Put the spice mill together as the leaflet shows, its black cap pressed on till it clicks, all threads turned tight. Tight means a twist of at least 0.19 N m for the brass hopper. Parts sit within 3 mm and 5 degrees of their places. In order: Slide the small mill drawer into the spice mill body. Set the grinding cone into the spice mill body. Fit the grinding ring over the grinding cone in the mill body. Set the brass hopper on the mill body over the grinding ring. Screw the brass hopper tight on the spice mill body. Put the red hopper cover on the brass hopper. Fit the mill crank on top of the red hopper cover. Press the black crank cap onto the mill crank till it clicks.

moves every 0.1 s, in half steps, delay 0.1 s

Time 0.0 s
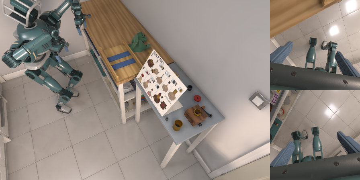C554 R364728495500600500480500402110e312687441 L385733581501600500480500402110e362692651

hold
R500496500 L500496500
R500488500e500488500 L500488500e500488500
R500476500e500474500 L500476500e500474500
R500464500e500462500 L500464500e500462500
R500456500e500458500 L500456500e500458500
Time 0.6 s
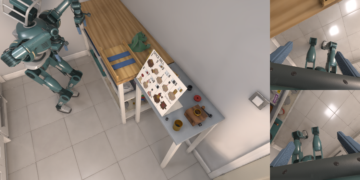C554 R364724494500600500480500402110e312682441 L385728581501600500480500402110e362687651

R500446500e500454502 L500446500e500454498
R500448500e500454502 L500448500e500454498
R500452500e500456500 L500452500e500454498
R500458500e500458500 L500458500e500458500
R500462500e500460500 L500462500e500460500
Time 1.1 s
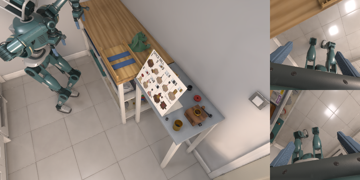C554 R364710495500600500480500402110e312670442 L385715581501600500480500402110e362675651

R500460500e500458500 L500460500e500460500
R500458500e500458500 L500458500e500458500
R500460500e500458500 L500460500e500458500
R500460500e500460500 L500460500e500460500
R500462500e500460500 L500462500e500460500
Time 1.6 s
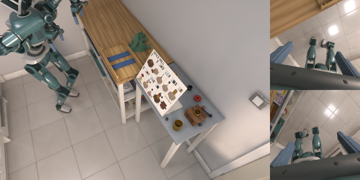C554 R364700495500600500480500402110e312659442 L385704581501600500480500402110e362664651

R500458500e500460500 L500458500e500460500
R500460500e500460500 L500460500e500460500
R500462500e500460500 L500462500e500460500
R500462500e500460500 L500462500e500460500
R500460500e500460500 L500460500e500460500
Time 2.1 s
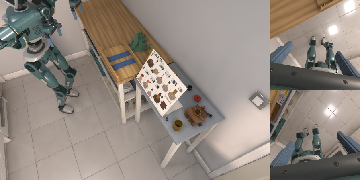C554 R364690495500600500480500402110e312651442 L385695581501600500480500402110e362655651

R500462500e500460500 L500462500e500460500
R500470500e502462498 L500470500e502464502
R500482500e502472498 L500482500e502474502
hold
L500498500
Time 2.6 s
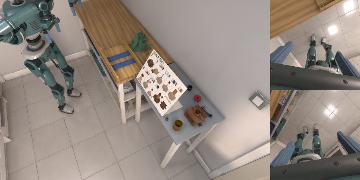C554 R364683495500600500480500402110e312641441 L385688581501600500480500402110e362646651

R500498500 L500498500
hold
hold
hold
B502498500
B505496500
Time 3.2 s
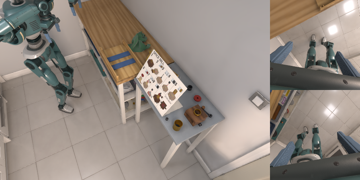C554 R364683495500600500480500402110e312641441 L385688581501600500480500402110e362646651

B509493500
B512491500
B515488500
B518486500
B522483500
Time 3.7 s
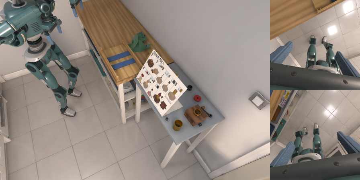C554 R369683489500600500480500402110e316641436 L389687576501600500480500402110e366646646

B525481500
B528478500
B530476501
B532474501
B535472500
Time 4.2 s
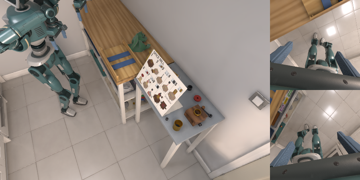C554 R382683474500600500480500402110e331641420 L402687560501600500480500402110e380646630

B538471500
B541469500
B542467500
B544465500
B546464501
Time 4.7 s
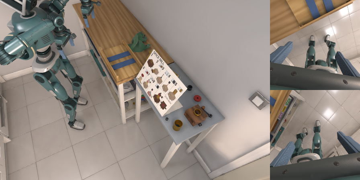C554 R400683453500600500480500402110e348641399 L420687539501600500480500402110e398646609

B547463501
B548462500
B549461500
B551460500
B552459501
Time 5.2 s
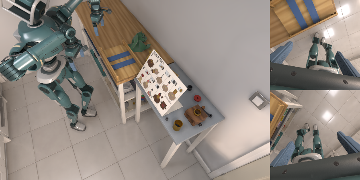C554 R421683428500600500480500402110e370641374 L441687515501600500481500402110e419646584

B553459501
B553459500
B553459500
B553458500
B552459501
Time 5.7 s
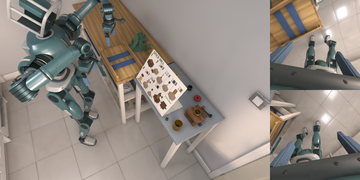C554 R445683401500600500480500402110e393641347 L465687488501600500481500402110e442646557

B551459500
B551460500
B550461500
B549462501
B547462501
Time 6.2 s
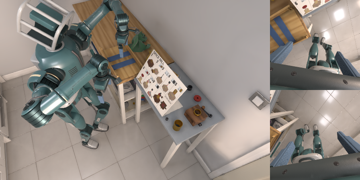C554 R465683377500600500480500402110e411641326 L485687464501600500481500402110e460646536

B546463500
B545465500
B543467500
B540469501
B538470500
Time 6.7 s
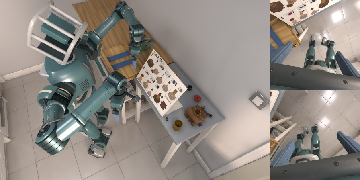C554 R485683354500600500480500402110e431641303 L505688441501600500481500402110e480646513

B536472500
B534474500
B531476501
B528478500
B525480500
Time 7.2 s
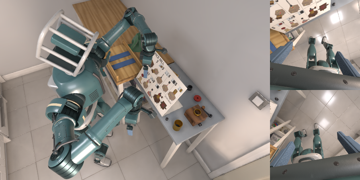C554 R500683337500600500480500402110e447641285 L519688424501600500481500402110e495646495

B522482500
B519485500
B516487500
B513490500
B509493500
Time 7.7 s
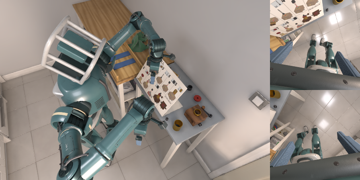C554 R508683327500600500480500402110e456641274 L528687414501600500481500402110e504646484

B506496500
B503498501
B507502503
B519508507
B534514511
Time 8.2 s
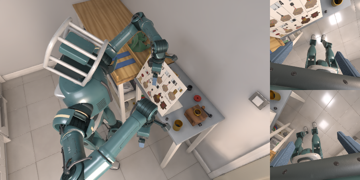C554 R513682326500600500481500402110e463641272 L531687413501600500482500402110e509646483

B545518515
B549520516
B544518515
B532513511
B516507506
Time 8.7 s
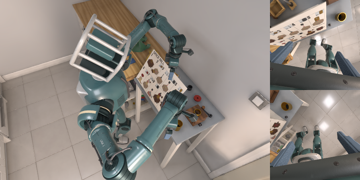C554 R541683336499600500486500401110e492641279 L556688424500600500487500401110e528646492

hold
hold
hold
hold
hold
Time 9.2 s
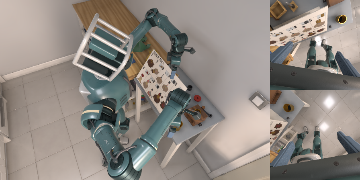C554 R541683337500600500487500401110e494641280 L555687424501600500487500401110e528646493

hold
hold
R512528515500498500500
R526558529500496500500
R536586544500494500500
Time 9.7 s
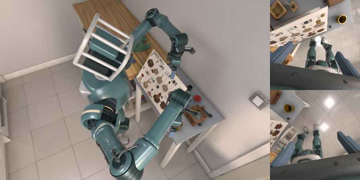C554 R544688340500600500488500401110e497642281 L555687425501600500487500401110e528646493

R541598551500492500474e559516532
R544606555500492500500e564520540
R546606554500492500500e566528544
R548608554502492500500e569536547
R548606554502490500500e567540550
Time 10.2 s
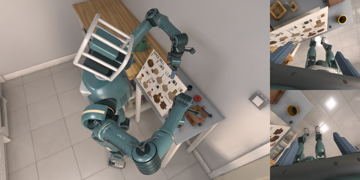C554 R556716353499600500495500400084e514649292 L556687425501600500487500401110e528646493

R545606552502490500500e564546554
R545606552500492500500
R546608554500492498500
R548608556500492498500
R546606554500492498500
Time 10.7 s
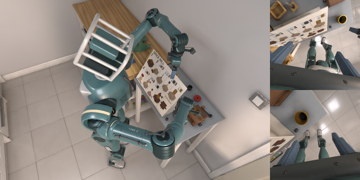C554 R568744368499600500503500400084e530663308 L556687425501600500487500401110e528646493

R545602550502492500500
R538586541502494500500
R528562531500496498500
R516534516
hold
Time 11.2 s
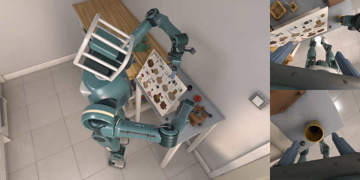C554 R576763377499600500508500400084e536677320 L556687425501600500487500401110e528646493

hold
hold
hold
R502518502e501506506
R502538500e504518512
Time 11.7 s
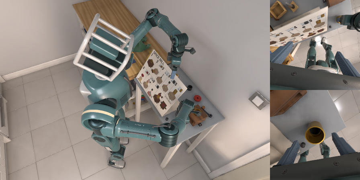C554 R576764378500600500508500400084e537679322 L556687425501600500487500401110e528646493

R500550500e501526508
R500548500e503526508
R500544500
R500536500
R500522500
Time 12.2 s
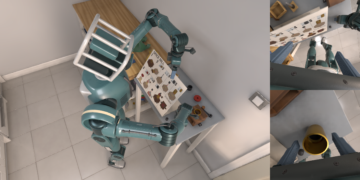C554 R576776378499600500508500400084e537686324 L556687425501600500487500401110e528646493

hold
R500500500
R500500500502498500461
hold
R500500500500500500500
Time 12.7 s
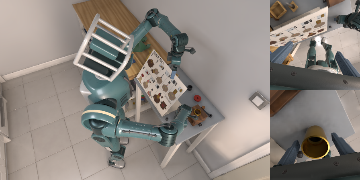C554 R577777378500600501509501400073e537686324 L556687425501600500487500401110e528646493

hold
hold
hold
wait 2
R502472498 L503504510500482500500
R503444492500502500500 L507506519500462498500
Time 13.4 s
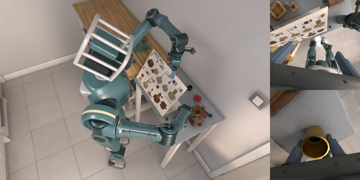C554 R576777378500600500508500400058e537686324 L556687425501600500487500401110e528646493

R512426470500508500500 L508508529501444496500
R519424445500512500500 L509510535501434496494e481498523
R528420422500516500500 L509512537501430496500e479498523
R532424411500520500500 L511512537502428498500e481500521
R534426405500522500500 L511514539502428498500e482502519
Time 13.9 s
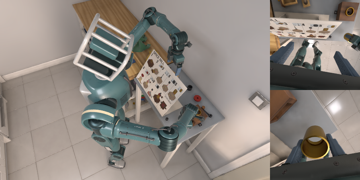C554 R580760367500600500501500400058e535675314 L558690432503600501536500407104e524646498

R533424403500522500500 L511512539504428497500
R534422405500520500500 L509512537504428497500
R534424405498520500500 L509512537504428497500
R534426405498520500500 L509512539504428497500
R532428409498520500500 L507512539504428497500e485500512
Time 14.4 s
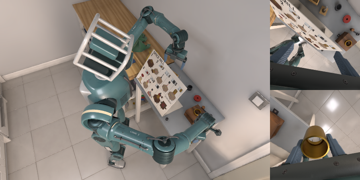C554 R590738339500600500480500402058e527666300 L561694443503600506589500455104e520648503

R526440426500518500500 L507512537504430497500e485498510
R519454445500514500500 L509512537504430497500e489500508
R510476470 L509512539504428499500e491504507
L509512539504428499500e493504507
L507516537504428501500e493506509
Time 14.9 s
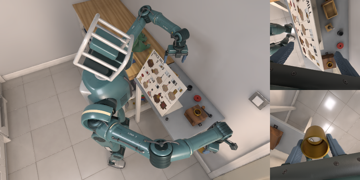C554 R595726325500600501468501405058e525664298 L563697453498600510598500519104e517648506

L505520538504428501500e493506509
L503524538506430501500
L503528536506430501500
L503532536504428503500
L503536536503428504500
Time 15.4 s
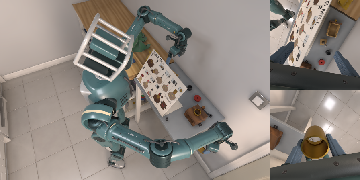C554 R595726325500600501468500405058e525664298 L564703463490599510567499574104e515651508

L501538536503430506500e496532519
L501536536503430506500
L503536536503428506500
L505536534503428504500e492538519
L503540534501428504500
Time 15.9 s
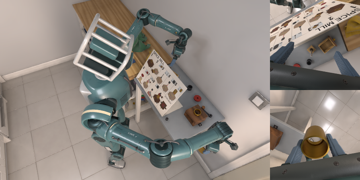C554 R595726325500600501469500405058e525664298 L565713472480598502507499600104e514660513

L503542534501428504500e485544522
L503546534499430504500
L505550534499430504500
L505556534499428504500e475544522
L505560534498428502500e474542520
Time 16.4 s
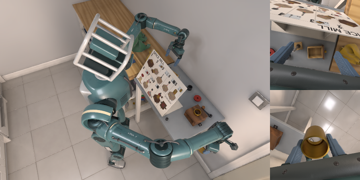C554 R595726325500600501469500405058e525664298 L566724480479597489451499587104e510668518

L505564536496428503500e472538518
L507564535496430503500e472532516
L507566535496430503500
L507564535496430501500
L507564535496430501500
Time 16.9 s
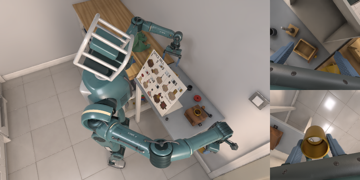C554 R595726325500600501468500405058e525664298 L567742490490596474406499533104e501679523

L509564535498428498500
L509564537498428498500
L507564539496428499500
L507564539496430499500
L507562537498432498500
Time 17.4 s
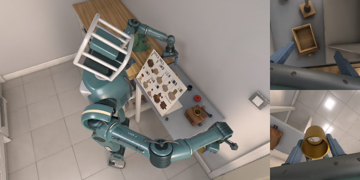C554 R595726325500600501469500405058e525664298 L569757499507595470403499474104e495683525

L506550531497444496500
L505536524497458496500
L504520514500478498500
hold
L500500500500500500500
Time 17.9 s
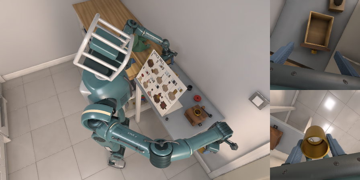C554 R595726325500600501468500405058e525664298 L571769506522594474424500435104e492685526

hold
L498502500
L496518499
L492534499
L494544499
L496548499
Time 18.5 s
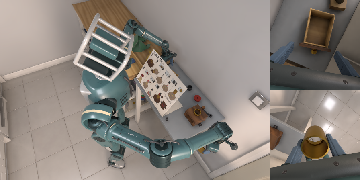C554 R595726325500600501468500405058e525664298 L570773506522594474424500435104e493685525

L498544498
L498536500e513508494
L498520500e505508495
L500508502e500506498
L500500502
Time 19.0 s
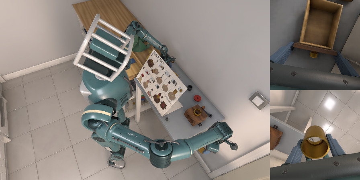C554 R595726325500600501468500405058e525664298 L570783506522594474424500435104e498686524

L500500500500500500473
hold
hold
hold
hold
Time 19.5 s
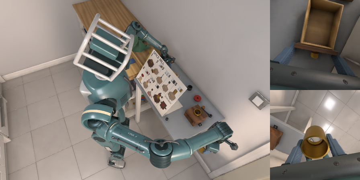C554 R595726325500600501469500405058e525664298 L570783506522594474424500435090e498687524

hold
L500474500500502500500
L500442498500506500500
L503412494502516500500
L505396491502526502500
L507384489503536504500
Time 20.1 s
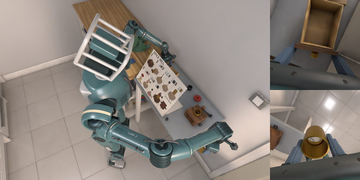C554 R595726325500600501468500405058e525664298 L570772506520594474421500439089e493685525

L504378487504542503500
L504376485504544501500
L504376485504544501500
L506376487504544503500
L506376487506544501500
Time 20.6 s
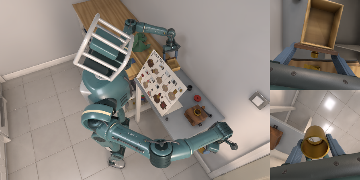C554 R595726325500600500468500405058e525664298 L571737502507596473403500475089e494682525

L505378477506550501500
L501388466506554501500e546464482
L497412444506562501500
L492440422504568499500
L485478401504572499500
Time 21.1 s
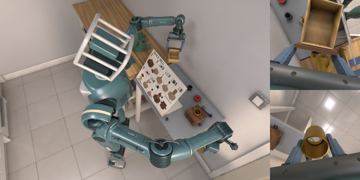C554 R595726325500600500469500405058e525664298 L571711495496597477402500519089e503676522

L483500389502572498500
L481512386502570498500
L481514386502570498500
L481518386502572498500e557478460
L483516385500572498500
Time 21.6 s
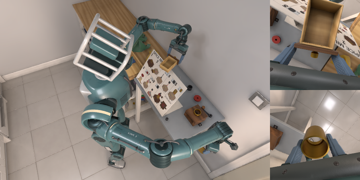C554 R595726325500600500468500405058e525664298 L567710467485598488434499575089e515672515

L483516385500570498500
L483516385499570496500
L483516385499572496500
L483514385499572496500
L485516385497570496500e561488411
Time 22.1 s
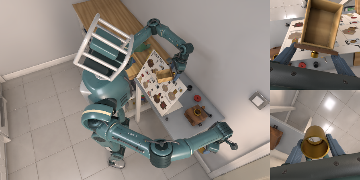C554 R595726325500600500468500405058e525664298 L562715433484599501501499600089e536667495

L487516385497570496500e556492406
L485516385497570496500e549492401
L484516383496570497500
L486516383496572497500
L487516385496572497500
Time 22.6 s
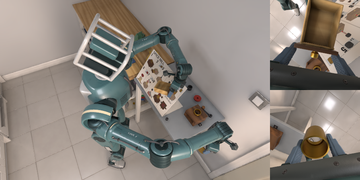C554 R595726325500600500469500405058e525664298 L559718406490599508556499583089e547665474

L490522396496572497500
L494532410496572499500
R500498500 L503544429498570500500
L511556448498570500500
L518568467498572498500
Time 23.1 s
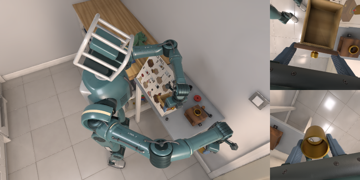C554 R595726325500600500469500405058e525664298 L557726380497599510595500531089e552670449

L524578483498572498500
L527582490500572500500
L527582492500572500500
L527584490500572500500
L525582491500572498500
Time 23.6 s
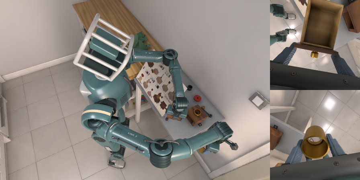C554 R595726325500600500469500405058e525664298 L564748374504600509592500460089e553684442

L525580491500570498500
L525576493500566498500
L522566497500546500500
L516550500500526500500
L510528503
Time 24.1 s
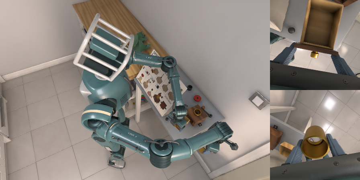C554 R595726325500600500468500405058e525664298 L571768373508599506559500419089e552693439

L504508501
hold
hold
hold
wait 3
L511508509
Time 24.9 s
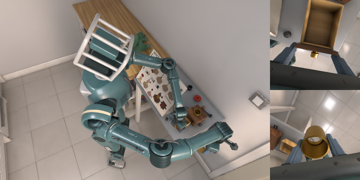C554 R595726325500600501468500405058e525664298 L572771373508599506557500418089e552694439

L522518517
L527516521
L526506515
L517500504500502498500
L508500497500504498500
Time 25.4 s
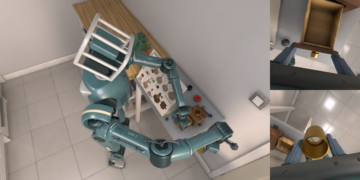C554 R595726325500600500469500405058e525664298 L577773376509599506557500418089e552695441

L499498508500514500500
L497498523500524500500
L496498519501520496500
L501500508505508491500
L505508505508502485500
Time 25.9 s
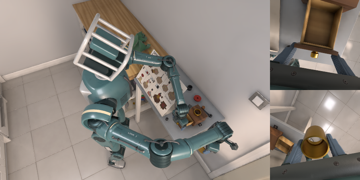C554 R595726325500600500469500405058e525664298 L577773379511599505546499411089e552695444

L511518507511500478500
L522526513513500474500
L533528518513500476500
L537518521508500485500
L539506521
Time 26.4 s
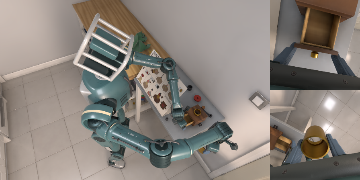C554 R595726325500600501468500405058e525664298 L584779383530594515546500411089e552695440

L541500523
L539500521
L537500519
L535500520
L530500516
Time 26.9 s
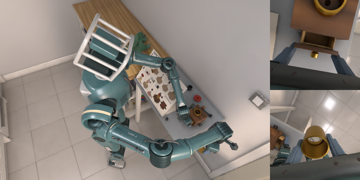C554 R595726325500600501469500405058e525664298 L593779388530594516546500411089e552696442

L526500513
L517500508
L513502506
hold
hold
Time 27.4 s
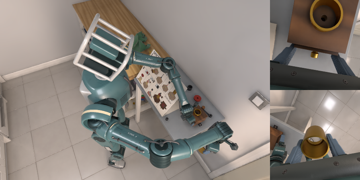C554 R595726325500600501468500405058e525664298 L598779390530594515546500411089e552696443

hold
L502500502500500500510
L502500502500500500509
hold
hold
L501496504500500500504
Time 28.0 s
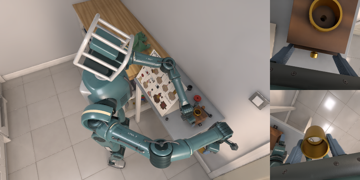C554 R595726325500600501468500405058e525664298 L598779390530594515546500411098e552696443

L498472502
L496442503500500502500
L506418515495494509500
L517414534489486520500
L538422559482474529500
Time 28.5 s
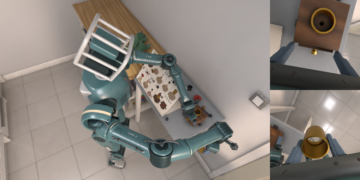C554 R595726325500600501469500405058e525664298 L597769391527595514547500412102e553691446

L540440575478468535460
L527452593478458529460
L505460600481450521460
L482470607485444512460
Re500500500 L466480609491442507461e469480613
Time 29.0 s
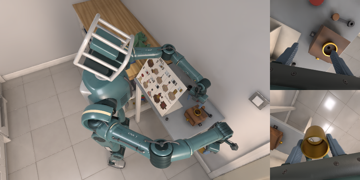C554 R595726325500600501468500405058e525664298 L604753412501600500573499432079e552686464

L460484610497446504500
L462486612498456502500
L467492613500470502500
L469494615504480499500
L471496613506492499500
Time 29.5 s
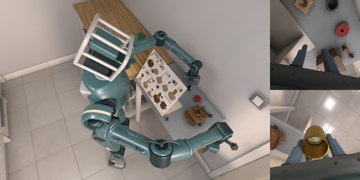C554 R595726325500600501468500405058e525664298 L595749441499600495595500468040e540682492

L474496610508500499500
L480498591506504499500
L485498569504504499500
L493500535
hold
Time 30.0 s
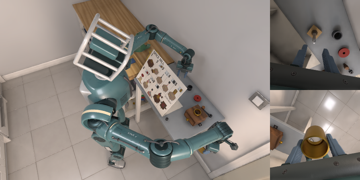C554 R595726325500600501468500405058e525664298 L588748468500600500595500470040e527682508

L500500500502500500500
hold
hold
L500522500
L502546498
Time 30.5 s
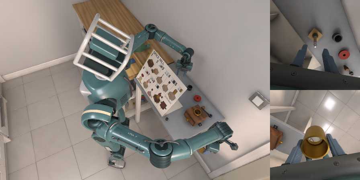C554 R595726325500600501468500405058e525664298 L588748468500600500595500470040e527682508

L502560500
L500560500e511516490
L498558500e507510493
L500548500e507512493
Re500494502 L500528500
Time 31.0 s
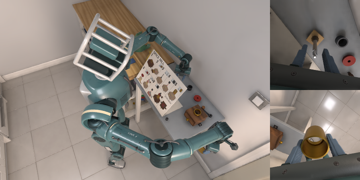C554 R595726325500600500468500405058e525664298 L589763468500600501595500470040e529686506

hold
L500500500
L498502500500500500460
L500500500
hold
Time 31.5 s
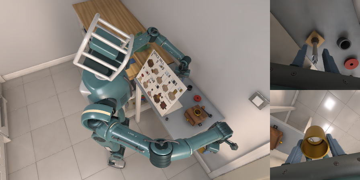C554 R595726325500600500469500405058e525663298 L589766468500600500595500470039e529686505

hold
hold
hold
hold
hold
L500472500
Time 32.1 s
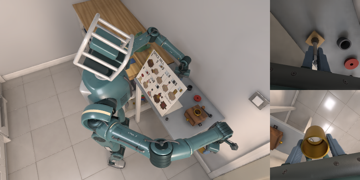C554 R595726325500600500468500405058e525663298 L589766468500600500595500470012e529686506

L498440498
L491414493
L484400486502498500500
L479388481
L474380475502498500500
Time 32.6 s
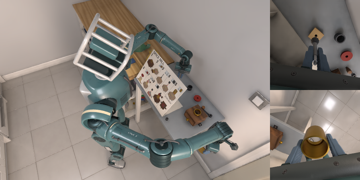C554 R595726325500600501468500405058e525663298 L587750467501600501596500470012e527681508

L471378467502496500500
L473380461
L474382455500496502500
L472384453
L467388450498500502500e509450479
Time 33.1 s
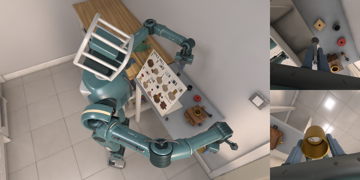C554 R595726325500600500468500405058e525663298 L579715457501600502596500474012e527669507

L463392448498504500500
L464412456498506500500
L471438467498506500500
L486468484
L495490495
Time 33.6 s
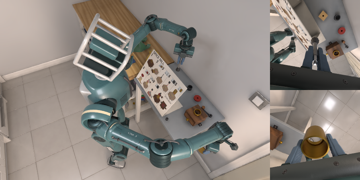C554 R595726325500600501468500405058e525663298 L571694446501600501595500470012e528661503

L500500500
L500500500
hold
B508500499
B523499498
B539499498
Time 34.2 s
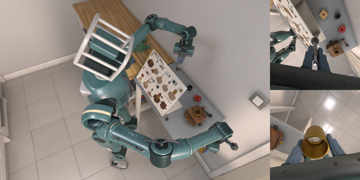C554 R596725324500600500468500405058e529663297 L572692445501600500595499470012e532660501

B551499497
B557499496
B557498496
B552498497
B542499497
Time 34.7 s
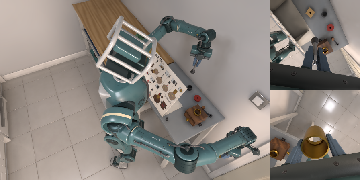C554 R621726319500600500467500406058e550663293 L598692440500600500595500469012e556660497

B528500498
hold
hold
hold
hold
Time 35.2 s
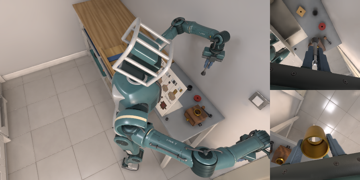C554 R633726316500600501467500406058e562663290 L611692437500600500595500468012e569660494

hold
hold
hold
hold
L501522482500504500500
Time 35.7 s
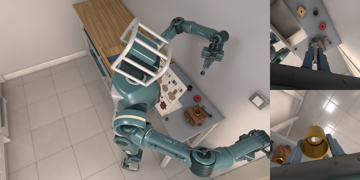C554 R632726316500600501467500406058e562663290 L610692437501600500595500468012e568660495

L502546459500510500500
L501568441500514500500
L501580429500516500500
L503588425500516500500
L502590423500518500500
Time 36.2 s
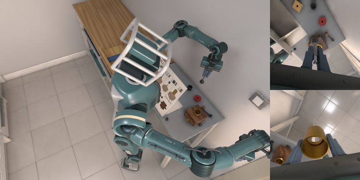C554 R632726316500600500467500406058e562663290 L611705426500600501592500460012e574664489

L500588423500518500500e540524445
L500588423498518500500e538528444
L503586425498516500500e535528440
L504582431500516500500e531532441
L502566449500512500500
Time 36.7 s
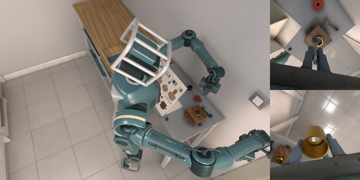C554 R632726316500600500467500406058e562663290 L611729406500600501584501446012e585671475

L501550469500508500500
L500538486
L499532494
L500518498
hold
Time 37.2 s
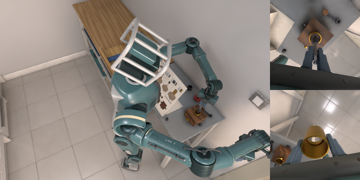C554 R632726316500600500467500406058e562663290 L612743398500600501580501441012e589678467

hold
hold
L500514502498500498500
L500530502
L499534504
L500530502
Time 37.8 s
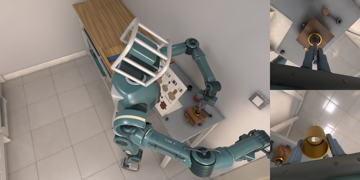C554 R632726316500600501467500406058e562663290 L612746398501600500580500441012e589679467

L500526500
L500524500
L500514500
L500504500
hold
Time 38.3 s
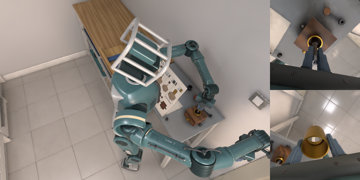C554 R632726316500600500467500406058e562663290 L612753398501600500580500441012e589683467

hold
L500502500500500500519
hold
hold
hold
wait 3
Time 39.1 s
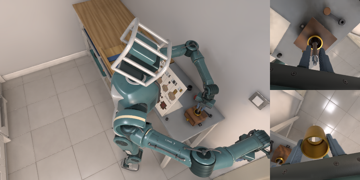C554 R632726316500600501467500406058e562663290 L612753398501600501581500441026e589683467

hold
L500482500500500500504
L500454500
L500430512496496501532
L499424535493488505500
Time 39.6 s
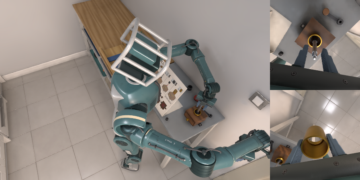C554 R632726316500600501467500406058e562663290 L612745399501600500581499441043e588679469

L499452563485472510500
L499500583478456513500
L496542596472444512500e434530611
L495558598471440510500
L497560598473438506500
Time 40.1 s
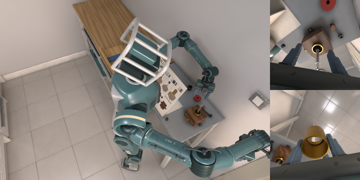C554 R632726316500600501467500406058e562663290 L612744417495598481596499473067e578681488

L501558597474438504500
L505556598476436500500
L509554602481434497500
L512554603485432496500
L514552603487432496500
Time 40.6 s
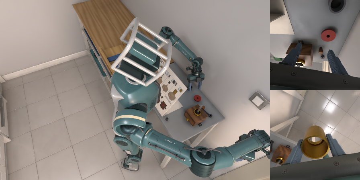C554 R632726316500600501467500406058e562663290 L613759443513592462595500531067e554688510

L514544591491440495500
L511534573495454495500
L507520545497472496500
L503508520498488498500
L501502504500496500500
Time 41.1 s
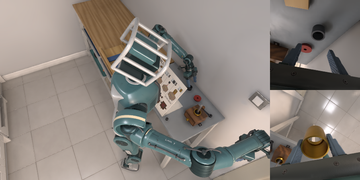C554 R632726316500600501467500406058e562663290 L615768462532588465574500567067e540688516

hold
hold
hold
L500524502
L500550502
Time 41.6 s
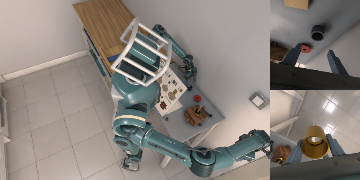C554 R632726316500600501467500406058e562663290 L615769462532588465574500568067e540688516

L498556502
L498546500
L498528502
L500510500
hold
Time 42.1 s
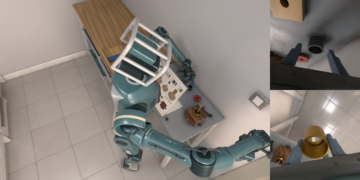C554 R632726316500600500467500406058e562663290 L615780462532588465574500568067e544691515

L500500500500500500462
hold
hold
hold
hold
hold
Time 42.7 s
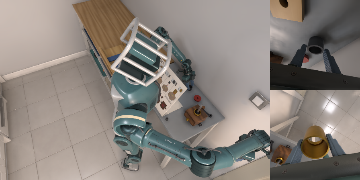C554 R632726316500600501467500406058e562663290 L615780462532588465574500567041e544691515

hold
hold
L499474496500502500500
L500448488500506500500
L502428463500518500500e502480502
L503422439502530502500
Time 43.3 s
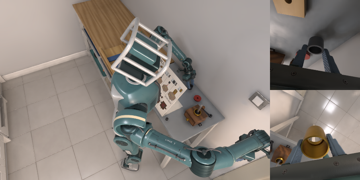C554 R632726316500600500467500406058e562663290 L615773461531588464576500565040e543689515

L504418420502536502500
L503420411500538502500
L500424405500530500500
L499426401502518500500
L499430401
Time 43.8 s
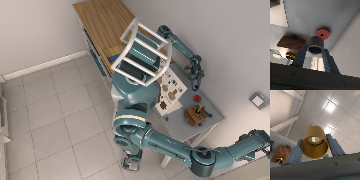C554 R632726316500600500467500406058e562663290 L616754441519589459591500542040e551687512

L497434401502502502500
L493436398500508502500e566478454
L492436394498518500500e565472446
L488440395496530499500
L487448399496538499500
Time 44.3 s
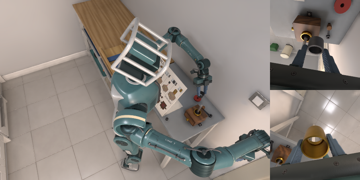C554 R632726316500600500467500406058e562663290 L615737414515590458594500533040e567682500

L488486421496534499500
L490528449496524499500
L494564477496512501500
L499580494498504500500
L498584500
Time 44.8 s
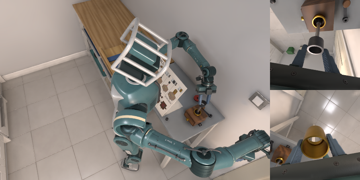C554 R632726316500600501467500406058e562663290 L612737396504588453600500509040e578684489

L498578500
L500562502e501520496
L500544502
L500522500
hold
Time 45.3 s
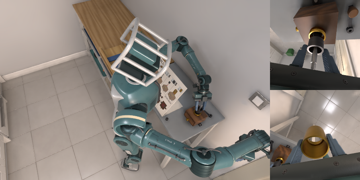C554 R632726316500600500467500406058e562663290 L612756396504588453600500509040e578691487

hold
hold
L500502502500500490500
L500508502501500482500
L498510500501500482500
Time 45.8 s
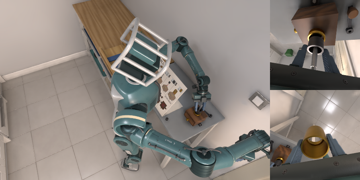C554 R632726316500600501467500406058e562663290 L612757396510588454599493509040e578691488

L496510501500500488500
L494508501
L492506501
L496506501501500506500
L500510500500500510500
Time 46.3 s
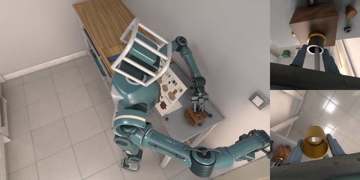C554 R632726316500600500467500406058e562663290 L611759396514588454599489509040e577692489

hold
hold
hold
L500504500499500508500
L502510500500500514500
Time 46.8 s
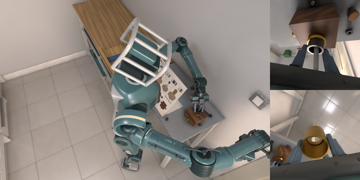C554 R632726316500600500467500406058e562663290 L612760396511588453599492509040e577693488

L502514500500500512500
L502510500
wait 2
L500500502
hold
L500500500
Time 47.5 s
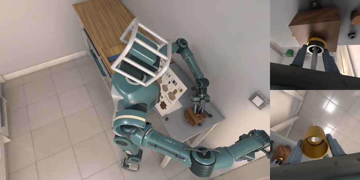C554 R632726316500600501467500406058e562663290 L612763397505588453600499509040e578694487

hold
L500500500500500500514
hold
hold
L500500500
R496498517500494500500 L500484500500500500504
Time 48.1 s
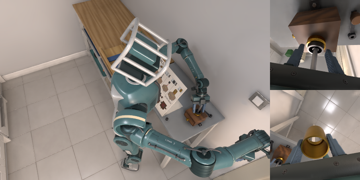C554 R632726316500600500467500406058e562663290 L612763396505588453600499509054e578694487

R489496548500482500500 L500458500
R480494584500468500500 L500426500e499462508
R474494607500458500500 L500402500
R470496620500454500500 L494398515502500502500
R468496624500454500500 L484410539508500501500
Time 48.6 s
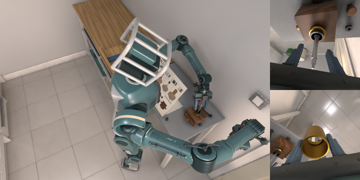C554 R629726331500600500487500401058e564662294 L612749396505588453600499509058e578688488

R469494626500454500500e521490556 L474434569514500502500
R469494626502452500500e522490563 L464460595518502501500
R470494624502452500500 L458478608521502503500
R470494624500452500500 L456484610523500503500
R470494624500452500500 L456484612523500503500
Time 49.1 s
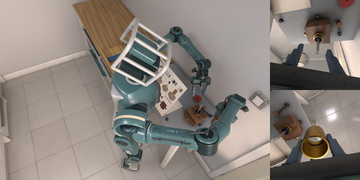C554 R620725364500600500530500405058e569660309 L605733415504593465600499509058e567680500

R468494624500454500500 L457482614523500503500
R473504613502458500500 L456482612523500503500
R476524595502464500500 L456482612525500502500
R485548563500476500500e506526554 L456482612525500502500
R492572528e506532527 L458482612523500503500
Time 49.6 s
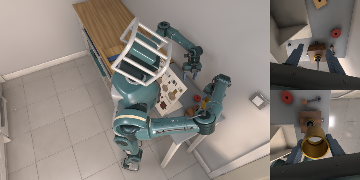C554 R612728396499600500566500425058e573665333 L592728447502599486600499509058e544680515

R499584504500498500500e507538509 L462484599521500503500
R500588498 L471488575517502504500
R500576498 L483492547510502502500
R500558500 L493498521
R500536500
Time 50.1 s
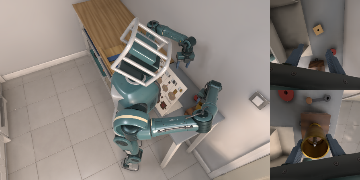C554 R612748398499600500568500427058e575675335 L584725467500600500600500508058e531682519

L500500500502500500500
L500500500
hold
R500498500
hold
R500500500
R498510498
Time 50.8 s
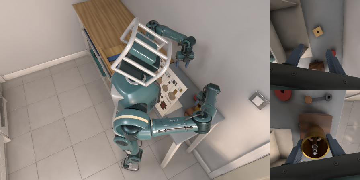C554 R612752398500600500568500427058e575676336 L584725467500600500600499508058e531682519

R498520498
R498524498
R500522500
R500512500
hold
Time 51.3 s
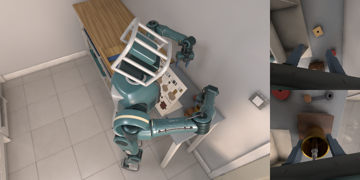C554 R612757398499600500568500427058e575679336 L584725467500600500600499508058e532682519

hold
R500502500500516500500
R500502500500538500500
R500502500500564500500
R500502500500584500500
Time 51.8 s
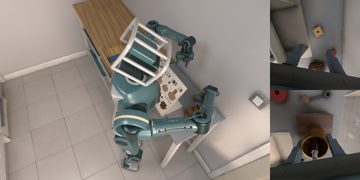C554 R612757398499600500554500416058e575678336 L584725467501600500600499508058e532682519

R500502500500600500500e499488504
R500502500500612500500
R500502500500616500500
R500502502498616500500e496482511
R500502502498616500500
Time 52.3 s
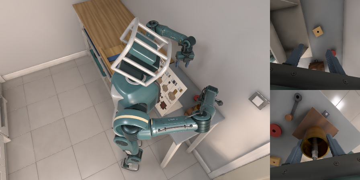C554 R612757397500600500472500404058e575676337 L584725467501600500600499508058e532682519

R500502502498616500500
R500502502498618500500e499498504
R500500502498616500500
R500500502498616500500
R500500502500616502500e502506502
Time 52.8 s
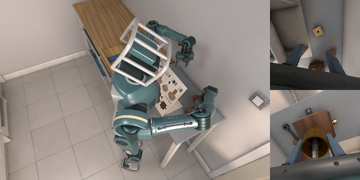C554 R612757397500600500403500477058e575673338 L584725467500600500600499508058e531682519

R502500502500616502500
R502500502500618502500
R502500502500618502500e502508502
R502500502500616502500
R502500502500616500500
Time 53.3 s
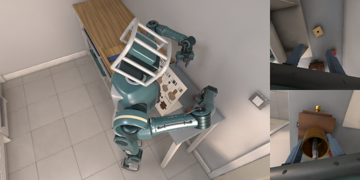C554 R611757397500600500433500574058e575673339 L584725467501600500600499508058e531682519

R502500502500618500500e500502498
R504500501500618500500
R504500501500616500500e500504498
R504500501500616500500
R504500499500616500500
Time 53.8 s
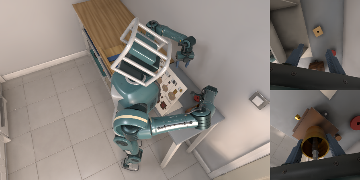C554 R611757397500600500531500595058e575673339 L584725467501600500600499508058e532682519

R504500499500618500500e502506498
R504500499500614500500
R502500500500604500500
R502500500500590500500
R502500500500568500500
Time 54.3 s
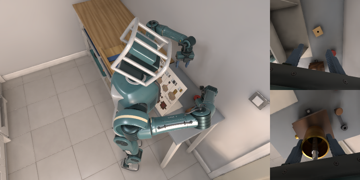C554 R611757398500600500597500523058e574672339 L584725467500600500600499508058e531682519

R502500500500546500500
R502500500500524500500
hold
hold
R502502500500498500510
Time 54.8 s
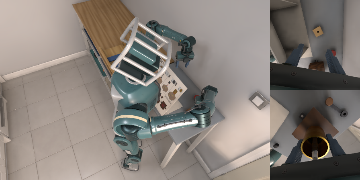C554 R612757398500600500599500486058e574671340 L584725467500600500600499508058e531682519

hold
hold
R498500500
R498500500500498500500
R500498500500482500500
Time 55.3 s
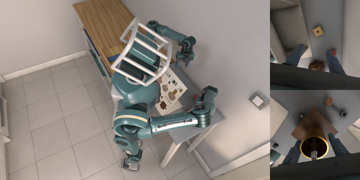C554 R612757398500600500599500487068e574671340 L584725467500600500600499508058e531682519

R500498500500462500500
R500500500500438502500
R500500500500416500500
R500500500500398500500
R500500500500390500500
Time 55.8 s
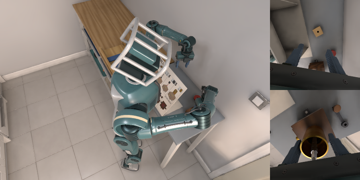C554 R612757398500600500593500538068e575674339 L584725467500600500600499508058e531682519

R500500500500384500500
R500500498500384500500
R500500500502382500500
R500500500500384500500
R500500500500384500500
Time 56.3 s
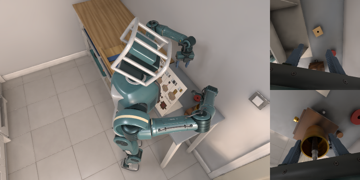C554 R612757398500600500523500597068e575677337 L584725467500600500600499508058e531682519

R500500500500384500500
R502500500500384500500
R500500500502384500500
R500500500502382500500
R500500500500384500500
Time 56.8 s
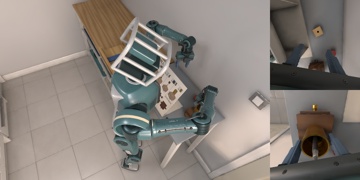C554 R612757397500600500420500561068e575681335 L584725467500600500600499508058e531682519

R500500500500384500500
R500500500500384500500
R498500500500384500500
R500500500500382500500
R500500500500384500500
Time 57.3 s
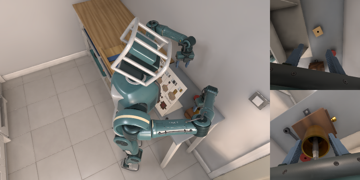C554 R611757398500600500408500460068e576683334 L584725467500600500600499508058e531682519

R500500500500384500500
R500500500500384500500
R500502500500384500500
R500500500500384500500
R500500500500386500500
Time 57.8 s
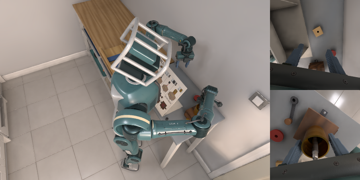C554 R612757398500600500479500402068e576684334 L584725467500600500600499508058e531682519

R500500500500398500500
R500500500500414502500
R500500500500434502500
R500500500500452500477
R500500500500474500500
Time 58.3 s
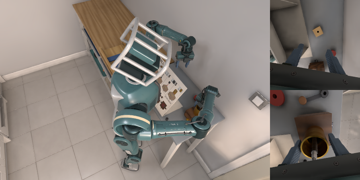C554 R612757398499600500563500422067e576686333 L584725467500600500600499508058e531682519

R500500500500490500500
hold
R502500500500504500500
R500500500500520500500
R500500500500538500500
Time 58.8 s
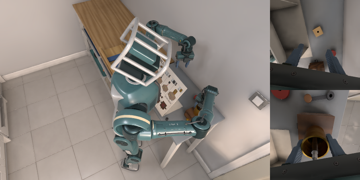C554 R611757398499600500568500427057e576686333 L584725467501600500600499508058e531682519

R500500500500562500500
R500500500500584500500e500492500
R500500500500600500500
R500500500500612500500
R500500500498616500500
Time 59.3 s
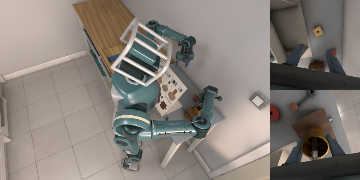C554 R612757398499600500504500400057e576685333 L584725467500600500600499508058e531682519

R500500500498616500500
R500500500498616500500
R500500502498618500500e501488506
R500500502498616500500
R502500502498616500500
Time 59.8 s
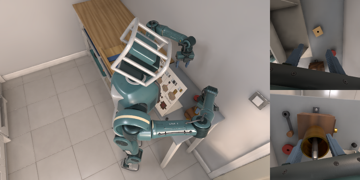C554 R611757397500600500415500448057e576683334 L584725467501600500600499508058e532682519

R502500502498618500500
R502500502500616500500
R502500502500616500500
R502500502500618500500e499488504
R502500502500616500500
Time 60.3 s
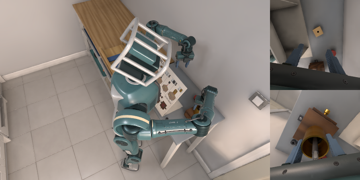C554 R611757397500600500413500549057e576681335 L584725467501600500600499508058e531682519

R504500501500616500500
R504500501500616500500
R504500501500618500500
R504500501500618500500e497482509
R504500499500616500500
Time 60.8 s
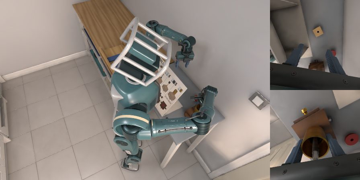C554 R611757397500600500500500600057e575678336 L584725467501600500600499508058e531682519

R504500499500616500500
R504500499500618500500
R504500499500618500500
R504500499500614500500
R504500499500604500500
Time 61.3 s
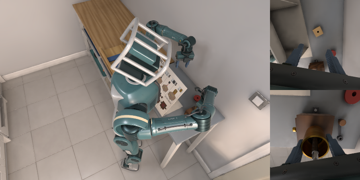C554 R611757398500600500581500559057e575675338 L584725467501600500600499508058e531682519

R502500498500590500500
R502500498500568500500
R502500498500546500500
R502500498500524502500
hold
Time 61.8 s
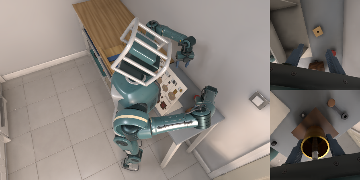C554 R612757398500600500599500488057e574672339 L584725467501600500600499508058e531682519

hold
R502498498500500500511
hold
hold
hold
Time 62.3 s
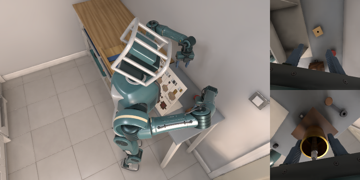C554 R612757397500600500599500486068e574672339 L584725467500600500600499508058e532682519

R500500502500496502500
R500500500500482502500
R498502500500462500500
R498502500500438500500
R500500500500416500500
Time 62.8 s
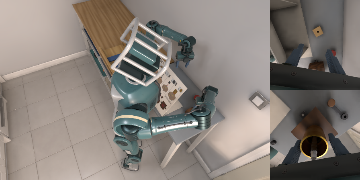C554 R612757397500600500600500506068e575674339 L584725467500600500600499508058e531682519

R502500500500398500500
R502500500500388500500
R500500500500384500500
R500500500502384500500
R500500500502384500500
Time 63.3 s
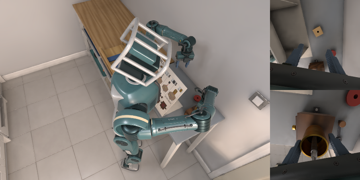C554 R612757397499600500553500585068e575677337 L584725467500600500600499508058e531682519

R500500500500384500500
R500500500500382500500
R500500500500382500500
R500500500502384500500
R500502500502384500500
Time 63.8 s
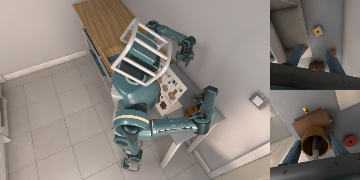C554 R612757397499600500452500588068e575680335 L584725467500600500600499508058e531682519

R500500500500384500500
R500500502500384500500
R500500502500384500500
R498500500502384500500
R500500498502384500500
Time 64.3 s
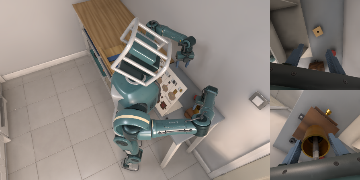C554 R612757398500600500400500501068e576683334 L584725467500600500600499508058e531682519

R500500498500384500500
R500500500500384500500
R500500502500382500500
R500502500500382500500
R500500500500384500500
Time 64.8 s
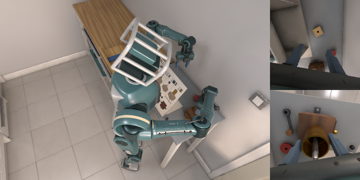C554 R612757398500600500450500413068e576685334 L584725467500600500600499508058e531682519

R500500500500386500500
R500500500500388500500
R500500500500398500500
R500500500500414500500
R500500500500434500500
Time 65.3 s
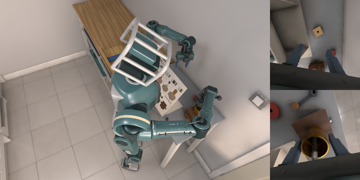C554 R612757398500600500544500410068e576686333 L584725467500600500600499508058e531682519

R500500500500452500477
R500500500500474500500
R500500500500490500500
hold
R502500498500504500500
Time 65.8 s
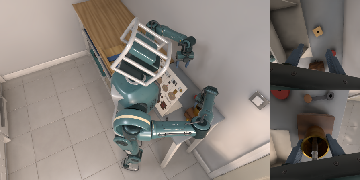C554 R612757398500600500569500427057e576686333 L584725467500600500600499508058e531682519

R502500498500520500500e500492500
R502500498500538500500
R500500498500562500500
R500500498500584500500
R500500498500602500500
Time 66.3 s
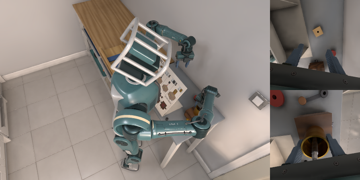C554 R612757398500600500541500409057e576685333 L584725467500600500600499508058e531682519

R500500500500612500500
R500500500500616500500
R500500500500616500500
R500500500500616500500e501488504
R500500500500618500500
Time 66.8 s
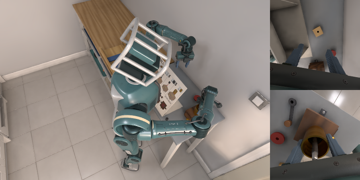C554 R612757397500600500453500412057e576685333 L584725467500600500600499508058e532682519

R502500502500618500500
R502500502500618500500
R502500502500616500500
R502500502500616502500
R502500502500616502500
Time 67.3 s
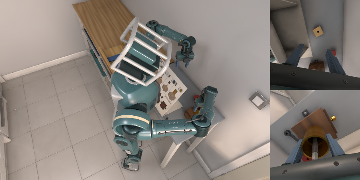C554 R611757397500600500400500508057e576682334 L584725467501600500600499508058e531681519

R502500502500616502500
R504500501500618502500e499488508
R504500501500618502500
R504500501500618500500
R504500501500616500500
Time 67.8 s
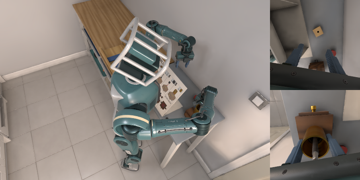C554 R611758397500600500449500586057e575680335 L584725467501600500600499508058e531682519

R504500499500616500500
R504500499500616500500
R504500499500618500500
R504500499500618500500e498482510
R504500499500616500500
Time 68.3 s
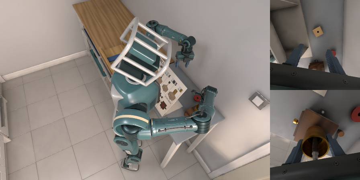C554 R611758398500600500550500586057e575677336 L584725467501600500600499508058e531682519

R504500497500614500500
R504500497498604500500
R504500497498590500500
R504500497498568500500
R504500497500546500500
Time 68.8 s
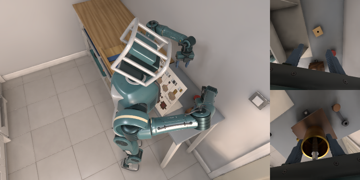C554 R611758398500600500600500508057e575674339 L584725467501600500600499508058e532682519

R502500498500524500500
hold
hold
R502500498500500500511
hold
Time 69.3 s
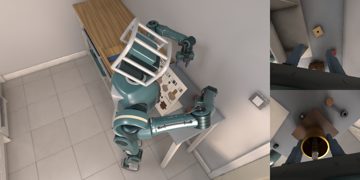C554 R612758398500600500599500486057e574673339 L584725467501600500600499508058e532682519

hold
hold
R500498500500496502500
R500500500500480500500
R500500500500460500500
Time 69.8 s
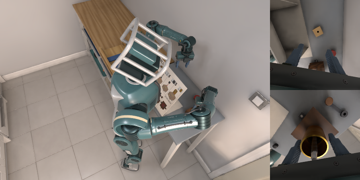C554 R612758397500600500599500487068e574673339 L584725467500600500600499508058e532682519

R500500500500432500500
R502500500500408500500
R500502500500390500500
R500500500500380500500
R500500500500378500500
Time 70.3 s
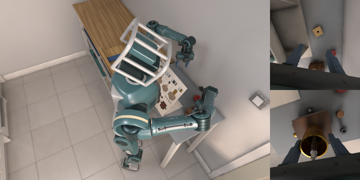C554 R612758397500600500579500561068e575676337 L584725467500600500600499508058e532682519

R500500500500378500500
R500500500502376500500
R500500500502376500500
R500500500500376500500
R500500502500380500500
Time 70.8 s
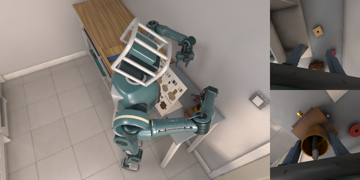C554 R612758397499600500480500598068e575680335 L584725467500600500600499508058e532682519

R500500502500390500500
R500500500500402500500
R500500500502426500500
R500502500502448500482
R500502500500474500500
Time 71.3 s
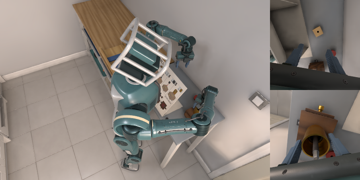C554 R612758397500600500413500549068e576682335 L584725467500600500600499508058e532682519

R498500500500492500500
hold
R502500498500504500500
R504500497500520500500
R504500497500542500490
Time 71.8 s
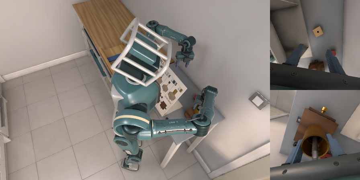C554 R612758398500600500410500543058e576682335 L584725467500600500600499508058e532682519

R504500497500570500500e498486502
R502500498500594500500
R502500498498612500500
R502500498498620500500
R502500498500622500500
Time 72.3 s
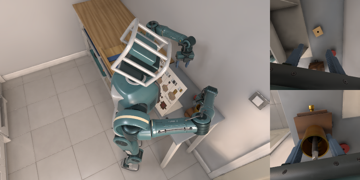C554 R612758398500600500466500594058e575679336 L584725467501600500600499508058e532683519

R502500498500624500500
R502500500498624500500
R502500500498624500500
R502500500498624500500
R502500500498622500500
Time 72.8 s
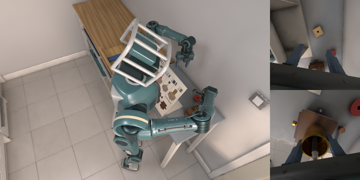C554 R612758397500600500569500572058e575676337 L584725467501600500600499508058e532683519

R500500502500614500500
R501498504500602500500
R503498504500580500500
R502498502500554500493
R502498502500530500500
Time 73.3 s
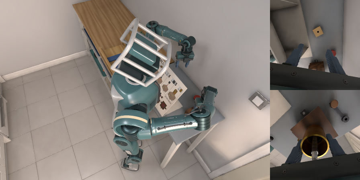C554 R611758397500600500600500496058e575674338 L584725467501600500600499508058e532683519

hold
R504498501500504500490
hold
hold
hold
R504498499500512500500
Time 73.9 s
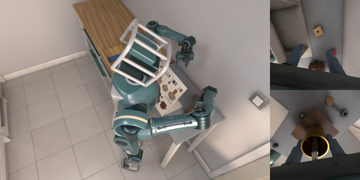C554 R611758397500600500599500487058e574674339 L584725467501600500600499508058e532683519

R504498499500522500500
R504498499500526500500
R504498499500522500500
R504500499500514500500
hold
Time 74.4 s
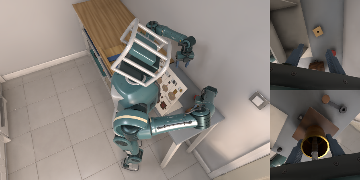C554 R611758397500600500596500472057e574673339 L584725467501600500600499508058e532683519

hold
R504500499500504500517
hold
R500500500
hold
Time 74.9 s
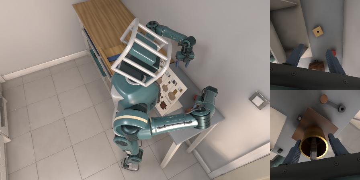C554 R612758397500600500595500470074e574673339 L584725467500600500600500508058e532683519

R498494500500502500504 L504504497500502500526
R500472500 L520524487500510500500
R500444500 L540546474500520500500e546490485
R499416496502498502500 L558568459500532500500e569488477
R491404483500494502500 L569582451500540500500e584492469
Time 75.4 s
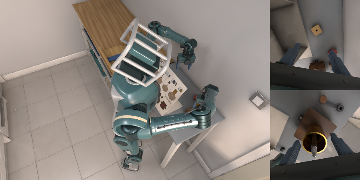C554 R612750397500600500595500469078e574666337 L590731463500600500600500498083e541681516

R473430454500484500500 L575588446500542500500
R454466422500474500500 L577588446500542498500
R445490403500470500500 L577588446500542498500
R442498400500468500500 L577588446500542498500
R442502400500466502500 L577588446500542498500
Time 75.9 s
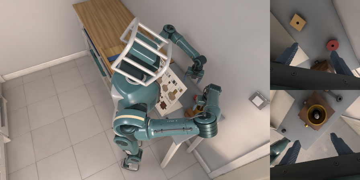C554 R602737380501600500599499488078e569654315 L609754450500600501592501461084e564684503

R440502400500466502500 L575584448500540498500
R440502400498468500500e453482406 L562570456500534498500e555526437
R440502400498468500500e448486409 L546552469498526498500
R443500402500468502500e441494408 L526526484498514498500
R445500407500468502500 L509508495
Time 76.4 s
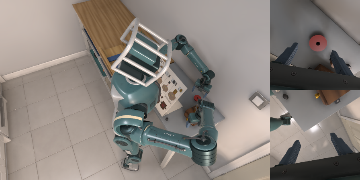C554 R588737356501600500599499515078e559651295 L625771439500600501577500437084e577690490

R454502424498474500500
R467500444498482500500
R484500472
R495500491
hold
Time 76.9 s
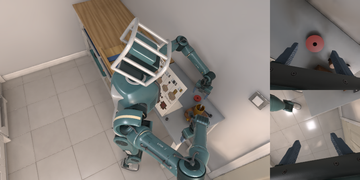C554 R578737339500600500594500534078e546651278 L626772439501600500576500435084e577691489

hold
L500524500
R500500500500498500500 L500548500
L498558500502500502500
L498548500
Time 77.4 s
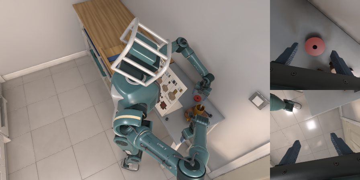C554 R578737339500600500594500535078e547651278 L626779439500600500576500436084e578693488

L500528500
hold
hold
L500500500500500500461
hold
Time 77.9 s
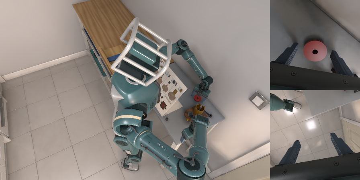C554 R578737339500600500594500535078e547651278 L626784439500600501576501435080e579696486

hold
hold
hold
hold
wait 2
L499476496
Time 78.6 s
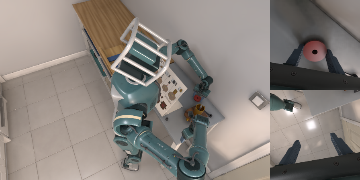C554 R578737339500600500594500535078e547651278 L626784439500600501576501436056e579696486

L497448492500502500500
L495422479500506498500
L488412463500510500500
L484406450500514500500
L481402442502516500500
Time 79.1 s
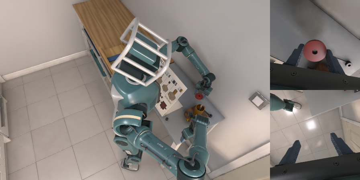C554 R578737339500600500594500535078e547651278 L624770434501600501574500432056e578690487

L478402437502518500500e517456479
L478404433500522502500e520452469
L477408429498524502500
L476414425498526502500
L473428417500524502500
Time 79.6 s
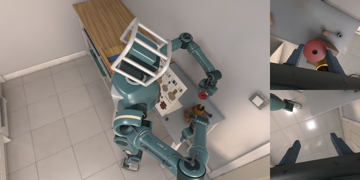C554 R578737339500600500594500535078e547652278 L619744418501600501560500420056e582679481

L471446415500520502500
L477476431500514500500
L485502454500508500500
L492522477
L497530490
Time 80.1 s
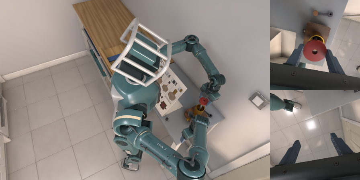C554 R578737339500600500594500535078e547651278 L613734398500600501547501412056e588675468

L498522498
hold
L500500500
L500500500500502500500
hold
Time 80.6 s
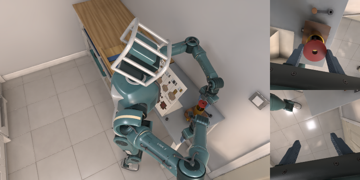C554 R578737339500600500594500535078e546652278 L612738398500600501546501411056e588676467

hold
L500514500
L500528502
L500536502
L500530500
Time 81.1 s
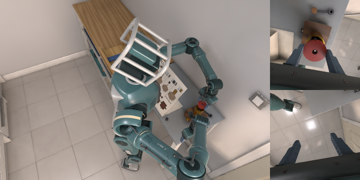C554 R578737339500600500594500535078e546652278 L612742398500600501546501411056e589679467

L500518500
hold
hold
hold
L500510500
L500520500
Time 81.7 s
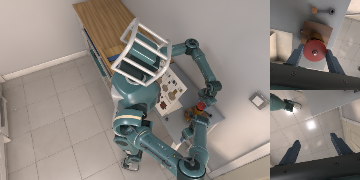C554 R578737339500600500594500535078e546652278 L612745398500600501546501411056e589680467

L500524498
L500520498
L500512500
hold
L500500500
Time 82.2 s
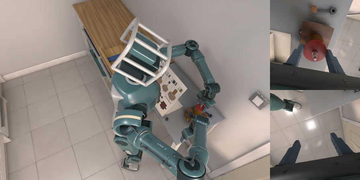C554 R578737339500600500594500535078e546652278 L612749398500600501546501411056e589682467

hold
L500500500500500500516
hold
hold
hold
L500496500500500500504
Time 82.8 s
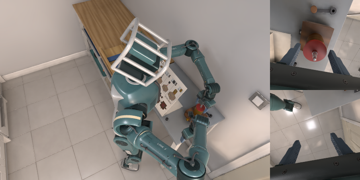C554 R578737339500600500594500535078e546652278 L612749398500600501546501411072e589682467

L500474500
L504452501
L528456512496504503500
L554480522497508505500
L572520523498502502500e504508489
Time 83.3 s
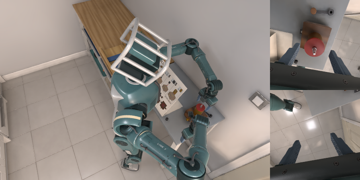C554 R578737339500600500594500535078e546652278 L614742399500600500545500411076e588679468

L577554517500494498472
L574578507499486496500
L564590498501482496500
L558596493502480498500
L551592490500480498500
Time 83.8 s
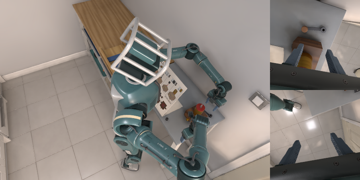C554 R578737339500600500594500535078e547651278 L635758402500600500552500415050e591689459

L539576492500484498500
L527554494500488498500
L516530498
L506510499
hold
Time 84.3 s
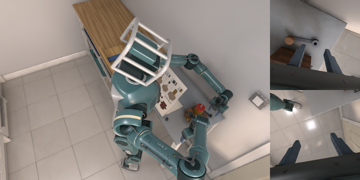C554 R578737339500600500594500535078e547651278 L642773401500600500561500421048e591697451

hold
L500524500
L500548498502498500500
L498558498
L500546498
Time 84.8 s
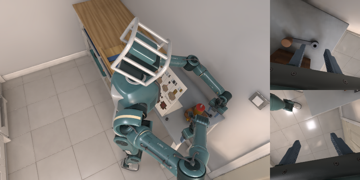C554 R578737339500600500594500535078e547651278 L642779401500600501562500421048e590701448

L500526500
L500508500
hold
L500500500500500500463
hold
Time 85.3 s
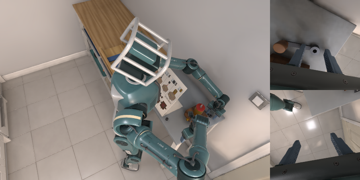C554 R578737339500600500594500535078e547651278 L642784401500600501562500421048e590703447

hold
hold
hold
hold
hold
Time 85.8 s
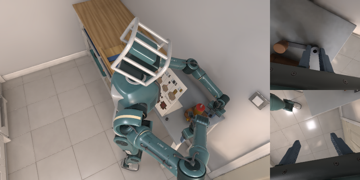C554 R578737339500600500594500535078e547651278 L642784401500600501562500421021e590703447

hold
L500474498500496500500
L501446496500490500500
L506428487500470498500
L507428479500448500500
L508428472502436500500
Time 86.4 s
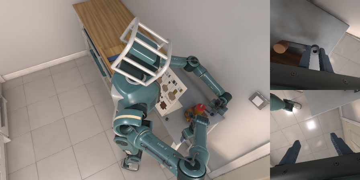C554 R578737339500600500594500535078e547651278 L643773399501600500573499432021e591696448

L508432471502432500500
L508434471502428500500
L506434473500428500500
L499436482500428500500
L491438491500428500500
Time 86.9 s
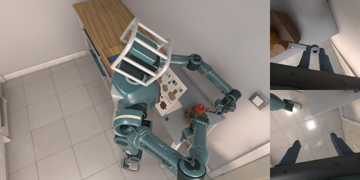C554 R578737339500600500594500535078e547651278 L645757392501600502598500482021e592689443

L482440503500428500500
Re498500500 L475442510498430500500e499460536
L470446517496430499500
L467448519498428498500
L463454520498428500500
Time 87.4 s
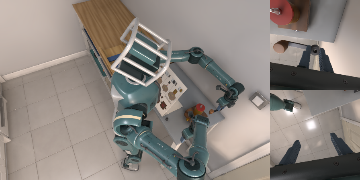C554 R578737339500600500594500535078e546651278 L639740393501600500586499551021e592678453

L460462516498428500500
L459472512498428500500
L457480509500428502500
L457488507500428502500
L454494505500428502500
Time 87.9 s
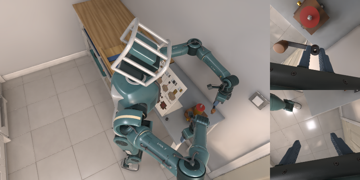C554 R578737339500600500594500535078e546651278 L628732397502600500537499593021e590673462

L454494503498428502500
L454494503498428502500
L456496503500430500500e493484517
L458500502500436500500e494486513
L468510501500450502500e496494511
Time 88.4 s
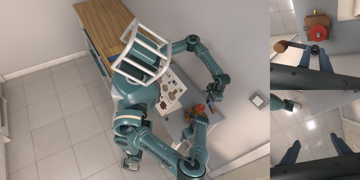C554 R578737339500600500594500535078e546651278 L617731398502600500480500598021e588671466

L478522501500466502500
L490530502500482502500
L496532501
L500520500498498500500
hold
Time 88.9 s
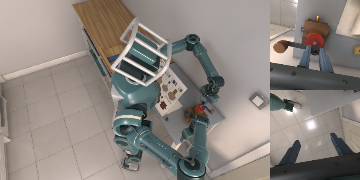C554 R578737339500600500594500535078e547651278 L612737398500600500454500589021e588672468

hold
hold
L500512500502496500500
L500526500502492498500
L500534500500494498500
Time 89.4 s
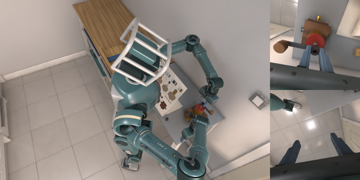C554 R578737339500600500594500535078e547651278 L612740398501600501451500587021e588673467

L500530502
L500518502
L500506500
hold
hold
L500502500500506500500
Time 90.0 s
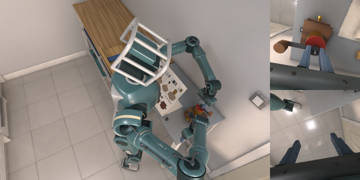C554 R578737339500600500594500535078e547651278 L612744398502600500450501587021e588675467

L500502498500510500500
L500502498500510500500
hold
hold
L500502500500500500513
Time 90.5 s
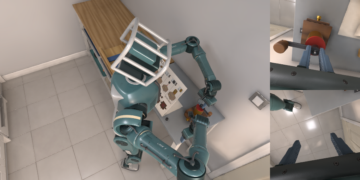C554 R578737339500600500594500535078e547651278 L612744398502600500455500589021e588675467

hold
hold
hold
R500502502500498500500 L498494500500500500504
R498508510500482500500 L498470502
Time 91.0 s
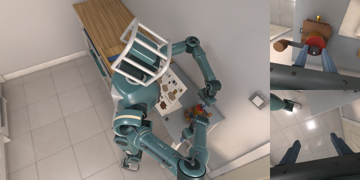C554 R578737339500600500594500535078e547651278 L612744398502600500455500589034e588675467

R493514521500462500500 L498446512
R489520532500444500500 L489444548
R488526538500434500466 L481454586
R486528543500428500500 L476466609
R486528543500428500500 L474474611500500502500
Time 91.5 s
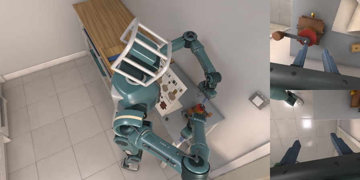C554 R576742346500600500570501571073e554655284 L609732410502600500455501589038e581671482

R486528541500426500500 L472478611
R486528541500426500500e532514536 L473478613e422500589
R486528543502428500500e530514538 L473478615
R486528543502428500500e530516538 L475478613
R486528541500426500500 L475480613
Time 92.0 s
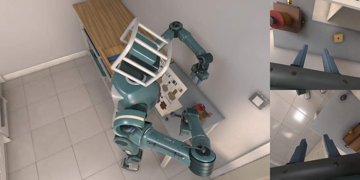C554 R572750357500600500510500599044e562659293 L602726440501600500455501589038e560672505

R488528540500426500500 L476482607
R486528543502428500500 L479484588
R486528543502428500500 L486486565
R488528540500426500500 L493492533
R488528540500426500500e521516547
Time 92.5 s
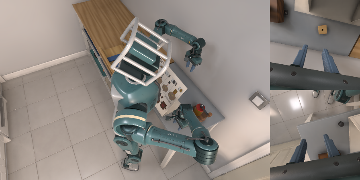C554 R569757367500600500452500588044e568664302 L596722462501600500455501589038e544677515

R488528540500428500500e518516552
R486528541500428500500e517518546
R486528541502426500500e515522544 L500500500
R486528543502426500500e513520547
R486530543500426500500
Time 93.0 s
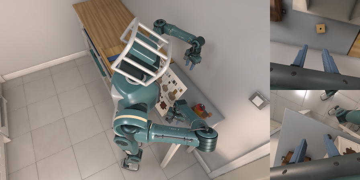C554 R565765379500600499405500532044e574671318 L596722463501600500455500589038e543677515

R486528541500428500500
R488526540502428500500
R488526538502430500500
R489522532500442500500
R491516524500458500500
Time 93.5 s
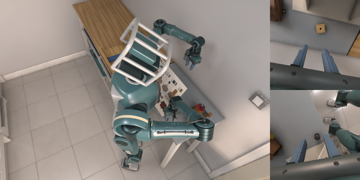C554 R562772389500600499404500473044e575676327 L596722463501600500455500589038e544677515

R496508513500476500500
hold
hold
R498526500
R498550500
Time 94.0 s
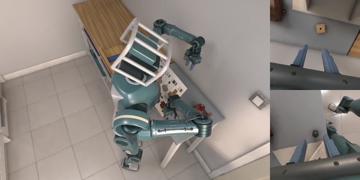C554 R561774392500600499411500454044e576679332 L596722463501600500455500589038e544677515

R498556500e501548506 Le500500500
R500548498e499554494
R500528498
hold
R500500500
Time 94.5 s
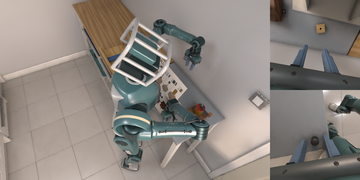C554 R560786392500600499411499454044e575688332 L596722463501600500455500589038e543677515

R500500500500502500465
hold
R500502500500500500500
hold
hold
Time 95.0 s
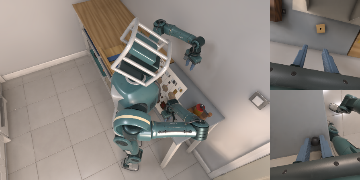C554 R560786392500600499411499455019e575688332 L596722463501600500455500589038e544677515

hold
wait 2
R502472500
R508440501
R524414498500502500500
R540402496500506500500
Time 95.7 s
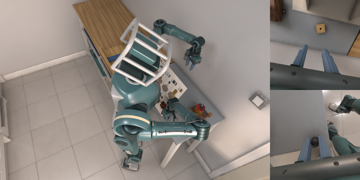C554 R562778392500600499411500455019e576681329 L596722463501600500455500589038e544677515

R552392496500508500500
R561390499498510500500
R574396505498520500500
R585406511500530500500
R596418518502540500500
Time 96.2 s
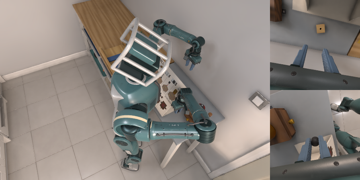C554 R577750392500600499406499466019e574667322 L596722463501600500455500589038e543677515

R604428519502550500500
R610436516500558500500
R607442510500562500500
R590458507500556498500
R569480504498544498500
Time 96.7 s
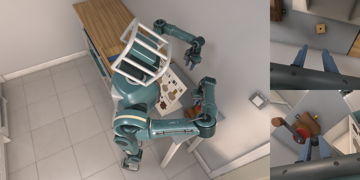C554 R604732396499600500401499515019e573664329 L596722463501600500455500589038e544677515

R541506502498526498500
R518524501500512498500
R506522499
hold
hold
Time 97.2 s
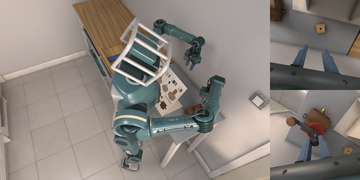C554 R612734397500600500405500531019e574667333 L596722463501600500455500589038e544677515

hold
R498516498
R498532498
R498536500
R498530502
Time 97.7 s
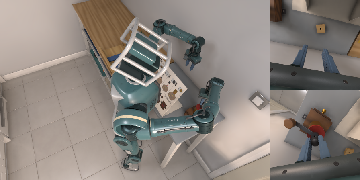C554 R611738396500600500405500531019e574668332 L596722463501600500455500589038e544677515

R498516500
hold
R500500500
hold
R500502500
R500508500500500502500
R500516502
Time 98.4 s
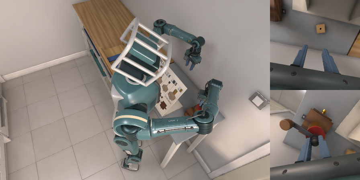C554 R611741397500600500405500531019e575670333 L596722463501600500455500589038e544677515

R500524502e501508508
R500530500
R500530500
R500526498
R500518498
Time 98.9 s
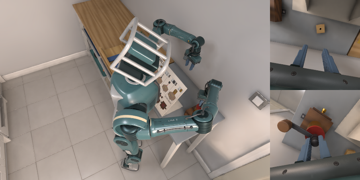C554 R611742397500600501405500531019e575670334 L596722463501600500455500589038e543677515

R500508498
R500498498
R500490498
R500488500
hold
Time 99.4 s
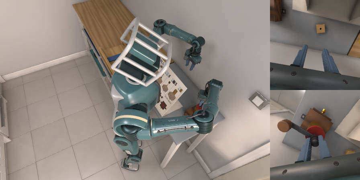C554 R611741397499600500405499531019e574670333 L596722463501600500455500589038e544677515

hold
hold
R498506502
R497512505
hold
hold
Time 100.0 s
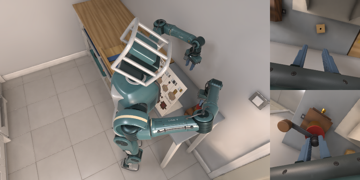C554 R611742398500600500405500531019e575670334 L596722463501600500455500589038e544677515

R500502498
R501502496
hold
hold
hold
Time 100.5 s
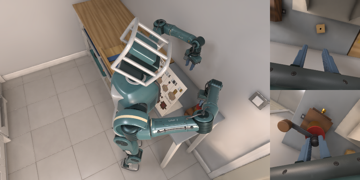C554 R611742397499600500405499531019e575670333 L596722463501600500455500589038e543677515

R500502498500500500515
hold
hold
hold
R500500502
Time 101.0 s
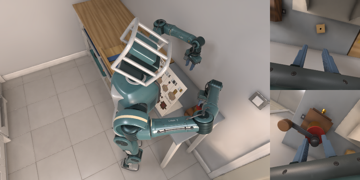C554 R611742397499600501405499531034e575670333 L596722463501600500455500589038e543677515

hold
R500484500500500500504
R500456500
R490428500500500498535
R469410499
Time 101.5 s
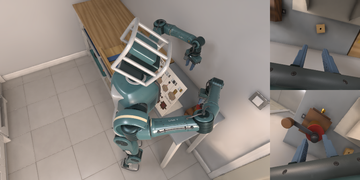C554 R610734397500600500405500531047e574666332 L596722463501600500455500589038e543677515

R459412498
R462432500
R472460500
R486484500
hold
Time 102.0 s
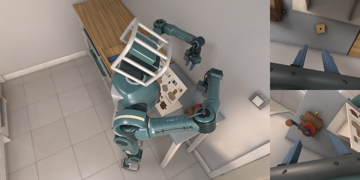C554 R602719397500600500405500531070e571657328 L596722463501600500455500589038e543677515

R500500500
hold
hold
hold
hold
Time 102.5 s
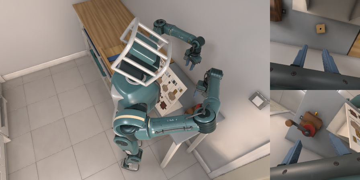C554 R602719397500600500405500531070e571657328 L596722463501600500455500589038e543677515

hold
hold
hold
hold
hold
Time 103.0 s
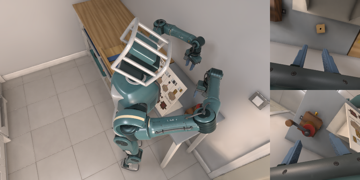C554 R602719397500600500405500531070e571657328 L596722463501600500455500589038e543677515

done
